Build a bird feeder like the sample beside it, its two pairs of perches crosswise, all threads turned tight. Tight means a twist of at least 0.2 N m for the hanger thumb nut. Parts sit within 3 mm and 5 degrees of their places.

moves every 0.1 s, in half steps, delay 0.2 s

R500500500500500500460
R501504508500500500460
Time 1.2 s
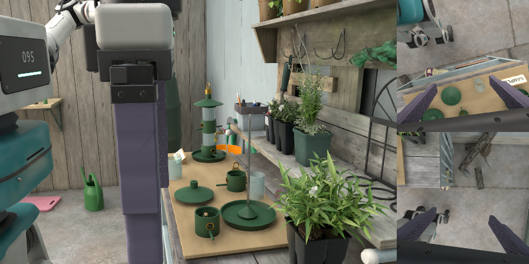C514 R489538317500600500505500400128e426482278 L456541488500600500495500600128e398468535

R503510523501498497460
R503522546500496494500
R505534571500492489500
R507540588502490488472
R509542593504490488500e533482523
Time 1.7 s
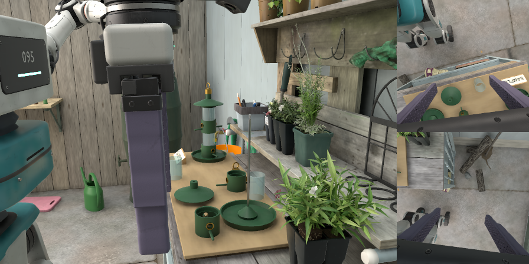C514 R490543327504600499508499400088e429481280 L456541488500600500495500600128e398468535

R510544595503490486500
R510542595503490486500
R510542595505490485500
R510542595505490485500e551484546
R511542597505490485500e555484556
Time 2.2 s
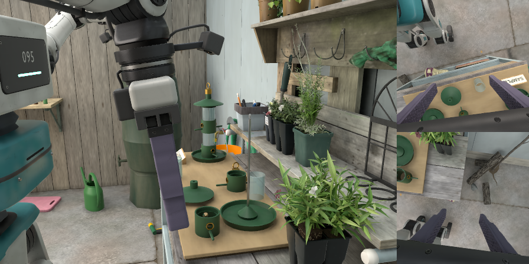C514 R492554353517599502517499402081e441477288 L456541488500600500495500600128e398468535

R511542597505490485500e557492561
R511542597505488485500e556498566
R511540597505488485500e556502570
R512540599507488484500e554508575
R513540598507488484500
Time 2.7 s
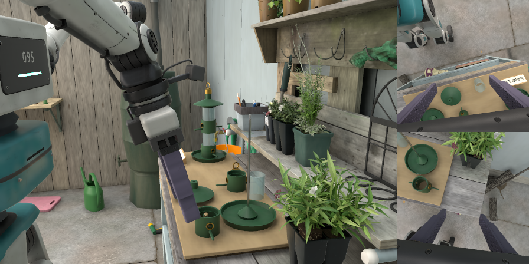C514 R495566379529595507527499404081e457474307 L456541488500600500495500600128e398468535

R511540597507490484500
R511540597507490484500
R510540595507488484500
R511538592507488484500
R510530578506492487500
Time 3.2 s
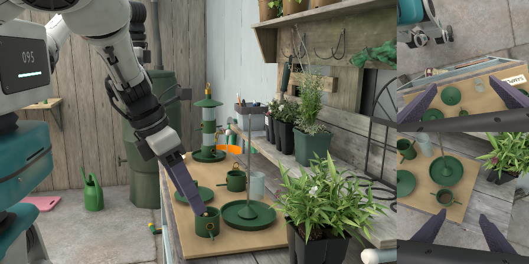C514 R497578406540590516538500407081e470481329 L456541488500600500495500600128e398468535

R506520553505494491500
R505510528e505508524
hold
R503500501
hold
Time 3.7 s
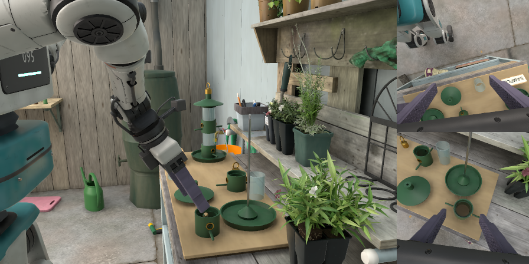C514 R498583419545587521542500409081e473486340 L456541488500600500495500600128e398468535

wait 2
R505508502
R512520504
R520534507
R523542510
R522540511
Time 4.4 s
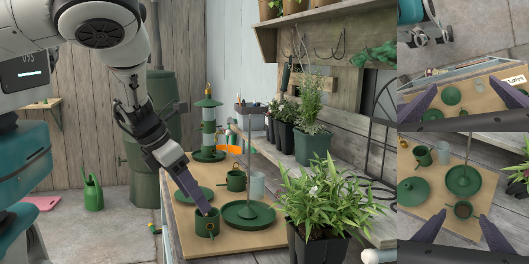C514 R500586419545587521542500409081e474489341 L456541488500600500495500600128e398468535

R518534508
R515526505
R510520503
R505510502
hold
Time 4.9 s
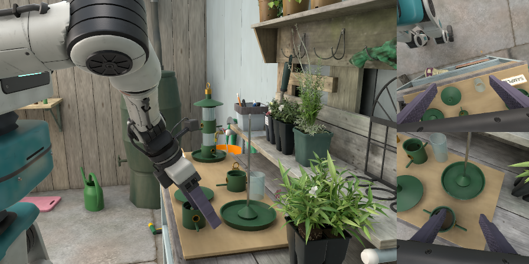C514 R506595422545587522542501409081e475495344 L456541488500600500495500600128e398468535

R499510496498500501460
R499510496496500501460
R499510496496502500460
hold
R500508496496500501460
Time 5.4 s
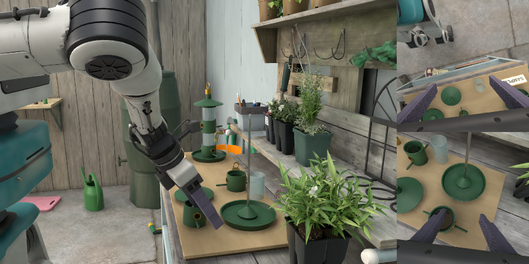C514 R506595422546586523542502409077e475496344 L456541488500600500495500600128e398468535

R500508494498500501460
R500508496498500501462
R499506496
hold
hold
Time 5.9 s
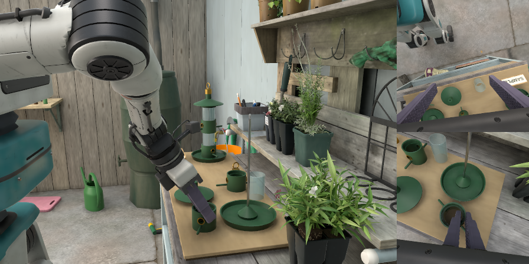C514 R506595422546586521542500409011e475496345 L456541488500600500495500600128e398468535

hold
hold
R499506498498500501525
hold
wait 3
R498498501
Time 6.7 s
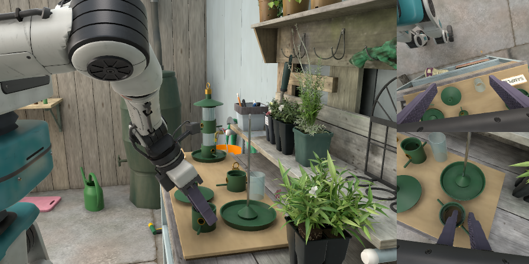C514 R506596422546587521542500409036e475496345 L456541488500600500495500600128e398468535

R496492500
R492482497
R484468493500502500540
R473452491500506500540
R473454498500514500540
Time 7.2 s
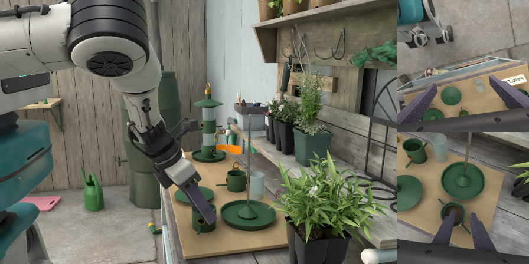C514 R504592421546586521542500409036e475493344 L456541488500600500495500600128e398468535

R480472510500524500535
R485486517500530500500
R489490520500532500500
R488490518500530500500
R488490518500528500500
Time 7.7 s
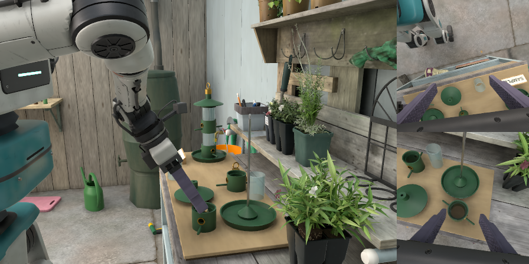C514 R499584423549586510520500402081e474490351 L456541488500600500495500600128e398468535

R489492515500524500500e494496539
R493494509500516500500
R497496503500508500500
hold
hold
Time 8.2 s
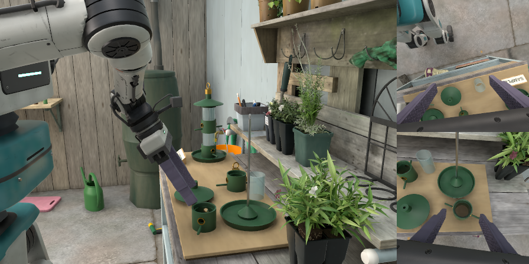C514 R496582427550586501501500400081e473490360 L456541488500600500495500600128e398468535

hold
R505510502
R512520502
R520534501
R526544500
R527542502
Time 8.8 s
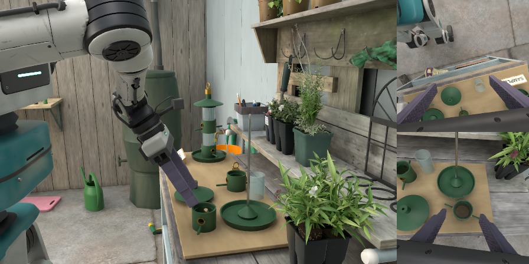C514 R498585427550586501501500400081e474493361 L456541488500600500495500600128e398468535

R522534500500500500500
R515526500
R511518500
R504510500
hold
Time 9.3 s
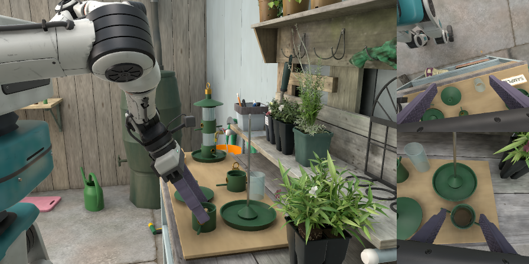C514 R504595427550587500501500400081e474499362 L456541488500600500495500600128e398468535

hold
R500500500500500500460
R500500500500500500460
R500500500500500500460
R500500500500500500460
R500500500500500500490
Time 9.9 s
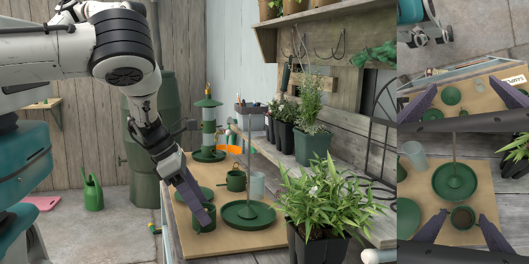C514 R504596427550587501501500400059e474499362 L456541488500600500495500600128e398468535

R500500500500500500490
R500500500500500500490
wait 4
R503486501
R508466503
R512438504500498500500
R514416503500494500500
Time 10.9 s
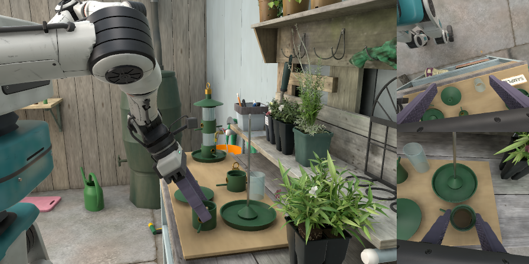C514 R505592427550587501502500400058e474497361 L456541488500600500495500600128e398468535

R517404504500492500500
R517402504500492500500
R519400503500490500500
R519398503500488500500
R519398503500486500500
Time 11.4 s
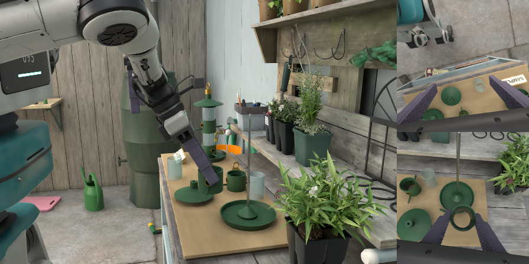C514 R509567428550587505509500400058e472483354 L456541488500600500495500600128e398468535

R519400503500484500500
R521400504500484500500
R526402505500482500500
R534406510500478500500
R543414515499476498500
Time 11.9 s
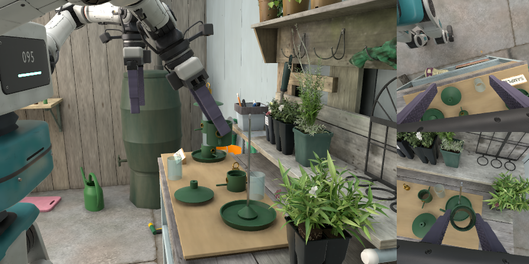C514 R515539429548587512524500403058e469473348 L456541488500600500495500600128e398468535

R558436526499478498500
R567464533499482498500
R557490529502488499500
R538506519
R517506510
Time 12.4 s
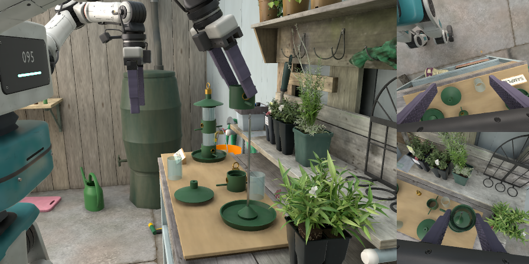C514 R530524436545587521541500409058e469474354 L456541488500600500495500600128e398468535

R505504502499500498500
R500502500
hold
R500502500
R500516500
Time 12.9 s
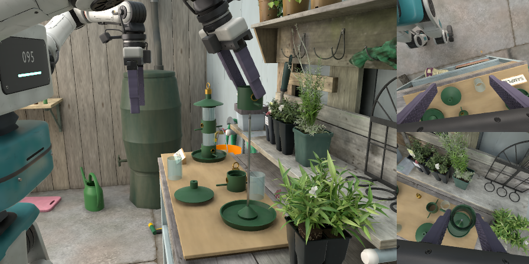C514 R532525437545587521542500409058e469475356 L456541488500600500495500600128e398468535

R500536500
R500566500
R500590500
R500604500e513536495
R500606500
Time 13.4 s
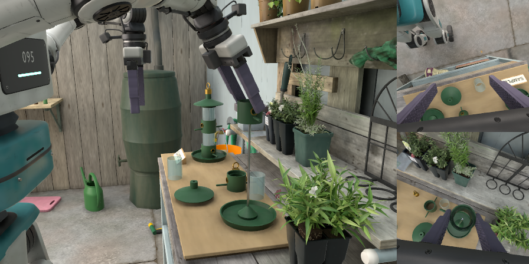C514 R532539437545587521542500409058e472481354 L456541488500600500495500600128e398468535

R500606500
R500606500
R500604500
R500600500
R500590500
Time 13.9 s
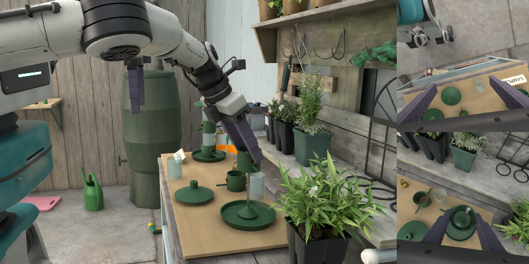C514 R532569437545587521542500409058e475494355 L456541488500600500495500600128e398468535

R500578500
R499562498
R499548498
R500536500
R500526500
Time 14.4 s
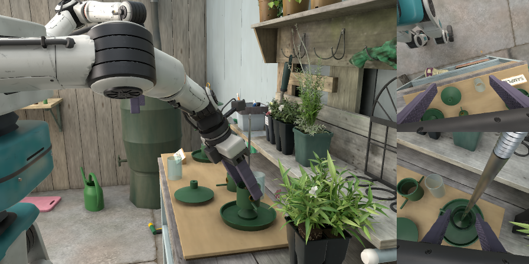C514 R532589437545587521542500409058e475505357 L456541488500600500495500600128e398468535

R500520500
R500518500
hold
hold
hold
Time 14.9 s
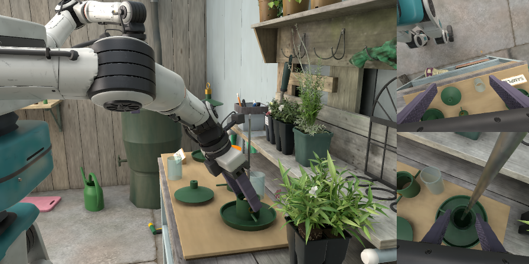C514 R532594437545587521542500409058e475508358 L456541488500600500495500600128e398468535

R500500500500500500523 L501502502501494502460
R497500499 L501506504500488504460
R486498493 L501512508499480507460
R469496482 L502516510497472510500
R444496467 L503518512498466512460
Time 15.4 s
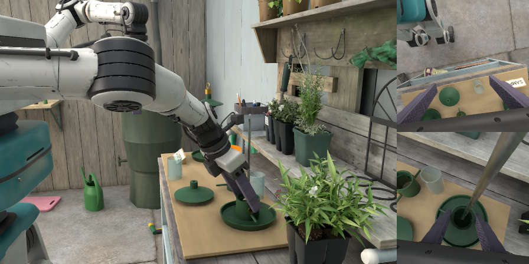C514 R531594437545587521542500409074e475507357 L456543489497600499486500599113e399468534

R424502455 L503520512498466512476
R415520450 L502520510496466510500
R420544450 L504518511496466510500
R435566455 L504520511494466511500
R452576461 L506520509494466511500
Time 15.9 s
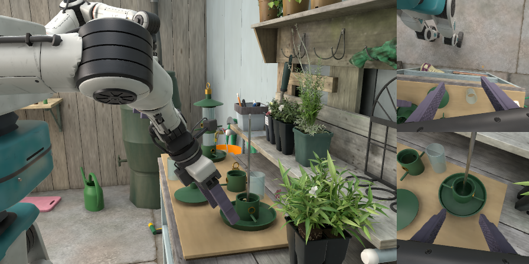C514 R511598425546586521542500409081e476505344 L457548492487599493455500589073e402468534

R467562470 L506520510493466509500
R462576465 L506522510493466509500
R463580467 L510522509493466509500
R463580467 L512520508493466509500
R504504499501500502500 L502494495502510499500
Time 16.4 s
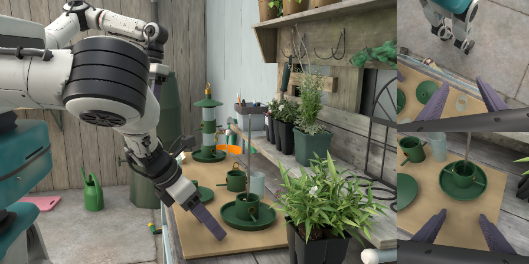C514 R508602422553581526543500410080e476510340 L458554495482596481428500569068e404471536

hold
hold
hold
R499504503 L500502504
R497500503499500503500 L501504504500498500500
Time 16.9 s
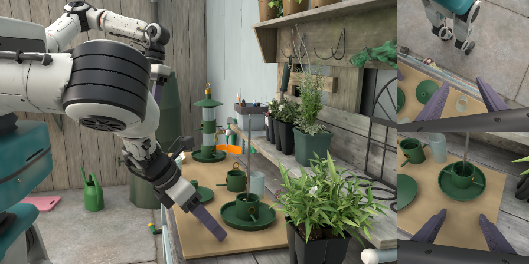C514 R508602422553581526543500410081e476510339 L458553494481597482431500573068e404471535

R490492502 L502508506498494501500
R478478500 L506514509497486503500
R465456499 L508524514495478504500
R455444496 L510528515491472506500
R451442496 L510530515490468506500
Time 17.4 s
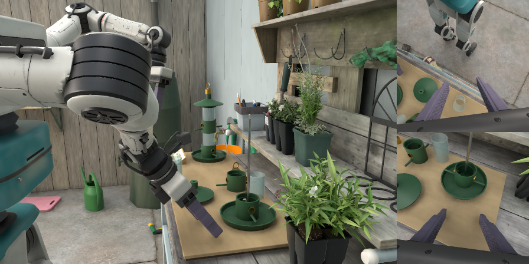C514 R503597422552581526543500410081e476506339 L459556496481596478424500565068e403473536

R455450496 L512528513490466506500
R470464499 L512526513491466506500
R483478500 L512526513491466506500
R492492501 L510524513489466504500
L510524513488466503500e481528512
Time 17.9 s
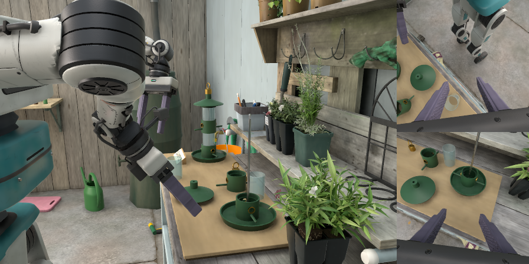C514 R493585421553581526543501410081e475499338 L462563500485592464408500538068e402480540

L513524512490466502500e478526511
L512522513490466502500
L512522513489466500500
L513522512489468500500
L513522512489468500500
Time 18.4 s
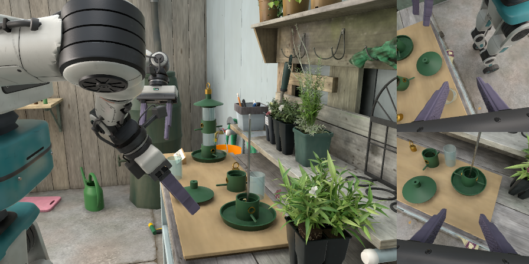C514 R493585421552581526543500410081e475499338 L465570504497587450400500506068e395490543

L512522514488466498500
L512522514488466498500
L514522514488466498500
L515522516488466498500
L515520516490466496500
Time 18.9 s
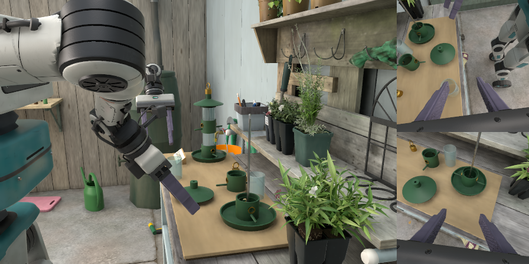C514 R493585421552581526543500410081e475499338 L469576507515580443403500474068e391489543

L513522516491466495500
L514522518491468493500
L516522519491468493500
L514520518491472495500
L509514512494480496500
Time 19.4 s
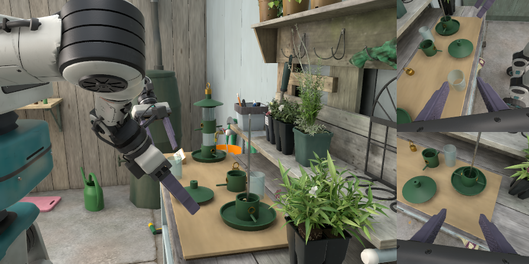C514 R493585421552581526543500410081e475499338 L473582512538573444417501445068e388488542

L505508507497488497500
L503504503
hold
hold
hold
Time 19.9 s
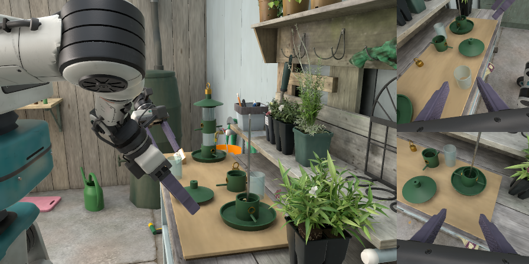C514 R493585421552581525543500410081e475499338 L475584514545571445423500436068e387489543

hold
hold
R501500502
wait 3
L504506494
L510516487
L519528477500498500500
L523534471
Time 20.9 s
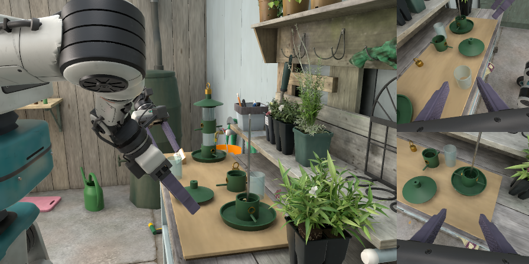C514 R493585421552581526543500410081e475499338 L475585513545571446423500437068e387490543

L522532470
L518526475
L513522484
L511516489
L506508493
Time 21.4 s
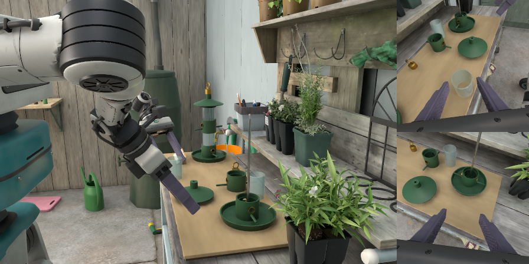C514 R493585421552581525543500410081e475499338 L481593506545571446423500436068e391500544

hold
hold
L498500501500500500460
L500500500500500500460
L500500500500500500460
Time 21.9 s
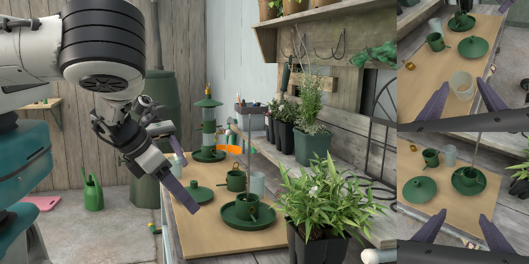C514 R493585421552581525543500410081e475499338 L482595505545571446423500436068e391502544

L500500500500500500460
L500500500500500500490
L500500500500500500490
L500500500500500500490
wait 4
L507484495
L513466488
L523442476
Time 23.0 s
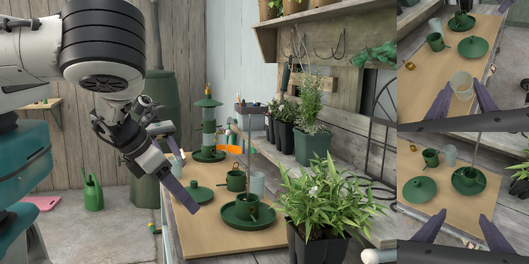C514 R493585422552581525543500410081e475499338 L482594504546571446423500436049e391501544

L533422463
L538412455
L539412448
L540414443498502501500
L540416443
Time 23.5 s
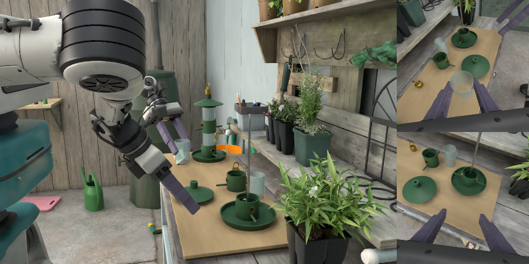C514 R493585421553581525543500410081e475499338 L491573494545571446423501436049e391498544

L541422447
L542424449499498498500
L543426442499498498500
L545428435
L546430432
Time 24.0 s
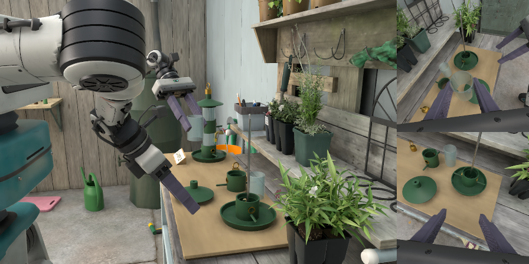C514 R493585422553581525543500410081e475499338 L502551479545571446423500436049e404524541

L547430429
L548434427
L551440423
L555446422
L556452419
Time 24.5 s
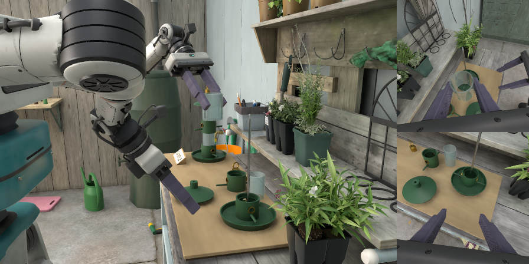C514 R493585421553581525543500410081e475499338 L515533459545571446423500437049e433528529

L558464419
L556476419
L546488436
L532496457
L518500480
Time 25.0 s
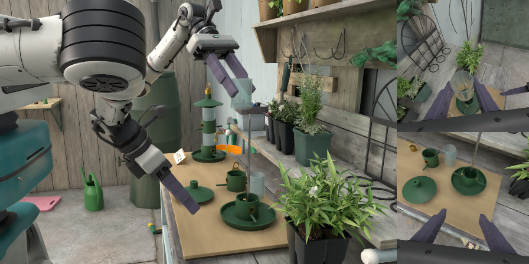C514 R493585421553581525543500410081e475499338 L530524438545572446423501437049e453522512

hold
hold
hold
hold
hold
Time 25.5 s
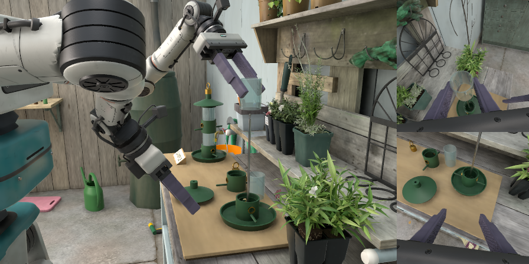C514 R493585421552581526543500410081e475499338 L532524435545571446423501436049e455522509

hold
L501500502
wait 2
L500518500
L498540501
L498568501
L500592500
L499606498e470560506
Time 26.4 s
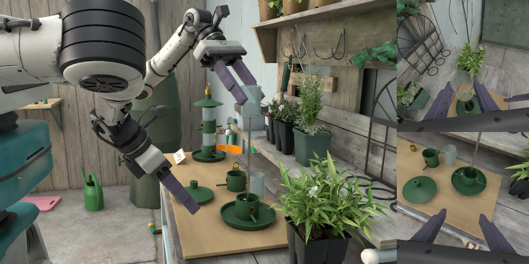C514 R493585421552581526543500410081e475499338 L532533435545571446423501436049e452527511

L500610500
L500608500
L498604501
L498594501
L500580500
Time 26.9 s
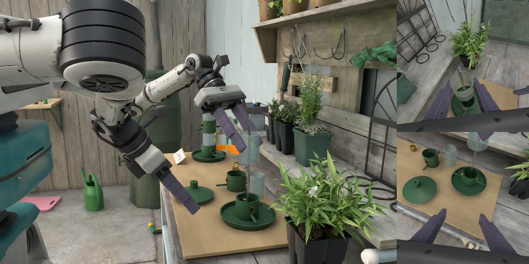C514 R493585421552581526543500410081e475499338 L532562435545571446423501436049e444541512

L500564500
L500552500
L500540500
L500528500
L500522500
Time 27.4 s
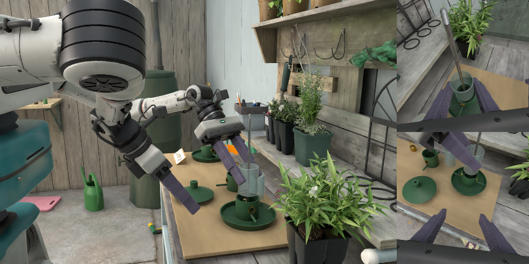C514 R493585421552581525543500410081e475499338 L532580435545571446423501436049e439548512

L500518500
L500512500
hold
L498504501
hold
L498504501501500502520
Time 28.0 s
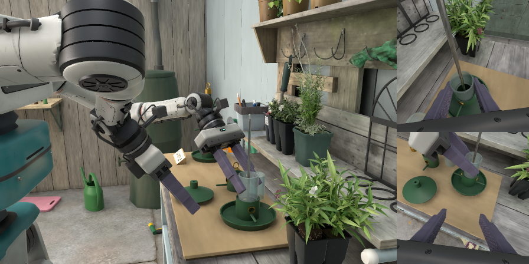C514 R493585421552581525543500410081e475499338 L532583435546571446423501436049e438549511

hold
hold
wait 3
L499500503
L493498514
L481496529500498500500
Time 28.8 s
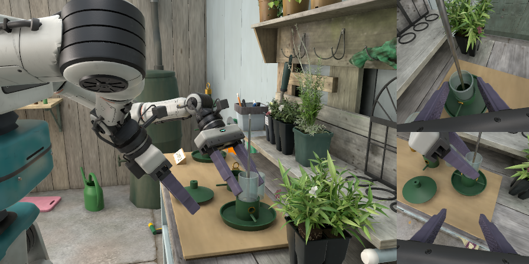C514 R493585421552581526543500410081e475499338 L532584435545571446423500436069e438549511

L468494556500494500500
L464494581500490500508
L468496597500488500500
L474498603498486501500
L482502606500484500500
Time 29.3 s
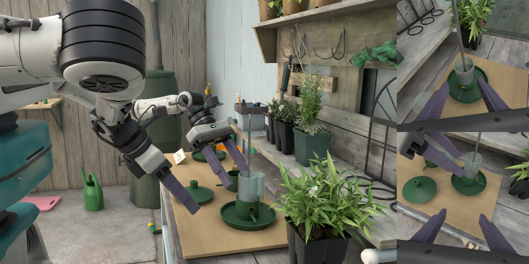C514 R493585422552581526543500410081e475499338 L525582450548571449427501432069e426546524

L490504605500482500500
L497506605500482500500
L502508601500484500500
L502508575500490500500
L502506549500494500500
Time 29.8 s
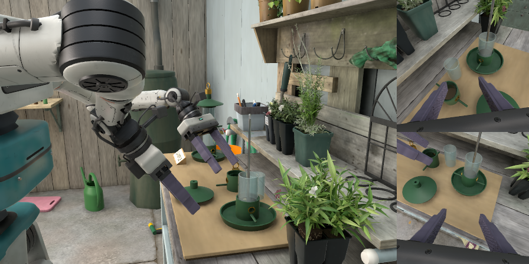C514 R493585421552581526543500410081e475499338 L521583479556571457438500421077e412538534

L503504523
hold
hold
hold
hold
hold
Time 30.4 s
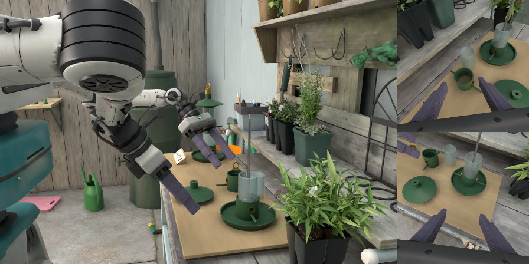C514 R493585421552581525543500410081e475499338 L522585488557571459442500419077e410537535

L499500498
hold
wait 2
L505508496
L513516490
L523526482
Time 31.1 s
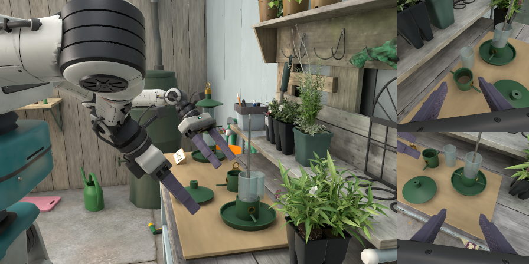C514 R493585422553581525543500410081e475499338 L522585487557571459442500419077e411537535

L530534477
L528534478
L523528482
L516522487500498500500
L514514492
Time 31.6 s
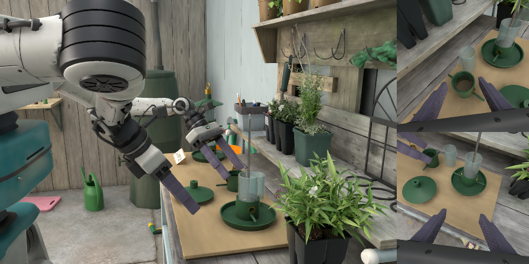C514 R493585421552581525543500410081e475499338 L529593482557571459441500419077e417544529

L507508497
hold
hold
L499500498500500500460
L500500500500500500460
L500500500500500500460
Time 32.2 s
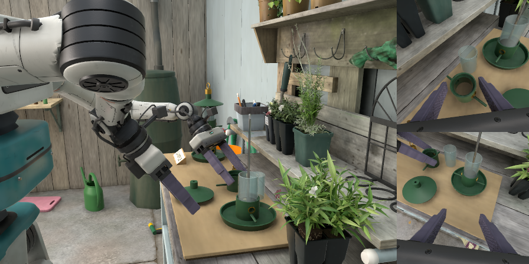C514 R493585422552581526543500410081e475499338 L531595481558571459442500418077e419545528

hold
hold
L500500500500500500460
L500498500500500500490
L500498500500500500490
L500500500500500500490
L500500500
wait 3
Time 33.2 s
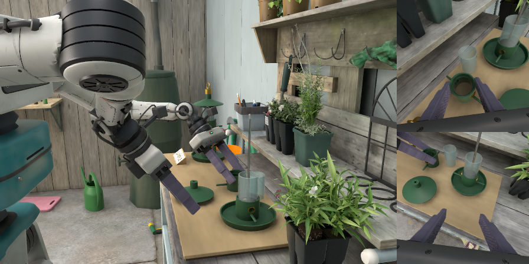C514 R493585421552581525543500410081e475499338 L531595481558571459442500418058e419545528

L496484495
L492462490
L490434485
L487412477
L487400473
L490396470
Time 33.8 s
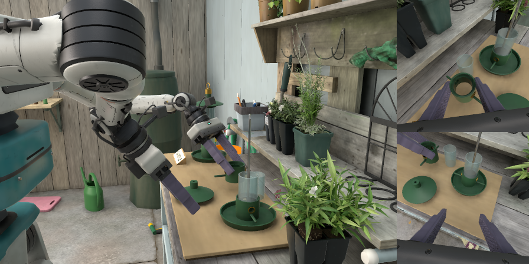C514 R493585422552581525543500410081e475499338 L528582477558571459442500418058e419541530

L492396464
L496398463
L499398460
L504400455
L507404452
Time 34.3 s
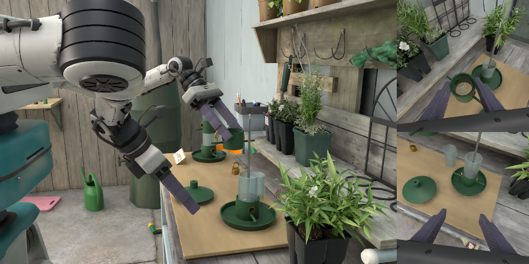C514 R493585422552581525543500410081e475499338 L527553468558571459442500418058e427534530

L508406445
L511414437
L516424427
L518444415
L518466411499498498500
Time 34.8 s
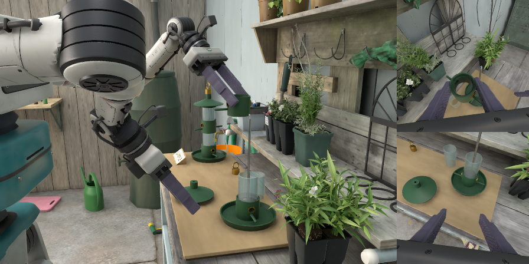C514 R493585422553581525543500410081e475499338 L529529452557571459442500418058e445525520

L515488429
L507502454
L503504480
hold
L500502500
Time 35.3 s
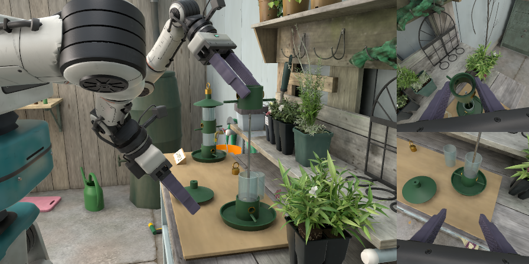C514 R493585422552581525543500410081e475499338 L532525435558571460443500418058e455522509

hold
hold
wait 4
L501516502
L501536502
L500564500
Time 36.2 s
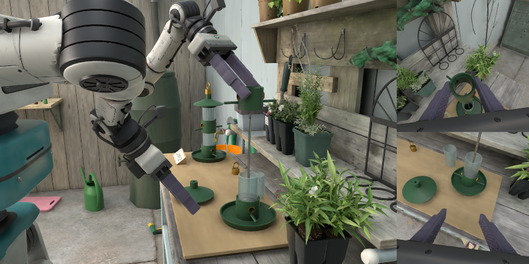C514 R493585421552581525543500410081e475499338 L532525435558571460443500418058e454523510

L500588500
L499598498
L497598499e472552505
L498588501
L500576500500502500500
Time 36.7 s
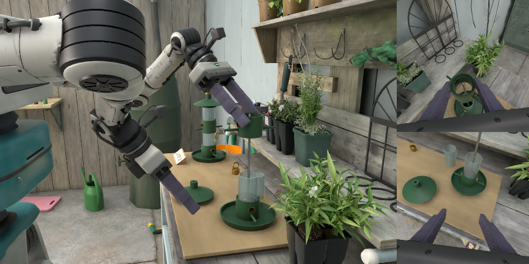C514 R493585422552581526543500410081e475499338 L532547435558571460443500418058e447535512

L500560500
L500546500
L500534500
L498526501
L499522503
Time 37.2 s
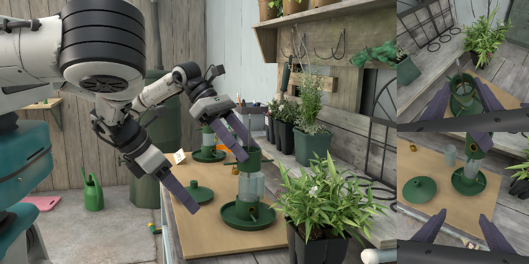C514 R493585421552581525543500410081e475499338 L532564435558571459442500418058e443542513

L501518502
L500512500
hold
R500500500
hold
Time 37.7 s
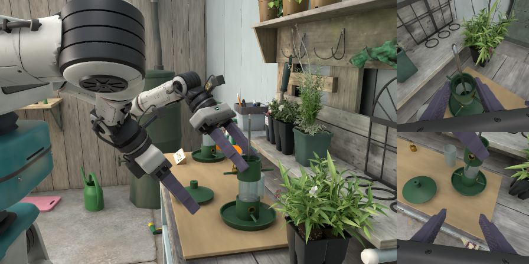C514 R493585421553581525543500410081e475499338 L532568435558570459442500418058e441544513

L500504500501500502518
hold
L500504500503500501500
hold
hold
hold
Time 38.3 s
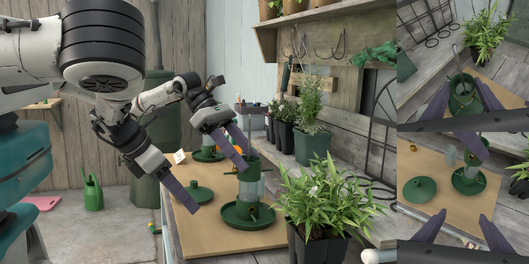C514 R493585421552581525543500410081e475499338 L532569436558571459442500418076e442544513

L498500501
L490498506501500502500
L479494517502500506500
L464494538506500510500
L457498558510500515492
L472514576514500520500
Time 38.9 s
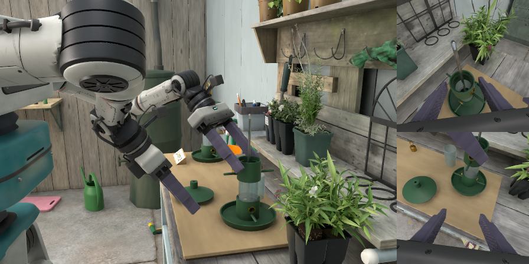C514 R493585421552581526543500410081e475499338 L529568438556573461442500418076e440542516

L497528583519500525500
L521538580519500525500
L540542572516500524500
L549540562514500520500
L551534553513500516500
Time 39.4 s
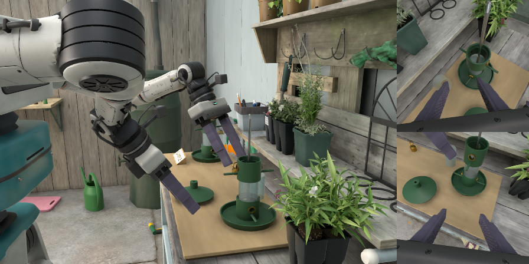C514 R493585421553581525543500410081e475499338 L527575459539588472442500418068e442536518

L540522536512500513500
L527510519507500506500
L513504510
L504502505502498499500
hold
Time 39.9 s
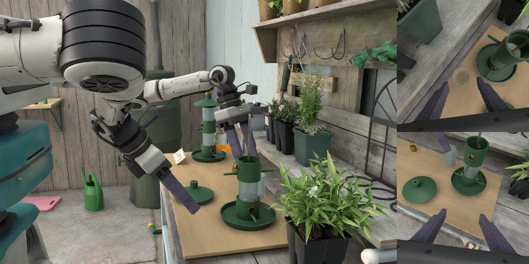C514 R493585421553581525543500410081e475499338 L538581469528594480442500419068e450532511

hold
L503508497500500500500
L506520493
L511536489
L516548487
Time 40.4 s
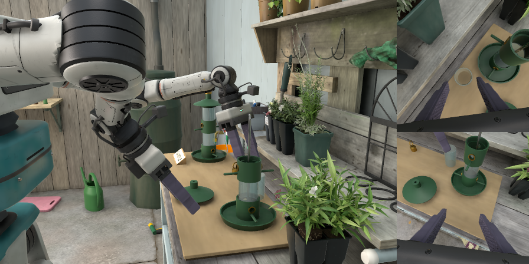C514 R493585421553581525543500410081e475499338 L538582469528594480442500418068e451533510

L514546488
L511536489
L509526494
L505520496
L504512499
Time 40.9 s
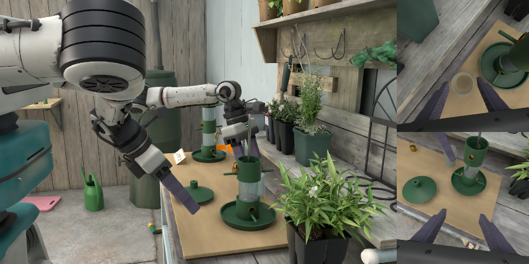C514 R493585421553581525543500410081e475499338 L542593466528594480442500418068e452536505

hold
hold
L499498498500500500460
L500500500500500500460
L500500500500500500460
hold
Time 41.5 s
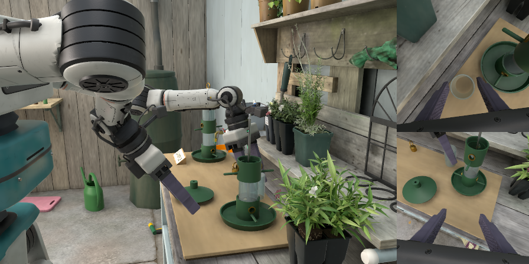C514 R493585421552581526543500410081e475499338 L542595466528594481442500418068e453536504

L500500500500500500460
L500500500500500500490
L500500500500500500490
L500500500500500500490
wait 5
L497486497
L493468492
L488440486500502500500
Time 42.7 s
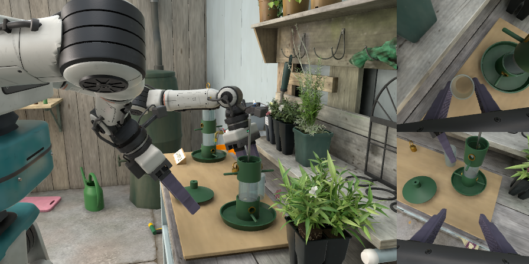C514 R493585421552581525543500410081e475499338 L542595466528594481442500418049e453536505

L486420480500504500500
L485406478500506500500
L485404478499506503500
L487402479499506503500
L487402479500506500500
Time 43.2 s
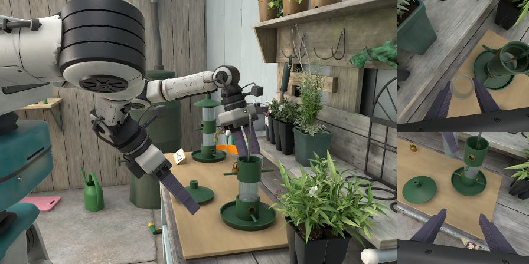C514 R493585421552581526543500410081e475499338 L539575461528594480440501420049e454528507

L489400478500508500500
L491400478500508500500e522454480
L494402479500510500500e524456473
L494404474500510500500e523450471
L494406468500512500500
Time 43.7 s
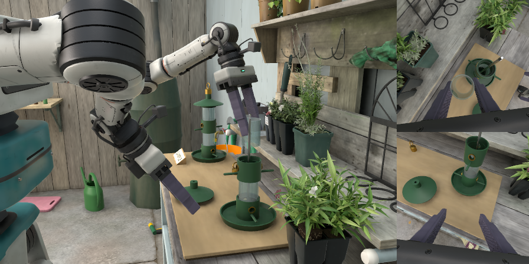C514 R493585421553581525543500410081e475499338 L536548455526594478434500425049e460516503

L493410460500514500500e520434468
Re500500500 L490432442500514500500e514440466
L487458430500514500500
L489486440500510500500
L491502461
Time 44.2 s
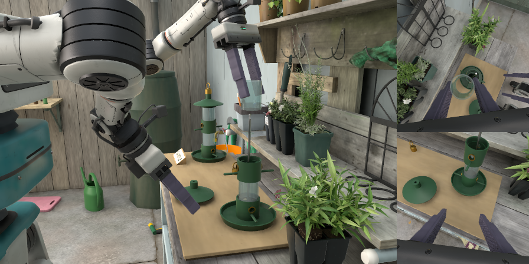C514 R493585422552581525543500410081e475499338 L533525443523594475425500433049e465501494

L495506483498502501500
hold
hold
hold
L500518500
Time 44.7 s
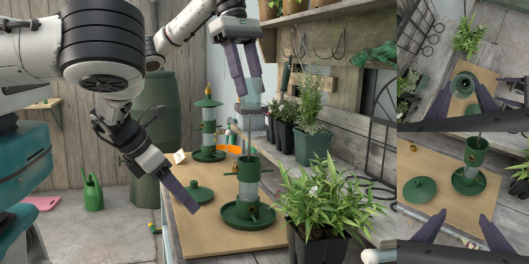C514 R493585422552581525543500410081e475499338 L531525436521594474423500436049e465502492

L500540500
L500568500
L500586500
L500588500
L500578500
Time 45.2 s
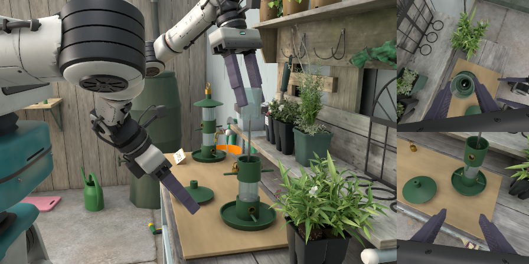C514 R493585421552581526543500410081e475499338 L531536436521594474423500436049e464510495

L497564499
L498550501
L501538502
L500528500
L499522498
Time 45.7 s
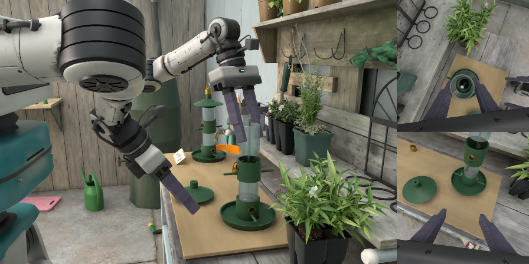C514 R493585421552581526543500410081e475499338 L531554436521594474423500436049e462519498

L500518500
L500510500
hold
hold
L499502498500500500500
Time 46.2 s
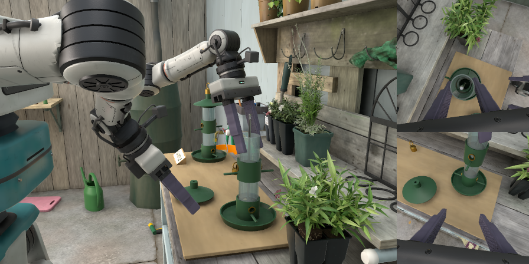C514 R493585421553581525543500410081e475499338 L531559436522594474423500436049e461521498

L499502498500500500519
L499502498
hold
hold
L498500501
L492504512500504500500
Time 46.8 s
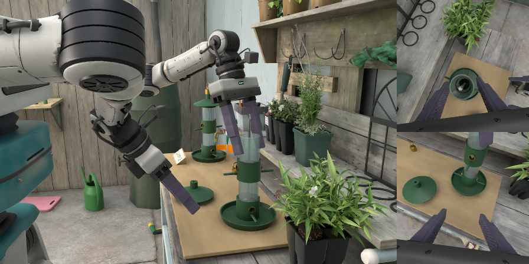C514 R493585421552581525543500410081e475499338 L531559435522594474423500436068e462521498

L481512529500510500500
L463522552500518500500
L445530567500524500476
L435534574500528500500
L432538572500528500500
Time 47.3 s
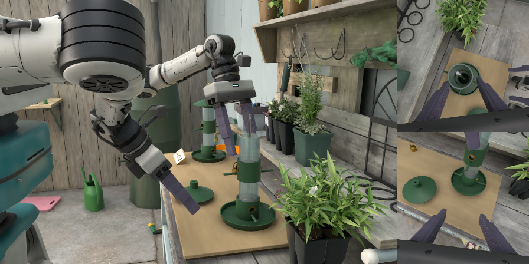C514 R493585421552581526543500410081e475499338 L525563444519594472417500444068e454525509

L431540571501528502500
L429542569501530502500
L429542565501530502500
L433540559501528502500
L449532544501522502500
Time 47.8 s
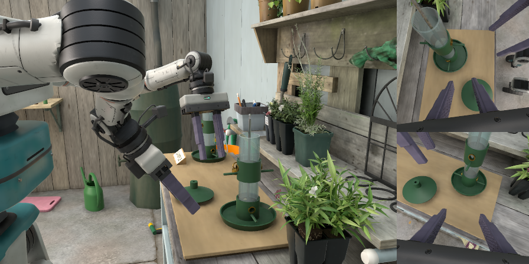C514 R493585421552581526543500410081e475499338 L506574463511594468405501469044e436529527

L466522529500514500500
L484510515
L496502506501502502500
hold
hold
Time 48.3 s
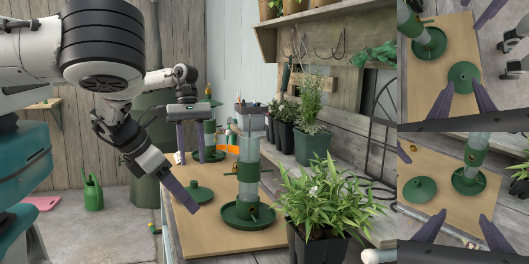C514 R493585421552581526543500410081e475499338 L496580472507594467401501483044e427528532

L500510496
L502522488
L502538484
L503546481
L503546481
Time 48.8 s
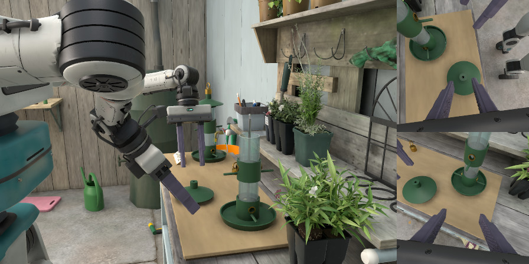C514 R493585421552581525543500410081e475499338 L496583471506594467401500483044e428530531

L502538484
L502528488
L501520493
L500510496
hold
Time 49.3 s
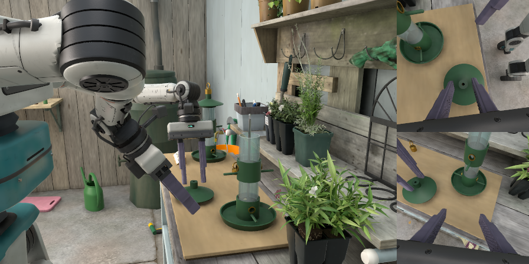C514 R493585421552581525543500410081e475499338 L497594467506594467401500483044e429534529

L500500500
L500500500500500500460
L500500500500500500460
L500500500500500500460
hold
L501500502500500500460
hold
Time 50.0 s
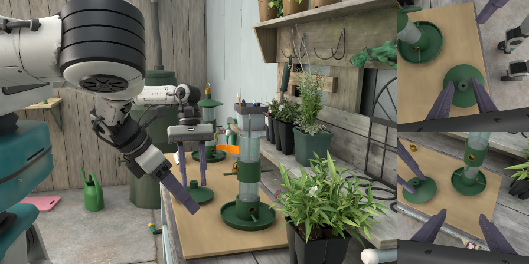C514 R493585421552581525543500410081e475499338 L497595466506594467401500483029e429535529

hold
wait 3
L502482495
L504462490
L510432483
L513408478
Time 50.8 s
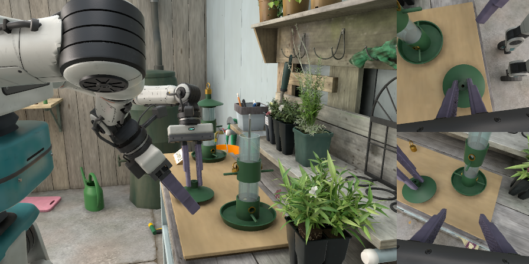C514 R493585422552581525543500410081e475499338 L497592466506594467401500483021e430533529

L514396477
L516394476
L520394475498500501500
L522396474
L524396473
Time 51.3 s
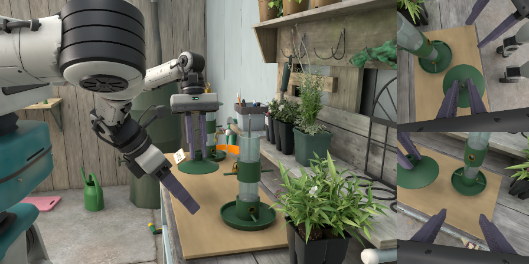C514 R493585421553581525543500410081e475499338 L501566460506594467401500483021e441525524

L527398472
L532402468e545430462
L540406465e542416459
Re500498500 L552412458e540412449
L562426451e539420435
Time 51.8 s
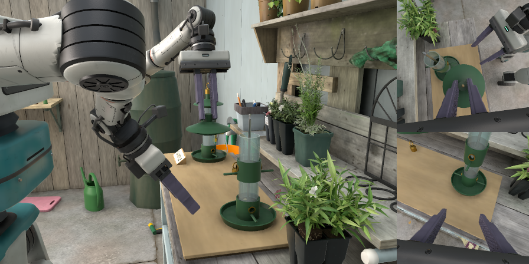C514 R493585422553581525543500410081e475499338 L509538452505594467401499483021e454508513

L573452447
L578476447
L565496457
L543506472
L521508487
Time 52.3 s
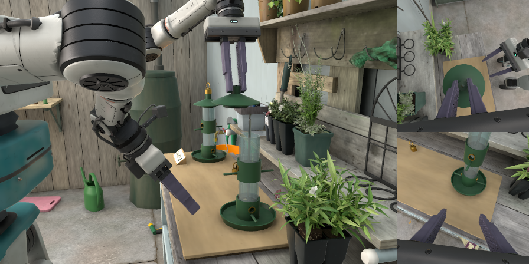C514 R493585421552581525543500410081e475499338 L527523438505594467401499484021e465493491

hold
hold
hold
L500512500
L499524498
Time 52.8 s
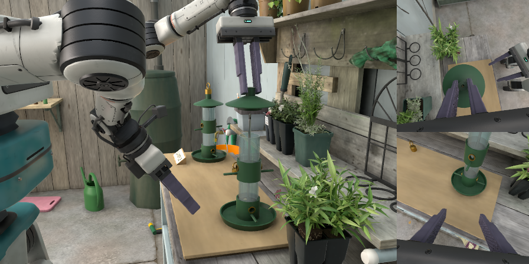C514 R493585422552581525543500410081e475499338 L531524436506594467401500483021e465492488

L499534498
L500540500
L500540500
L500540500
L500534500
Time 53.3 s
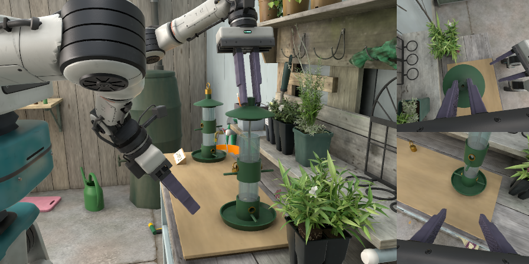C514 R493585421552581526543500410081e475499338 L531532435506594467401500483021e465498491

L500530500
L498524501
L500520500
L500514500
L500512500
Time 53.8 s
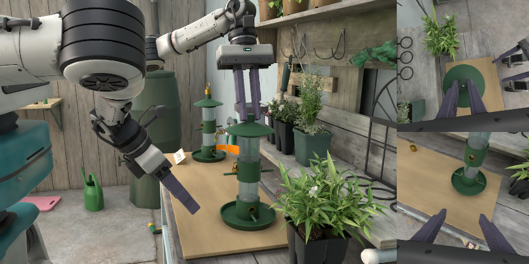C514 R493585421552581525543500410081e475499338 L531541435506594467401500483021e465503493

L500508500
hold
hold
L500502500500500500523
hold
hold
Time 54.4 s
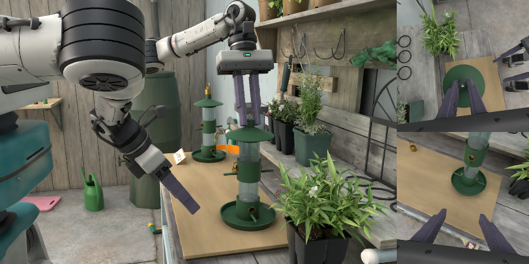C514 R493585421553581525543500410081e475499338 L531543435506594467401500483021e465503494

hold
hold
L500498500
L500496511500502500500
L498494527502508499500
L493496552504516500500
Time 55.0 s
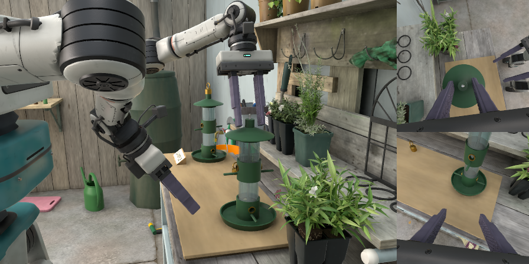C514 R493585421552581526543500410081e475499338 L531543435506594467401500483044e465503494

L488504582509526501500
L484518601512532502503
L485530607513534499500
L486540605513536499500
L487546602513538499500
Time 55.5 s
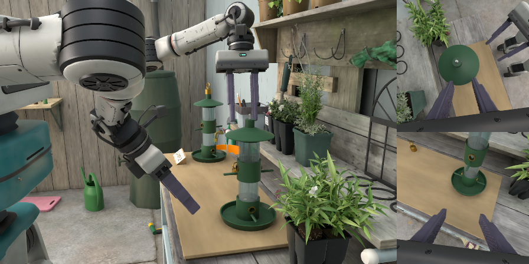C514 R493585421552581526543500410081e475499338 L528545456499596473400500505044e461503502

L490552599512536497500
L493556595513536495500
L494560593513536495500
L498564591513536495500
L505568588510536494500
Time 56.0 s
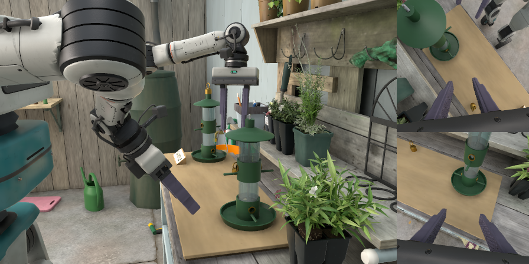C514 R493585422552581526543500410081e475499338 L525559483495599485408501539047e456507510

L509572587510536494500
L518572581512536493500
L525574574510536492500
L527566556508530493500
L524546538506520493500
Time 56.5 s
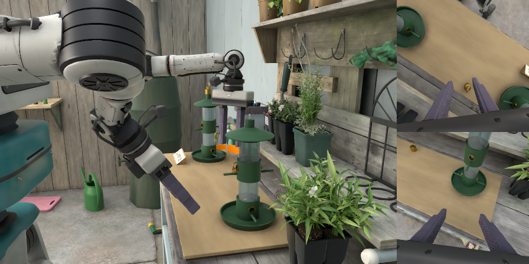C514 R493585421553581525543500410081e475499338 L528578507497600496426500568047e455513511

L516526519505512496500
hold
hold
hold
L502500499
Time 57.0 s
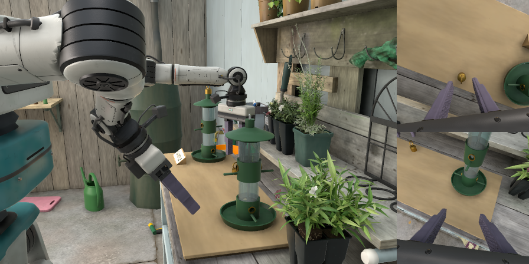C514 R493585421552581525543500410081e475499338 L532587514500600500437500577047e457516508

hold
hold
hold
L499510498
L501522497
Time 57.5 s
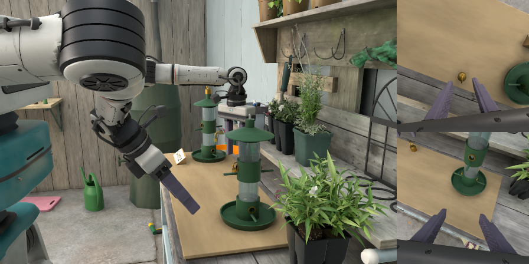C514 R493585421552581526543500410081e475499338 L532587514500600500436500577047e457516508

L501538497
L499550498
L500548500
L501540497
L499530498
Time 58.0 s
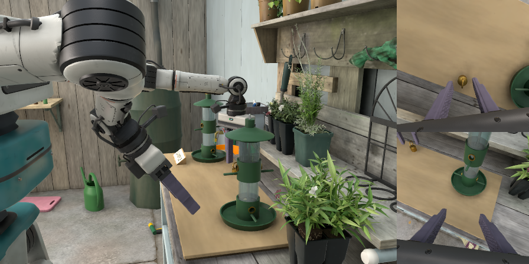C514 R493585421552581525543500410081e475499338 L532598514500600500436500577047e458520505

L500520500
L501510502
L500504500
L500500500
L501500502500500500460
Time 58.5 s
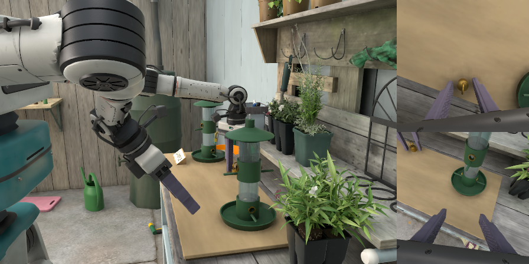C514 R493585421552581525543500410081e475499338 L532602513500600500436500577047e459522503

L500500500500500500460
L500498500500500500460
hold
L500500500500500500466
hold
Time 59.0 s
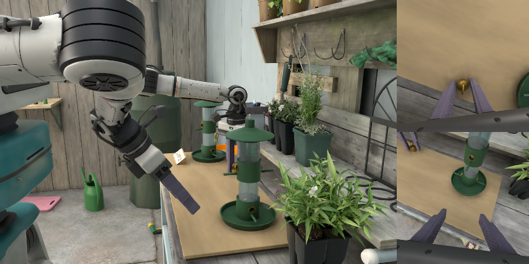C514 R493585421552581525543500410081e475499338 L532602513500600500436500577025e459522503

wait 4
R513504506501502497460 L498488494500494500500
R529508514503504497460 L490470487500488500500
R553514524503506492460 L484444476500478500500
R573518531505510485500 L480424465498470501500
R578518533506512483460 L478414455498466501500
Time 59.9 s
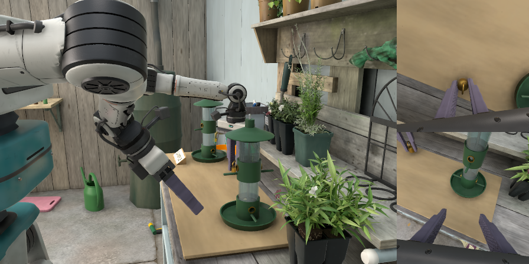C514 R498586424555580525541501409081e476501341 L531598511500600501431499573025e455520509

R573518531507510484461 L479412448498464501500
R555522523504506490500 L484412444498464501500
R538528515 L487414441498464501500
R529532512 L487418436498464501500
R525532509 L490420433498464501500
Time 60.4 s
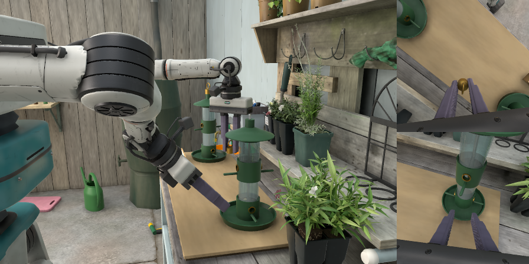C514 R516592431565572523534500406032e476509350 L526575498501600501411500547025e452511515

R516528507 L493422429499464503500
R510522503 L496426426501464502500
R504520500 L499430423500464500500
R500516500 L502434419498464501500e523460456
R497518499 L506438418498464501500e523444450
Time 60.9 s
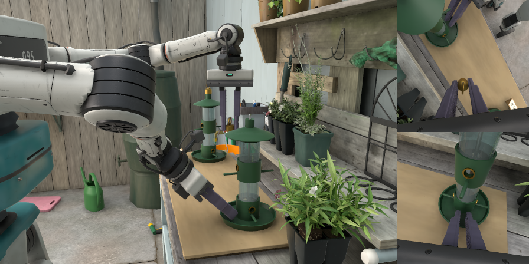C514 R521600433566572523534500406014e475514352 L524553479500600501401500514025e458503508

R497522499 L511444414500464500500e522444442
R497524499 L516452412500466500500
L520460410500466500500
L524470409500466500500
L526478414500468500500
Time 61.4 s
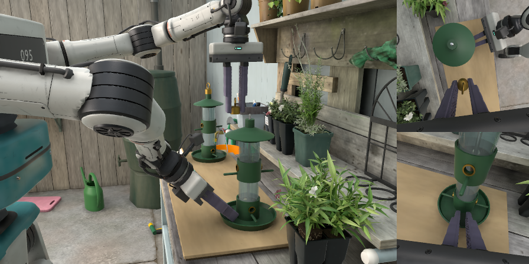C514 R521600433567570524534500406014e475515352 L526537455500600501402500480025e465490489

L523490435499476498500
L519496460499480498500
L510500483497454499500
L507502495498422501500
L504502500500410500500
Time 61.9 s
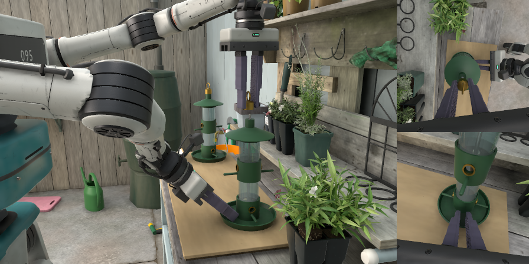C514 R521600433567570524534500406014e475515352 L530532437500600501412500453025e467487472

L503502501501408502500
L503502503500406500500
L503502503500406500500
L503502501500406500500
L503502501499406503500
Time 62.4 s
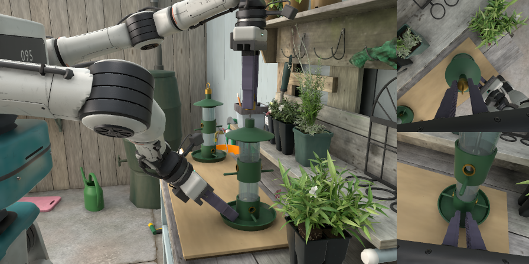C514 R521600433567570524534500406014e475515352 L530532437501600500478500402025e467487471

L503502501499406503500
L503502501500412500500
L504502500500446500500
L503502503500480500500
L503502501
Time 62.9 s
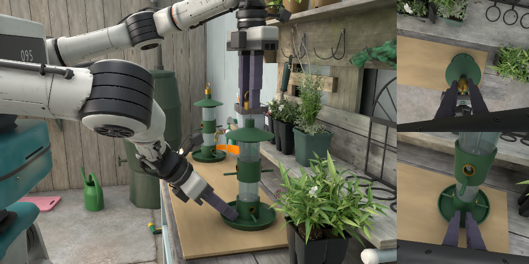C514 R521600433567570524534500406014e475515352 L530532437500600500558500419025e467487471

hold
hold
hold
L504504500
L507506501
hold
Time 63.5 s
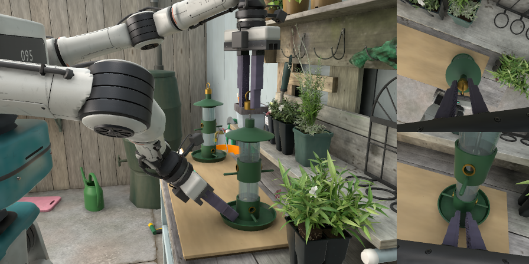C514 R521600433567570524534500406014e475515352 L530533437500600500561500421025e467487472

hold
hold
L502508499
L502514499
L502516499
L503514501
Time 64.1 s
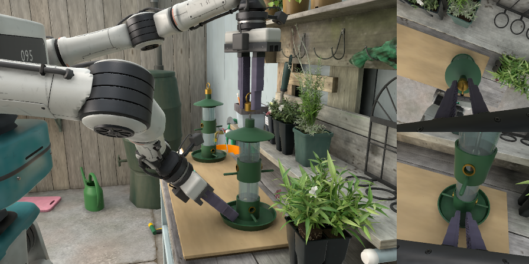C514 R521600433567570524534500406014e475515352 L531534437500600500561500421025e467488472

L503512501
L504512500
L503514501
L503512501
hold
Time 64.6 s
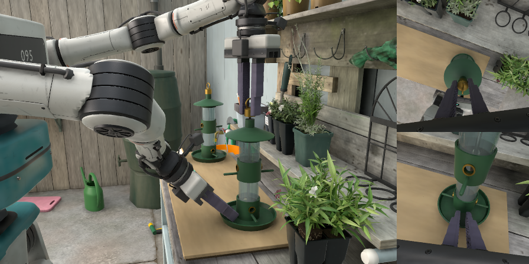C514 R521600433567570524534500406014e475515352 L530537436500600500561500421025e468489473

hold
L503504503501546502500
L503506503501592502500
L503506503500608500500
L503504503500608500500
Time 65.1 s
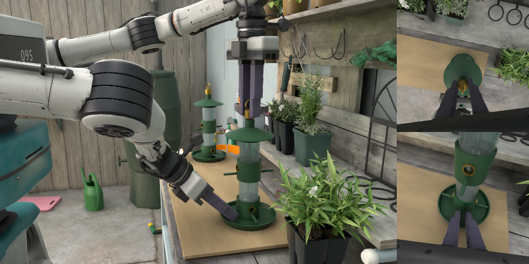C514 R521600433567570524534500406014e475515352 L531537436500600500531500405025e468489473

L503506503500608500500
L503506501500608500500
L503506501500608500500
L503506501500608500500
L503506501500608500500
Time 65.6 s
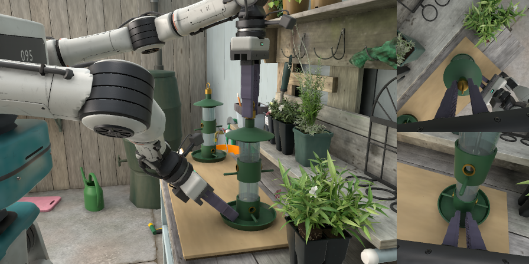C514 R521600433567570524534500406014e475515352 L531538437500600500435500424025e468489473

L503506501500608500500
L503506501500608500500
L503506501500610500500
L503506501500610500500
L503506501500608500500
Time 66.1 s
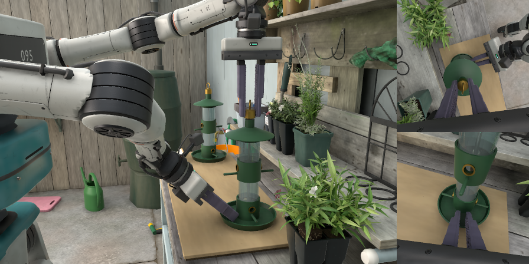C514 R521600433567570524534500406014e475515352 L531538437500600500402500517025e468489473

L503506501500608500500
L503506501500608500500
L503506501500608500500
L503506501500608500500
L503506501500610500500
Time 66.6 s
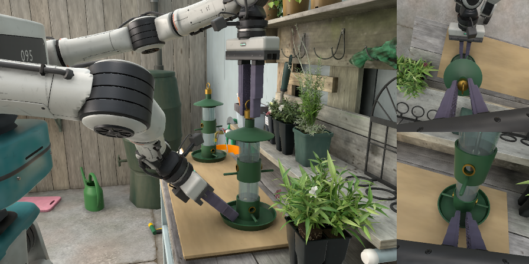C514 R521600433567570524534500406014e475515352 L531538437500600500464500593025e468489473

L503506501500602500500
L503506501500562500500
L503504501500522500500
hold
hold
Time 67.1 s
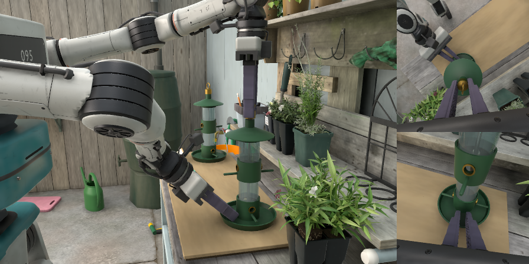C514 R521600433567570524534500406014e475515352 L531538437501600500532500595024e468489473

L503506501500500500513
hold
hold
hold
L504502500498492501500
L503502501498454501500
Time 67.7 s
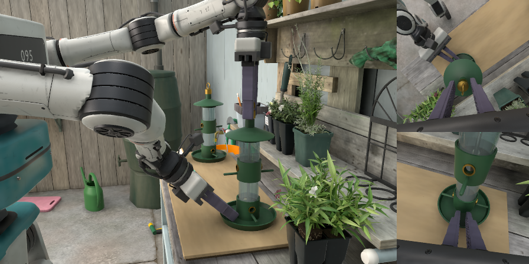C514 R521600433567570524534500406014e475515352 L530538437501600500533500594037e468490474

L503502501501412502500
L504502500501396502500
L504502500500392500500
L503502501500392500500
L503502501500392500500
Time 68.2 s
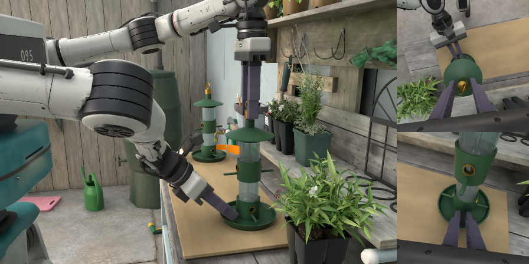C514 R521600433567570524534500406014e475515352 L531538436500600500469500595037e468490473

L503502501498392501500
L504502500498392501500
L504504500501392502500
L503504501501392502500
L503502501500392500500
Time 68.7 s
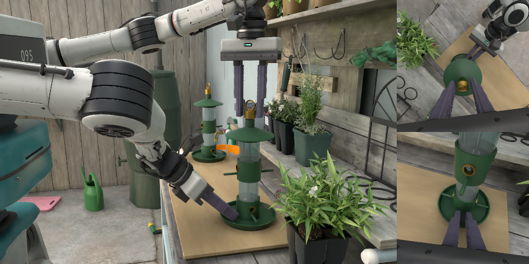C514 R521600433567570524534500406014e475515352 L531538437500600500403500522037e468489473

L503502503500392500500
L503502503500392500500
L503504501500392500500
L504504500500392500500
L504504500498392501500
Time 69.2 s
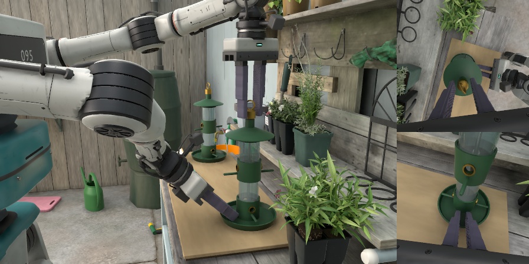C514 R521600433567570524534500406014e475515352 L530538437500600501431501428037e468489473

L503502501498392501500
L503502501500392500500
L503502501501392502500
L504502499501392502500
L503502501500392500500
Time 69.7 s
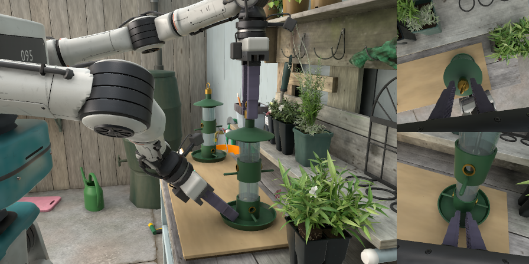C514 R521600433567570524534500406014e475515352 L531538437500600500536500407037e468489473

L503502501500392500500
L503504503498392501500
L504504499500392500500
L504502500501392502500e499508496
L503502501501392502500
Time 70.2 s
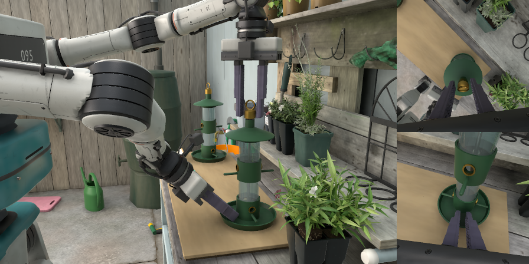C514 R521600433567570524534500406014e475515352 L531538437500600500596500473037e468489474

L503504501499392503500
L503502501500400500500
L503502501500438500500
L503502501500478500500
hold
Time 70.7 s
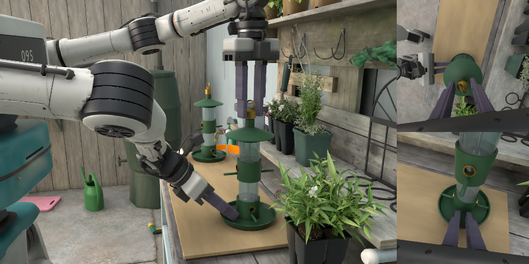C514 R521600434567570524534500406014e475515352 L531538437500600500578500563037e468490473

L503504501500500500463
hold
L502502499
hold
hold
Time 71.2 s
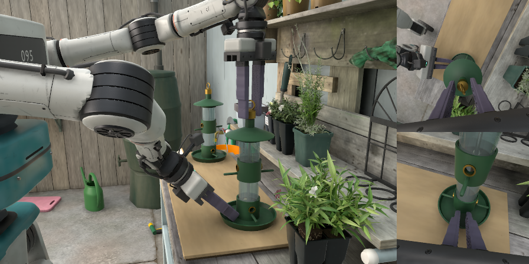C514 R521600434567570524534500406014e475515352 L531538437501600500575500566037e468490474

hold
L503502501501508502500
L503502501501546502500
L503502501500588500500
L503502501498604501500
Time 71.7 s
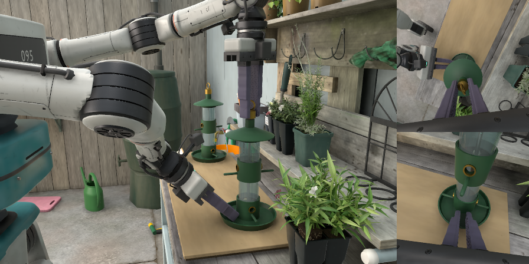C514 R521600434567570524534500406014e475515352 L531538437500600500579500561024e468490473

L503502501500608500500
L502502499500608500500
L503502501500608500500
L502502499500608500500
L503502501500608500500
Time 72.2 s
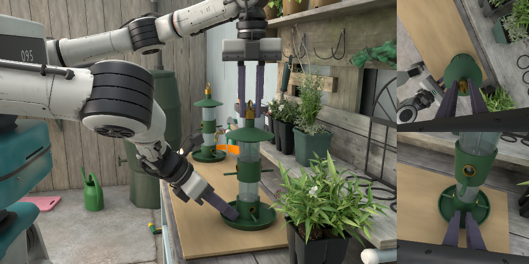C514 R521600434567570524534500406014e475515352 L531538437500600500594500467024e468490473

L503502501500608500500
L503502501500608500500
L503502501500608500500
L503502501500608500500
L503502501500608500500
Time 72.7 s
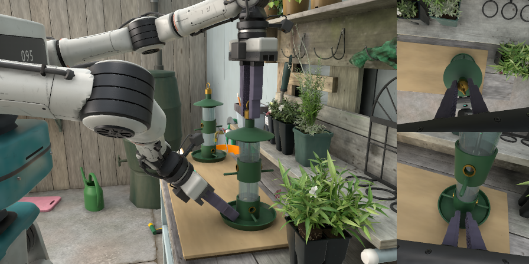C514 R521600434567570524534500406014e475515352 L531538437500600500520500402024e468490472

L501502502500608500500
L501502502500608500500
L503502501500608500500
L503502501500608500500
L503502503498608501500
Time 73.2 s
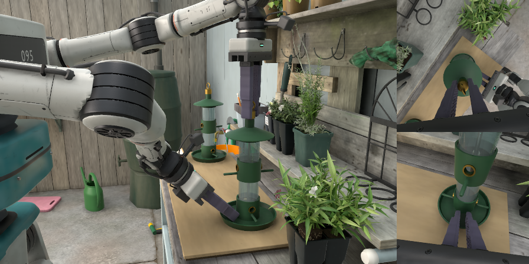C514 R521600434567570524534500406014e475515352 L531538436500600501427501432024e468490473

L503502503498608501500
L503502501500608500500
L503502501500608500500
L503502503500608500500
L503502503500608500500
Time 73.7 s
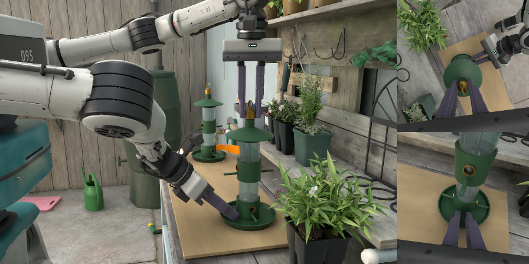C514 R521600434567570524534500406014e475515352 L531538436500600500404500528024e468490473

L503502503500608500500
L503502503500608500500
L503502501500608500500
L503502501500608500500
L504502500500600500500
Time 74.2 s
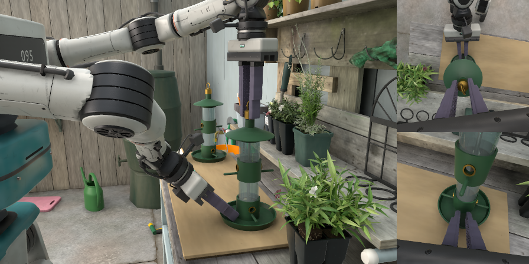C514 R521600434567570524534500406014e475515352 L530538437500600500474500597024e468490473

L504502500500562500500
L504502500500522500500
hold
hold
L503502501498500501513
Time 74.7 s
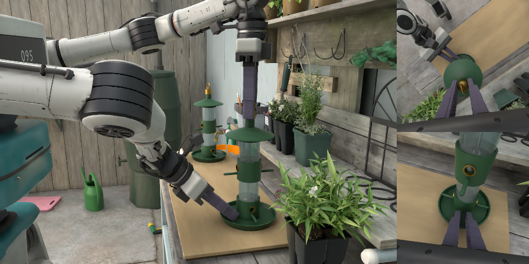C514 R521600434567570524534500406014e475515352 L531538437500600500532500595024e468490473

hold
L504502500500500500500
hold
L502502499500492500500
L503502501500454500500
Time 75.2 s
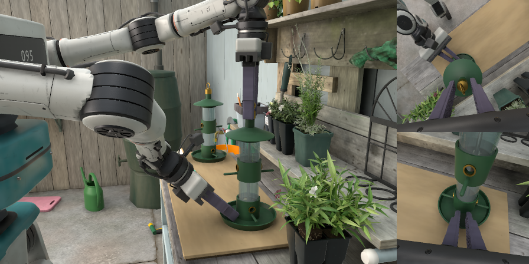C514 R521600434567570524534500406014e475515352 L531538437500600500532500595037e468490473

L503502501498414501500
L503502501498396501500
L502504499500392500500
L502504499501392502500
L503502501501392502500
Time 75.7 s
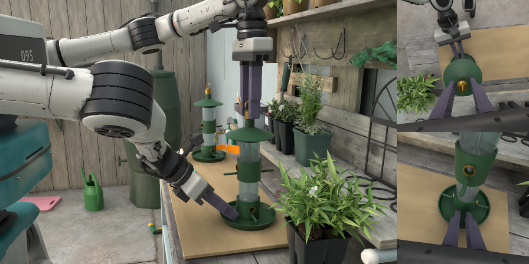C514 R521600434567570524534500406014e475515352 L531538437501600500459500591037e468490474

L503502501500392500500
L503502501500392500500
L503502501498392501500
L504502499500392500500
L504502500500392500500
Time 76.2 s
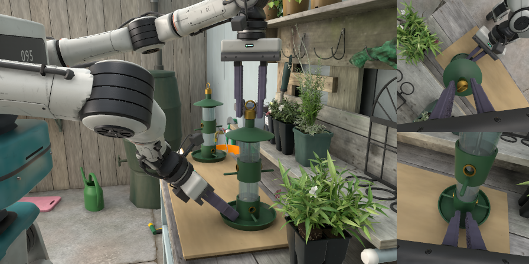C514 R521600434567570524534500406014e475515352 L531538437500600500401500512037e468489474

L503502501500392500500
L503502501498392501500
L503502501498392501500
L503502501501392502500
L502504499501392502500
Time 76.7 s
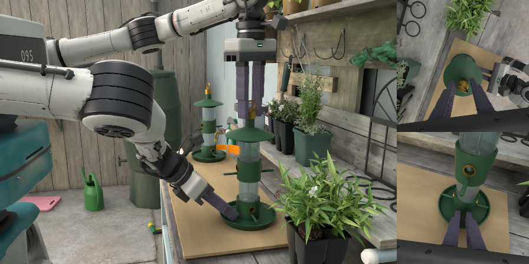C514 R521600434567570524534500406014e475515352 L531538437500600500439500421037e468489474

L502502499500392500500
L503502501500392500500
L504502500500392500500
L504502499500392500500
L503502501500392500500
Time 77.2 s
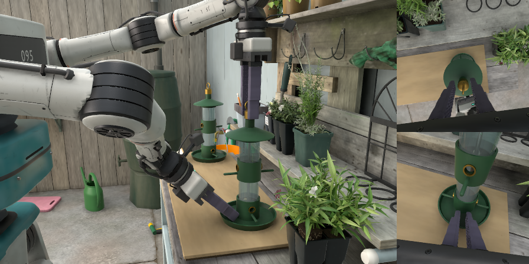C514 R521600434567570524534500406014e475515352 L531538437500600500536500407037e468489473

L503502501499392503500
L503502501499392503500
L502502499500392500500e503506501
L503502501500394500500
L503504501501392502500
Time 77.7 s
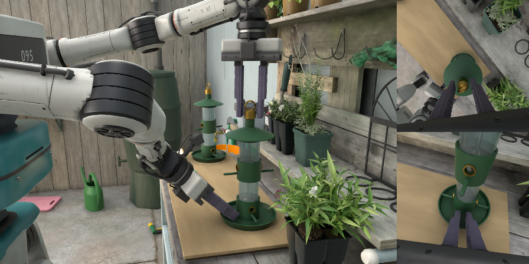C514 R521600434567570524534500406014e475515352 L531538437500600500599500483037e468489473

L503504501501392502500
L502502499500400500500
L503502501500438500500
L503502501500478500500
hold
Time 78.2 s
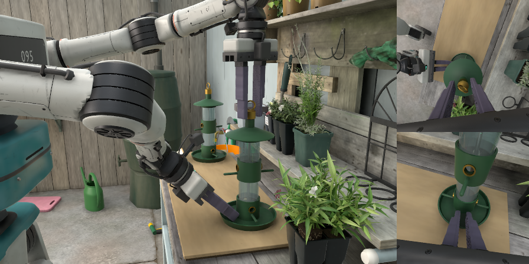C514 R521600434567570524534500406014e475515352 L531538437500600500576500565037e468490474

L503502501498500501463
hold
hold
hold
hold
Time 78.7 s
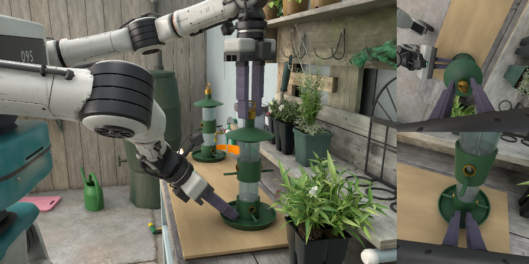C514 R521600434567570524534500406014e475515352 L531538437500600499575500566025e468490474

hold
L504502500501508502500
L504502500501546502500
L503502501500586500500
L503502501500606500500
L502502499500608500500
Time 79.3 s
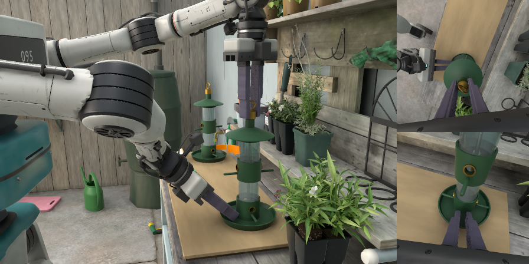C514 R521600434567570524534500406014e475515352 L531538437500600500588500547025e468490473

L502502499500608500500
L502502499500608500500
L502504499499608498500
L502504499499608498500
L503504501500610500500
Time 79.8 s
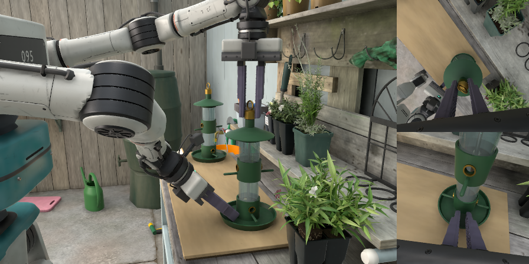C514 R521600434567570524534500406014e475515352 L531538437500600500586500449025e468490473

L503504501500610500500
L503504501500608500500
L503504501500608500500
L503504501500608500500
L501504502500608500500
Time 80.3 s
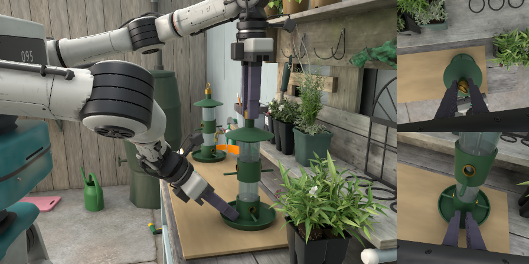C514 R521600434567570524534500406014e475515352 L531538437500600501500501400025e468490472

L501502502498608501500
L503504501498608501500
L503504501500608500500
L501502504500608500500
L503502503500608500500
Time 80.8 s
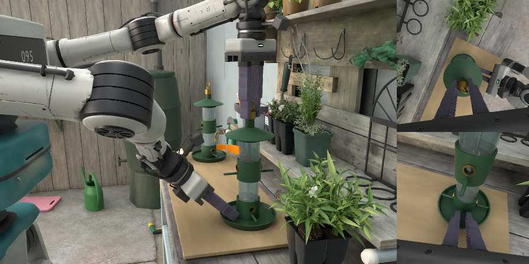C514 R521600434567570524534500406014e475515352 L531538436500600501414500449025e468490473

L503504503500608500500
L503502503500608500500
L503502503500608500500
L503502503500608500500
L503502503500608500500
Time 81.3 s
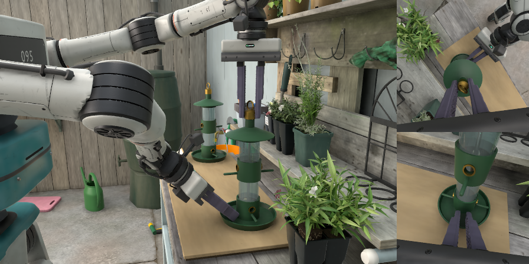C514 R521600434567570524534500406014e475515352 L531538436500600500412500547025e468490473

L503502503500608500500
L505502502500608500500
L504502500500608500500
L504502500499600498500
L504502500500562500500
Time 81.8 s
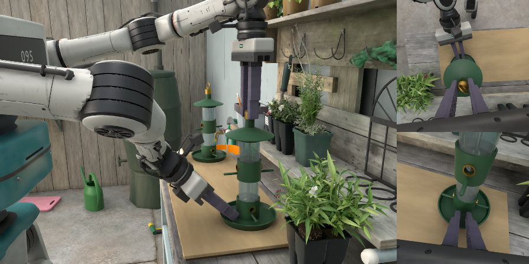C514 R521600434567570524534500406014e475515352 L530538437500600500495500600025e468490473

L504502500500522500500
hold
hold
L504502500500498500512
hold
hold
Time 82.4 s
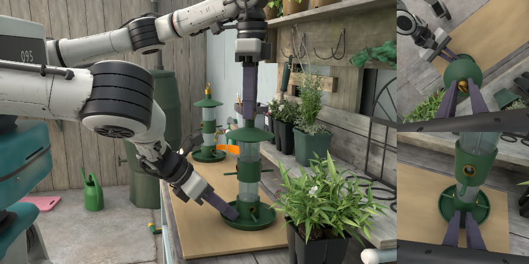C514 R521600434567570524534500406014e475515352 L530538437500600500532500595025e468490473

hold
hold
hold
L503502501498476501500
L503502501498432501500
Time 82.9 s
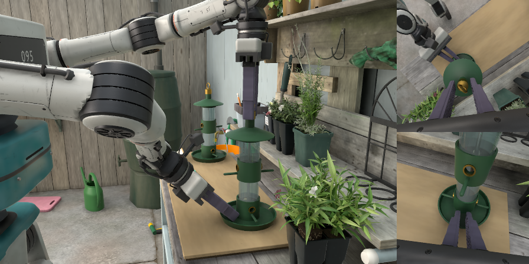C514 R521600434567570524534500406014e475515352 L531538437500600500532500595037e468490473

L503504501500402500500
L502504499500394500500
L502502499500392500500
L503502501501392502500
L503502501499392503500
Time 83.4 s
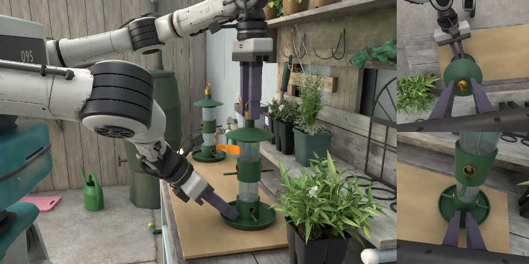C514 R521600434567570524534500406014e475515352 L531538437501600500459500591037e468490474

L503502501498392501500
L503502501500392500500
L503504501500392500500
L504502499500392500500
L503502501500392500500
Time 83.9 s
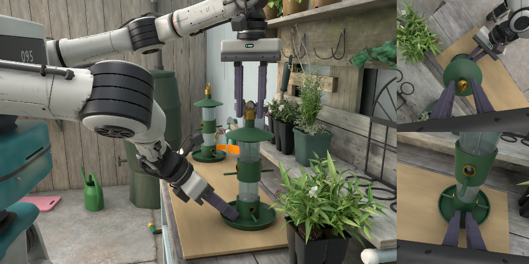C514 R521600434567570524534500406014e475515352 L531538437500600500401500512037e468490474

L503502501500392500500
L503502501498392501500
L502502499498392501500
L502502499501392502500
L504502500501392502500
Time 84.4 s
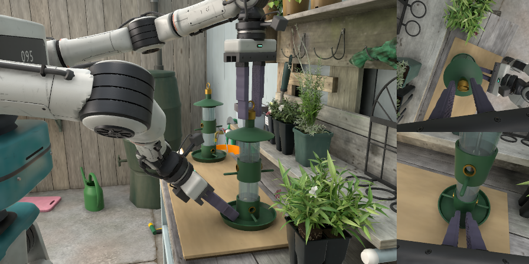C514 R521600434567570524534500406014e475515352 L531538437500600500439500421037e468489474

L504502500500392500500
L503502501500392500500
L503502501500392500500
L503502501500392500500
L503502501500392500500
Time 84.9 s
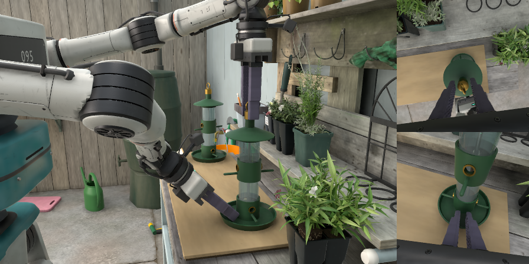C514 R521600434567570524534500406014e475515352 L531538437500600500536500407037e468489473

L503502501498392501500
L502502499498392501500e504508500
L502504499501392502500
L502504499501392502500
L503502501501392502500
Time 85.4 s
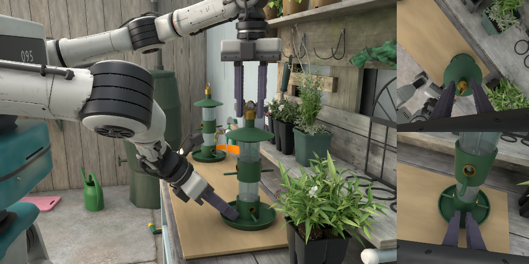C514 R521600434567570524534500406014e475515352 L531538437500600499599500483037e468490473

L503502501500392500500
L503502501500418500500
L503502501498460501500
hold
L503504501501500502500
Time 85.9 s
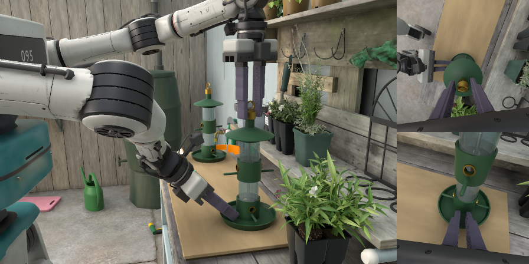C514 R521600434567570524534500406014e475515352 L531538437501600500576500565037e468490474

L503504501501502502463
hold
hold
hold
hold
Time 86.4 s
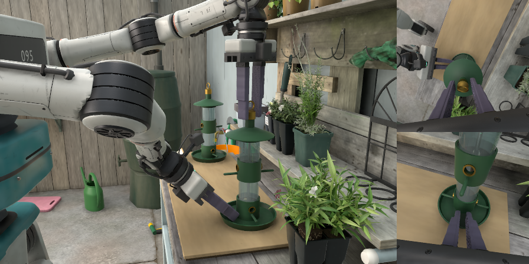C514 R521600434567570524534500406014e475515352 L531539437500600500575500566037e468490473

hold
hold
hold
L504502500500524500500
L504502500500568500500
L503502501500598500500
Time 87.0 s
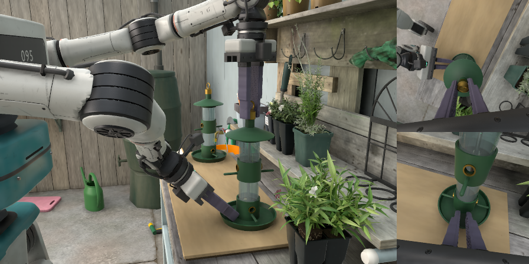C514 R521600434567570524534500406014e475515352 L531539437500600500577500564025e468490473

L503502501499606498500
L503502501499608498500
L503502501500608500500
L504502499500608500500
L502502499499608498500
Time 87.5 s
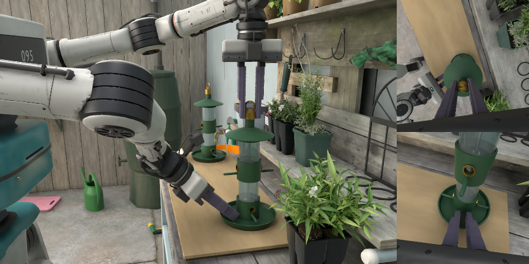C514 R521600434567570524534500406014e475515352 L531539437500600500597500477025e468490473

L502502499499608498500
L503502501500608500500
L503502501500608500500
L503502501498608501500
L503502501498608501500
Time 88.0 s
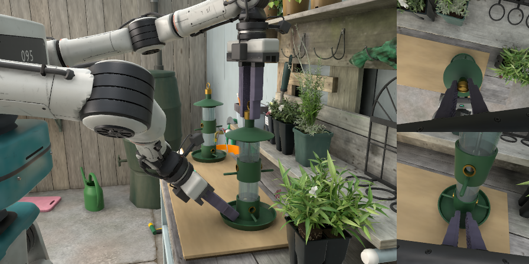C514 R521600434567570524534500406014e475515352 L531539437500600501531501405025e468490473

L503502501500610500500
L503502501498608501500
L503502501498608501500
L501502502498608501500
L501502502498608501500
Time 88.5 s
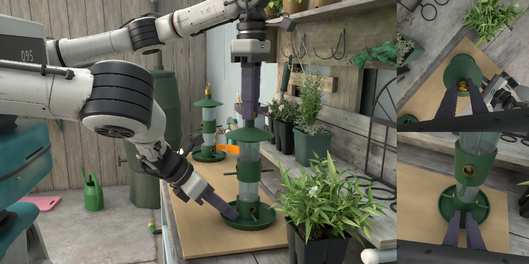C514 R521600434567570524534500406014e475515352 L531539437500600501434501425025e468490473

L503502501498608501500
L503502501498608501500
L503502501500608500500
L503502503500608500500
L503502503500608500500
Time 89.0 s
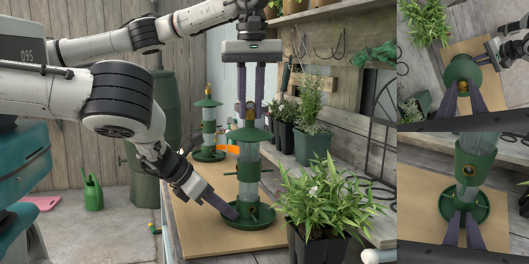C514 R521600434567570524534500406014e475515352 L531539436500600501402500518025e468490473

L503502501500608500500
L503502501500608500500
L503502501500608500500
L503502501500608500500
L504502500500608500500
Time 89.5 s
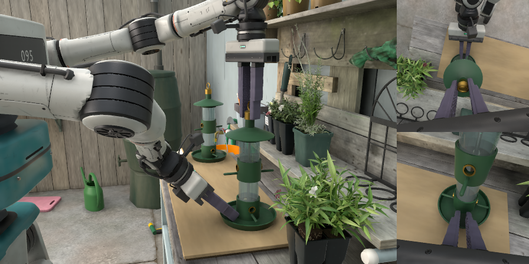C514 R521600434567570524534500406014e475515352 L530539437500600500464500593025e468490474

L504502500500584500500
L504502500500540500500
hold
hold
L504502500500500500513
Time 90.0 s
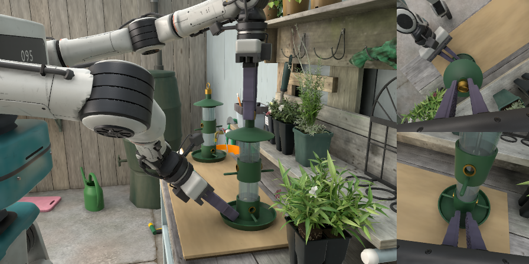C514 R521600434567570524534500406014e475515352 L531539437500600500532500595025e468490474

hold
hold
hold
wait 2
L502498499500498500500
L503486501500484500500
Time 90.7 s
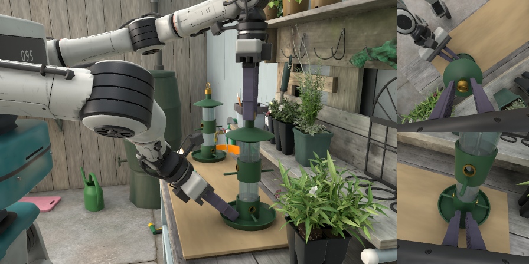C514 R521600434567570524534500406014e475515352 L531539437500600500532500595038e468490473

L503474501498466501500
L503480501498436501500
L503494501501410502500
L503502501501400502500
L503504501500398500500
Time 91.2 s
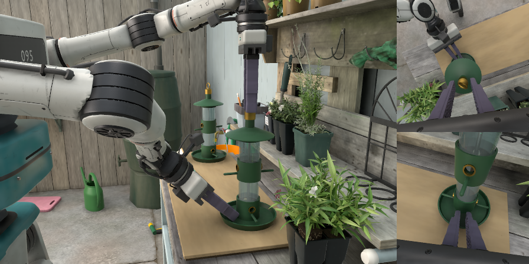C514 R521600434567570524534500406014e475515352 L531534437500600500486500599038e467487472

L503504501500398500500
L503502501500396500500
L502502499498396501500
L503502501498398501500
L503504501501398502500
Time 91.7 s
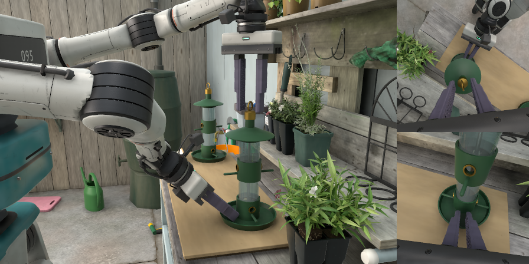C514 R521600434567570524534500406014e475515352 L530534437501600500410501544038e467487472

L504502500501398502500
L504502500500396500500
L503502501500396500500
L503502501500398500500
L502502499500398500500
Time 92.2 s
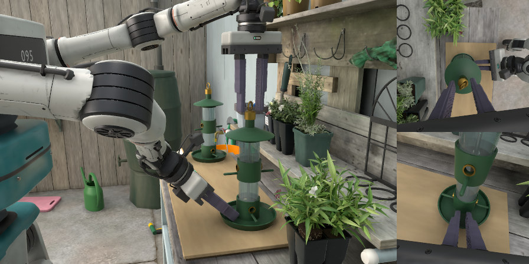C514 R521600434567570524534500406014e475515352 L531534437500600501414500449038e467487471

L502502499500398500500
L503502501500398500500
L503502501498396501500
L504504500498396501500
L504504500501398502500
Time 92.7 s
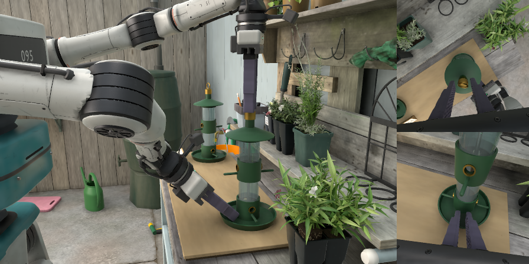C514 R521600434567570524534500406014e475515352 L530534437500600500494500400038e467487472

L502502499501398502500
L502502499500398500500
L503502501500404500500
L503502501500440500500
hold
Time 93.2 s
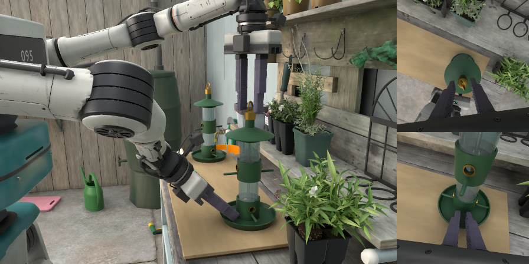C514 R521600434567570524534500406014e475515352 L531534437500600500578500437038e467487472

hold
L503502501501500502463
hold
hold
hold
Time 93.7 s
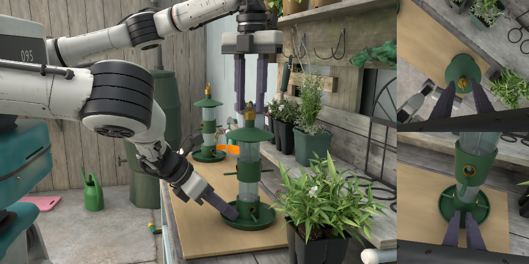C514 R521600434567570524534500406014e475515352 L531534437500600500583500445036e467487471

hold
L503506501
L503506501500508500500
L503506501500544500500
L503506501500582500500
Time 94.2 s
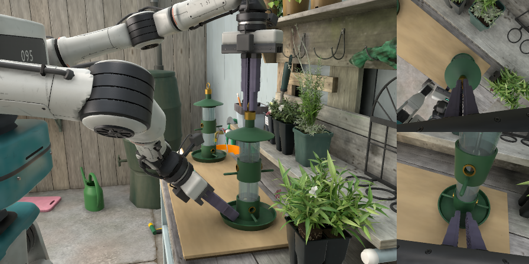C514 R521600434567570524534500406014e475515352 L531534437500600500582500443004e467487471

L503506501500600500500
L503506501500604500500
L503506501500604500500
L503506501500604500500
L503506501500606500500
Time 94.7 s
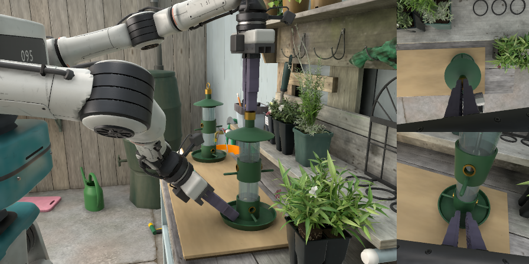C514 R521600434567570524534500406014e475515352 L531534437500600500508500400004e467487471

L503506501500606500500
L503506501500604500500
L503506501500604500500
L503506501500606500500
L503506501500606500500
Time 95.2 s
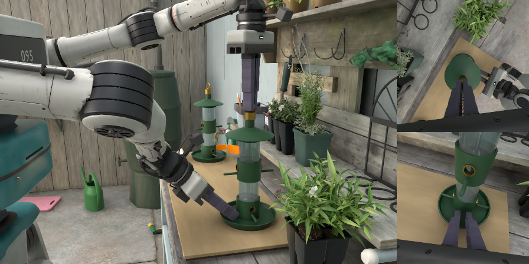C514 R521600434567570524534500406014e475515352 L531534437500600501422500438004e467487471

L503506501500604500500
L503506501498604501500
L503506501498604501500
L503506501500604500500
L503506501500606500500
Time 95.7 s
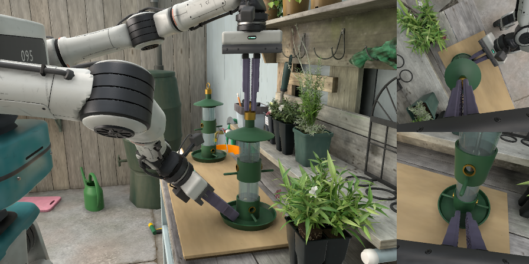C514 R521600434567570524534500406014e475515352 L531534437501600500405500531004e467487472

L503506501500602500500
L503506501500588500500
L503506501500574500500
L503506501500568500500
L503506501500562500500
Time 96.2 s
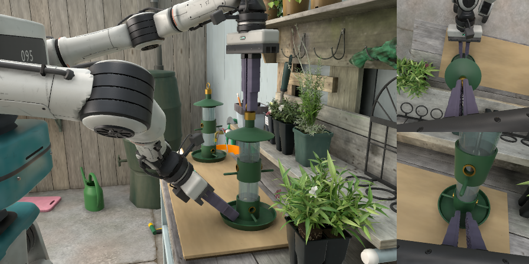C514 R521600434567570524534500406014e475515352 L531534437501600500461500592004e467487472

L503506501500540500500
hold
hold
L503506501500504500536
hold
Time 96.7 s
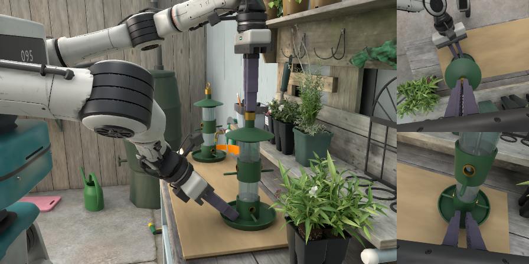C514 R521600434567570524534500406014e475515352 L531534437501600500488500599004e467487472

hold
hold
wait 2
R496522495 L503500501
R496512495 L502486499
R494500496 L500470500
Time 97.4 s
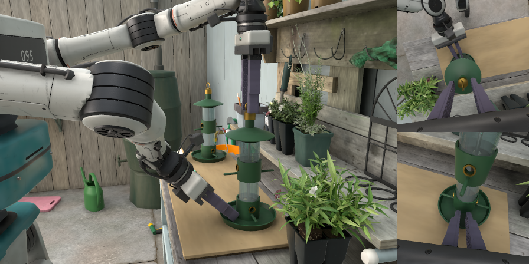C514 R521600434567570524534500406014e475515352 L531535437501600500490500599040e467487472

R487480494 L485450506
R479460491 L464436512
R464444486 L441442524e482470568
R450438483 L426462530e472470591
R445440481 L435480526e471470574
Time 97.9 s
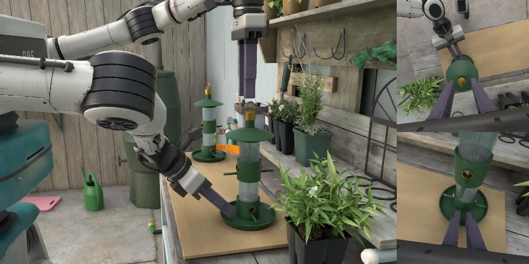C514 R518594432566571524534500406014e476509349 L525523439501600500490500599040e465481479

R447444480 L457490515e477474544
R461460483 L481496506e490486517
R477476492 Le497496503
R490490497 L500502500
hold
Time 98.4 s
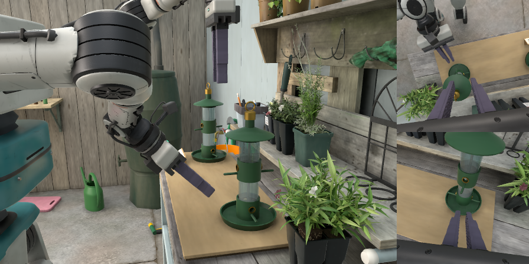C514 R505580427566572524534500406014e476501344 L513518443501600500490500599040e460475491

hold
R500500500
hold
hold
L497500499
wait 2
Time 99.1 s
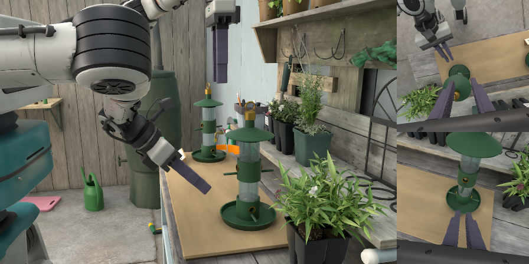C514 R504579427566572523534500406014e476500344 L513518443501600500490500599040e460475491

hold
hold
hold
hold
hold
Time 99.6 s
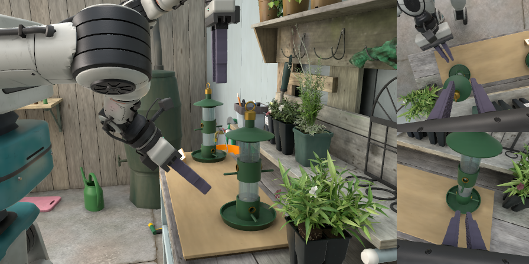C514 R504579427566572524534500406014e476500344 L513518443501600500490500599040e460475491

hold
hold
hold
hold
hold
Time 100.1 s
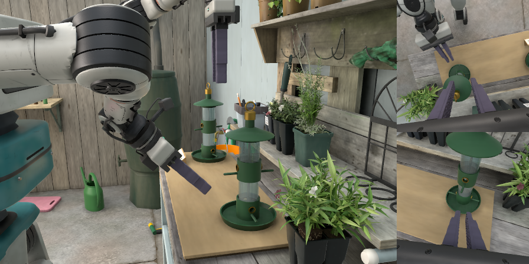C514 R504579427566572524534500406014e476500344 L513518443501600500490500599040e460475491

done
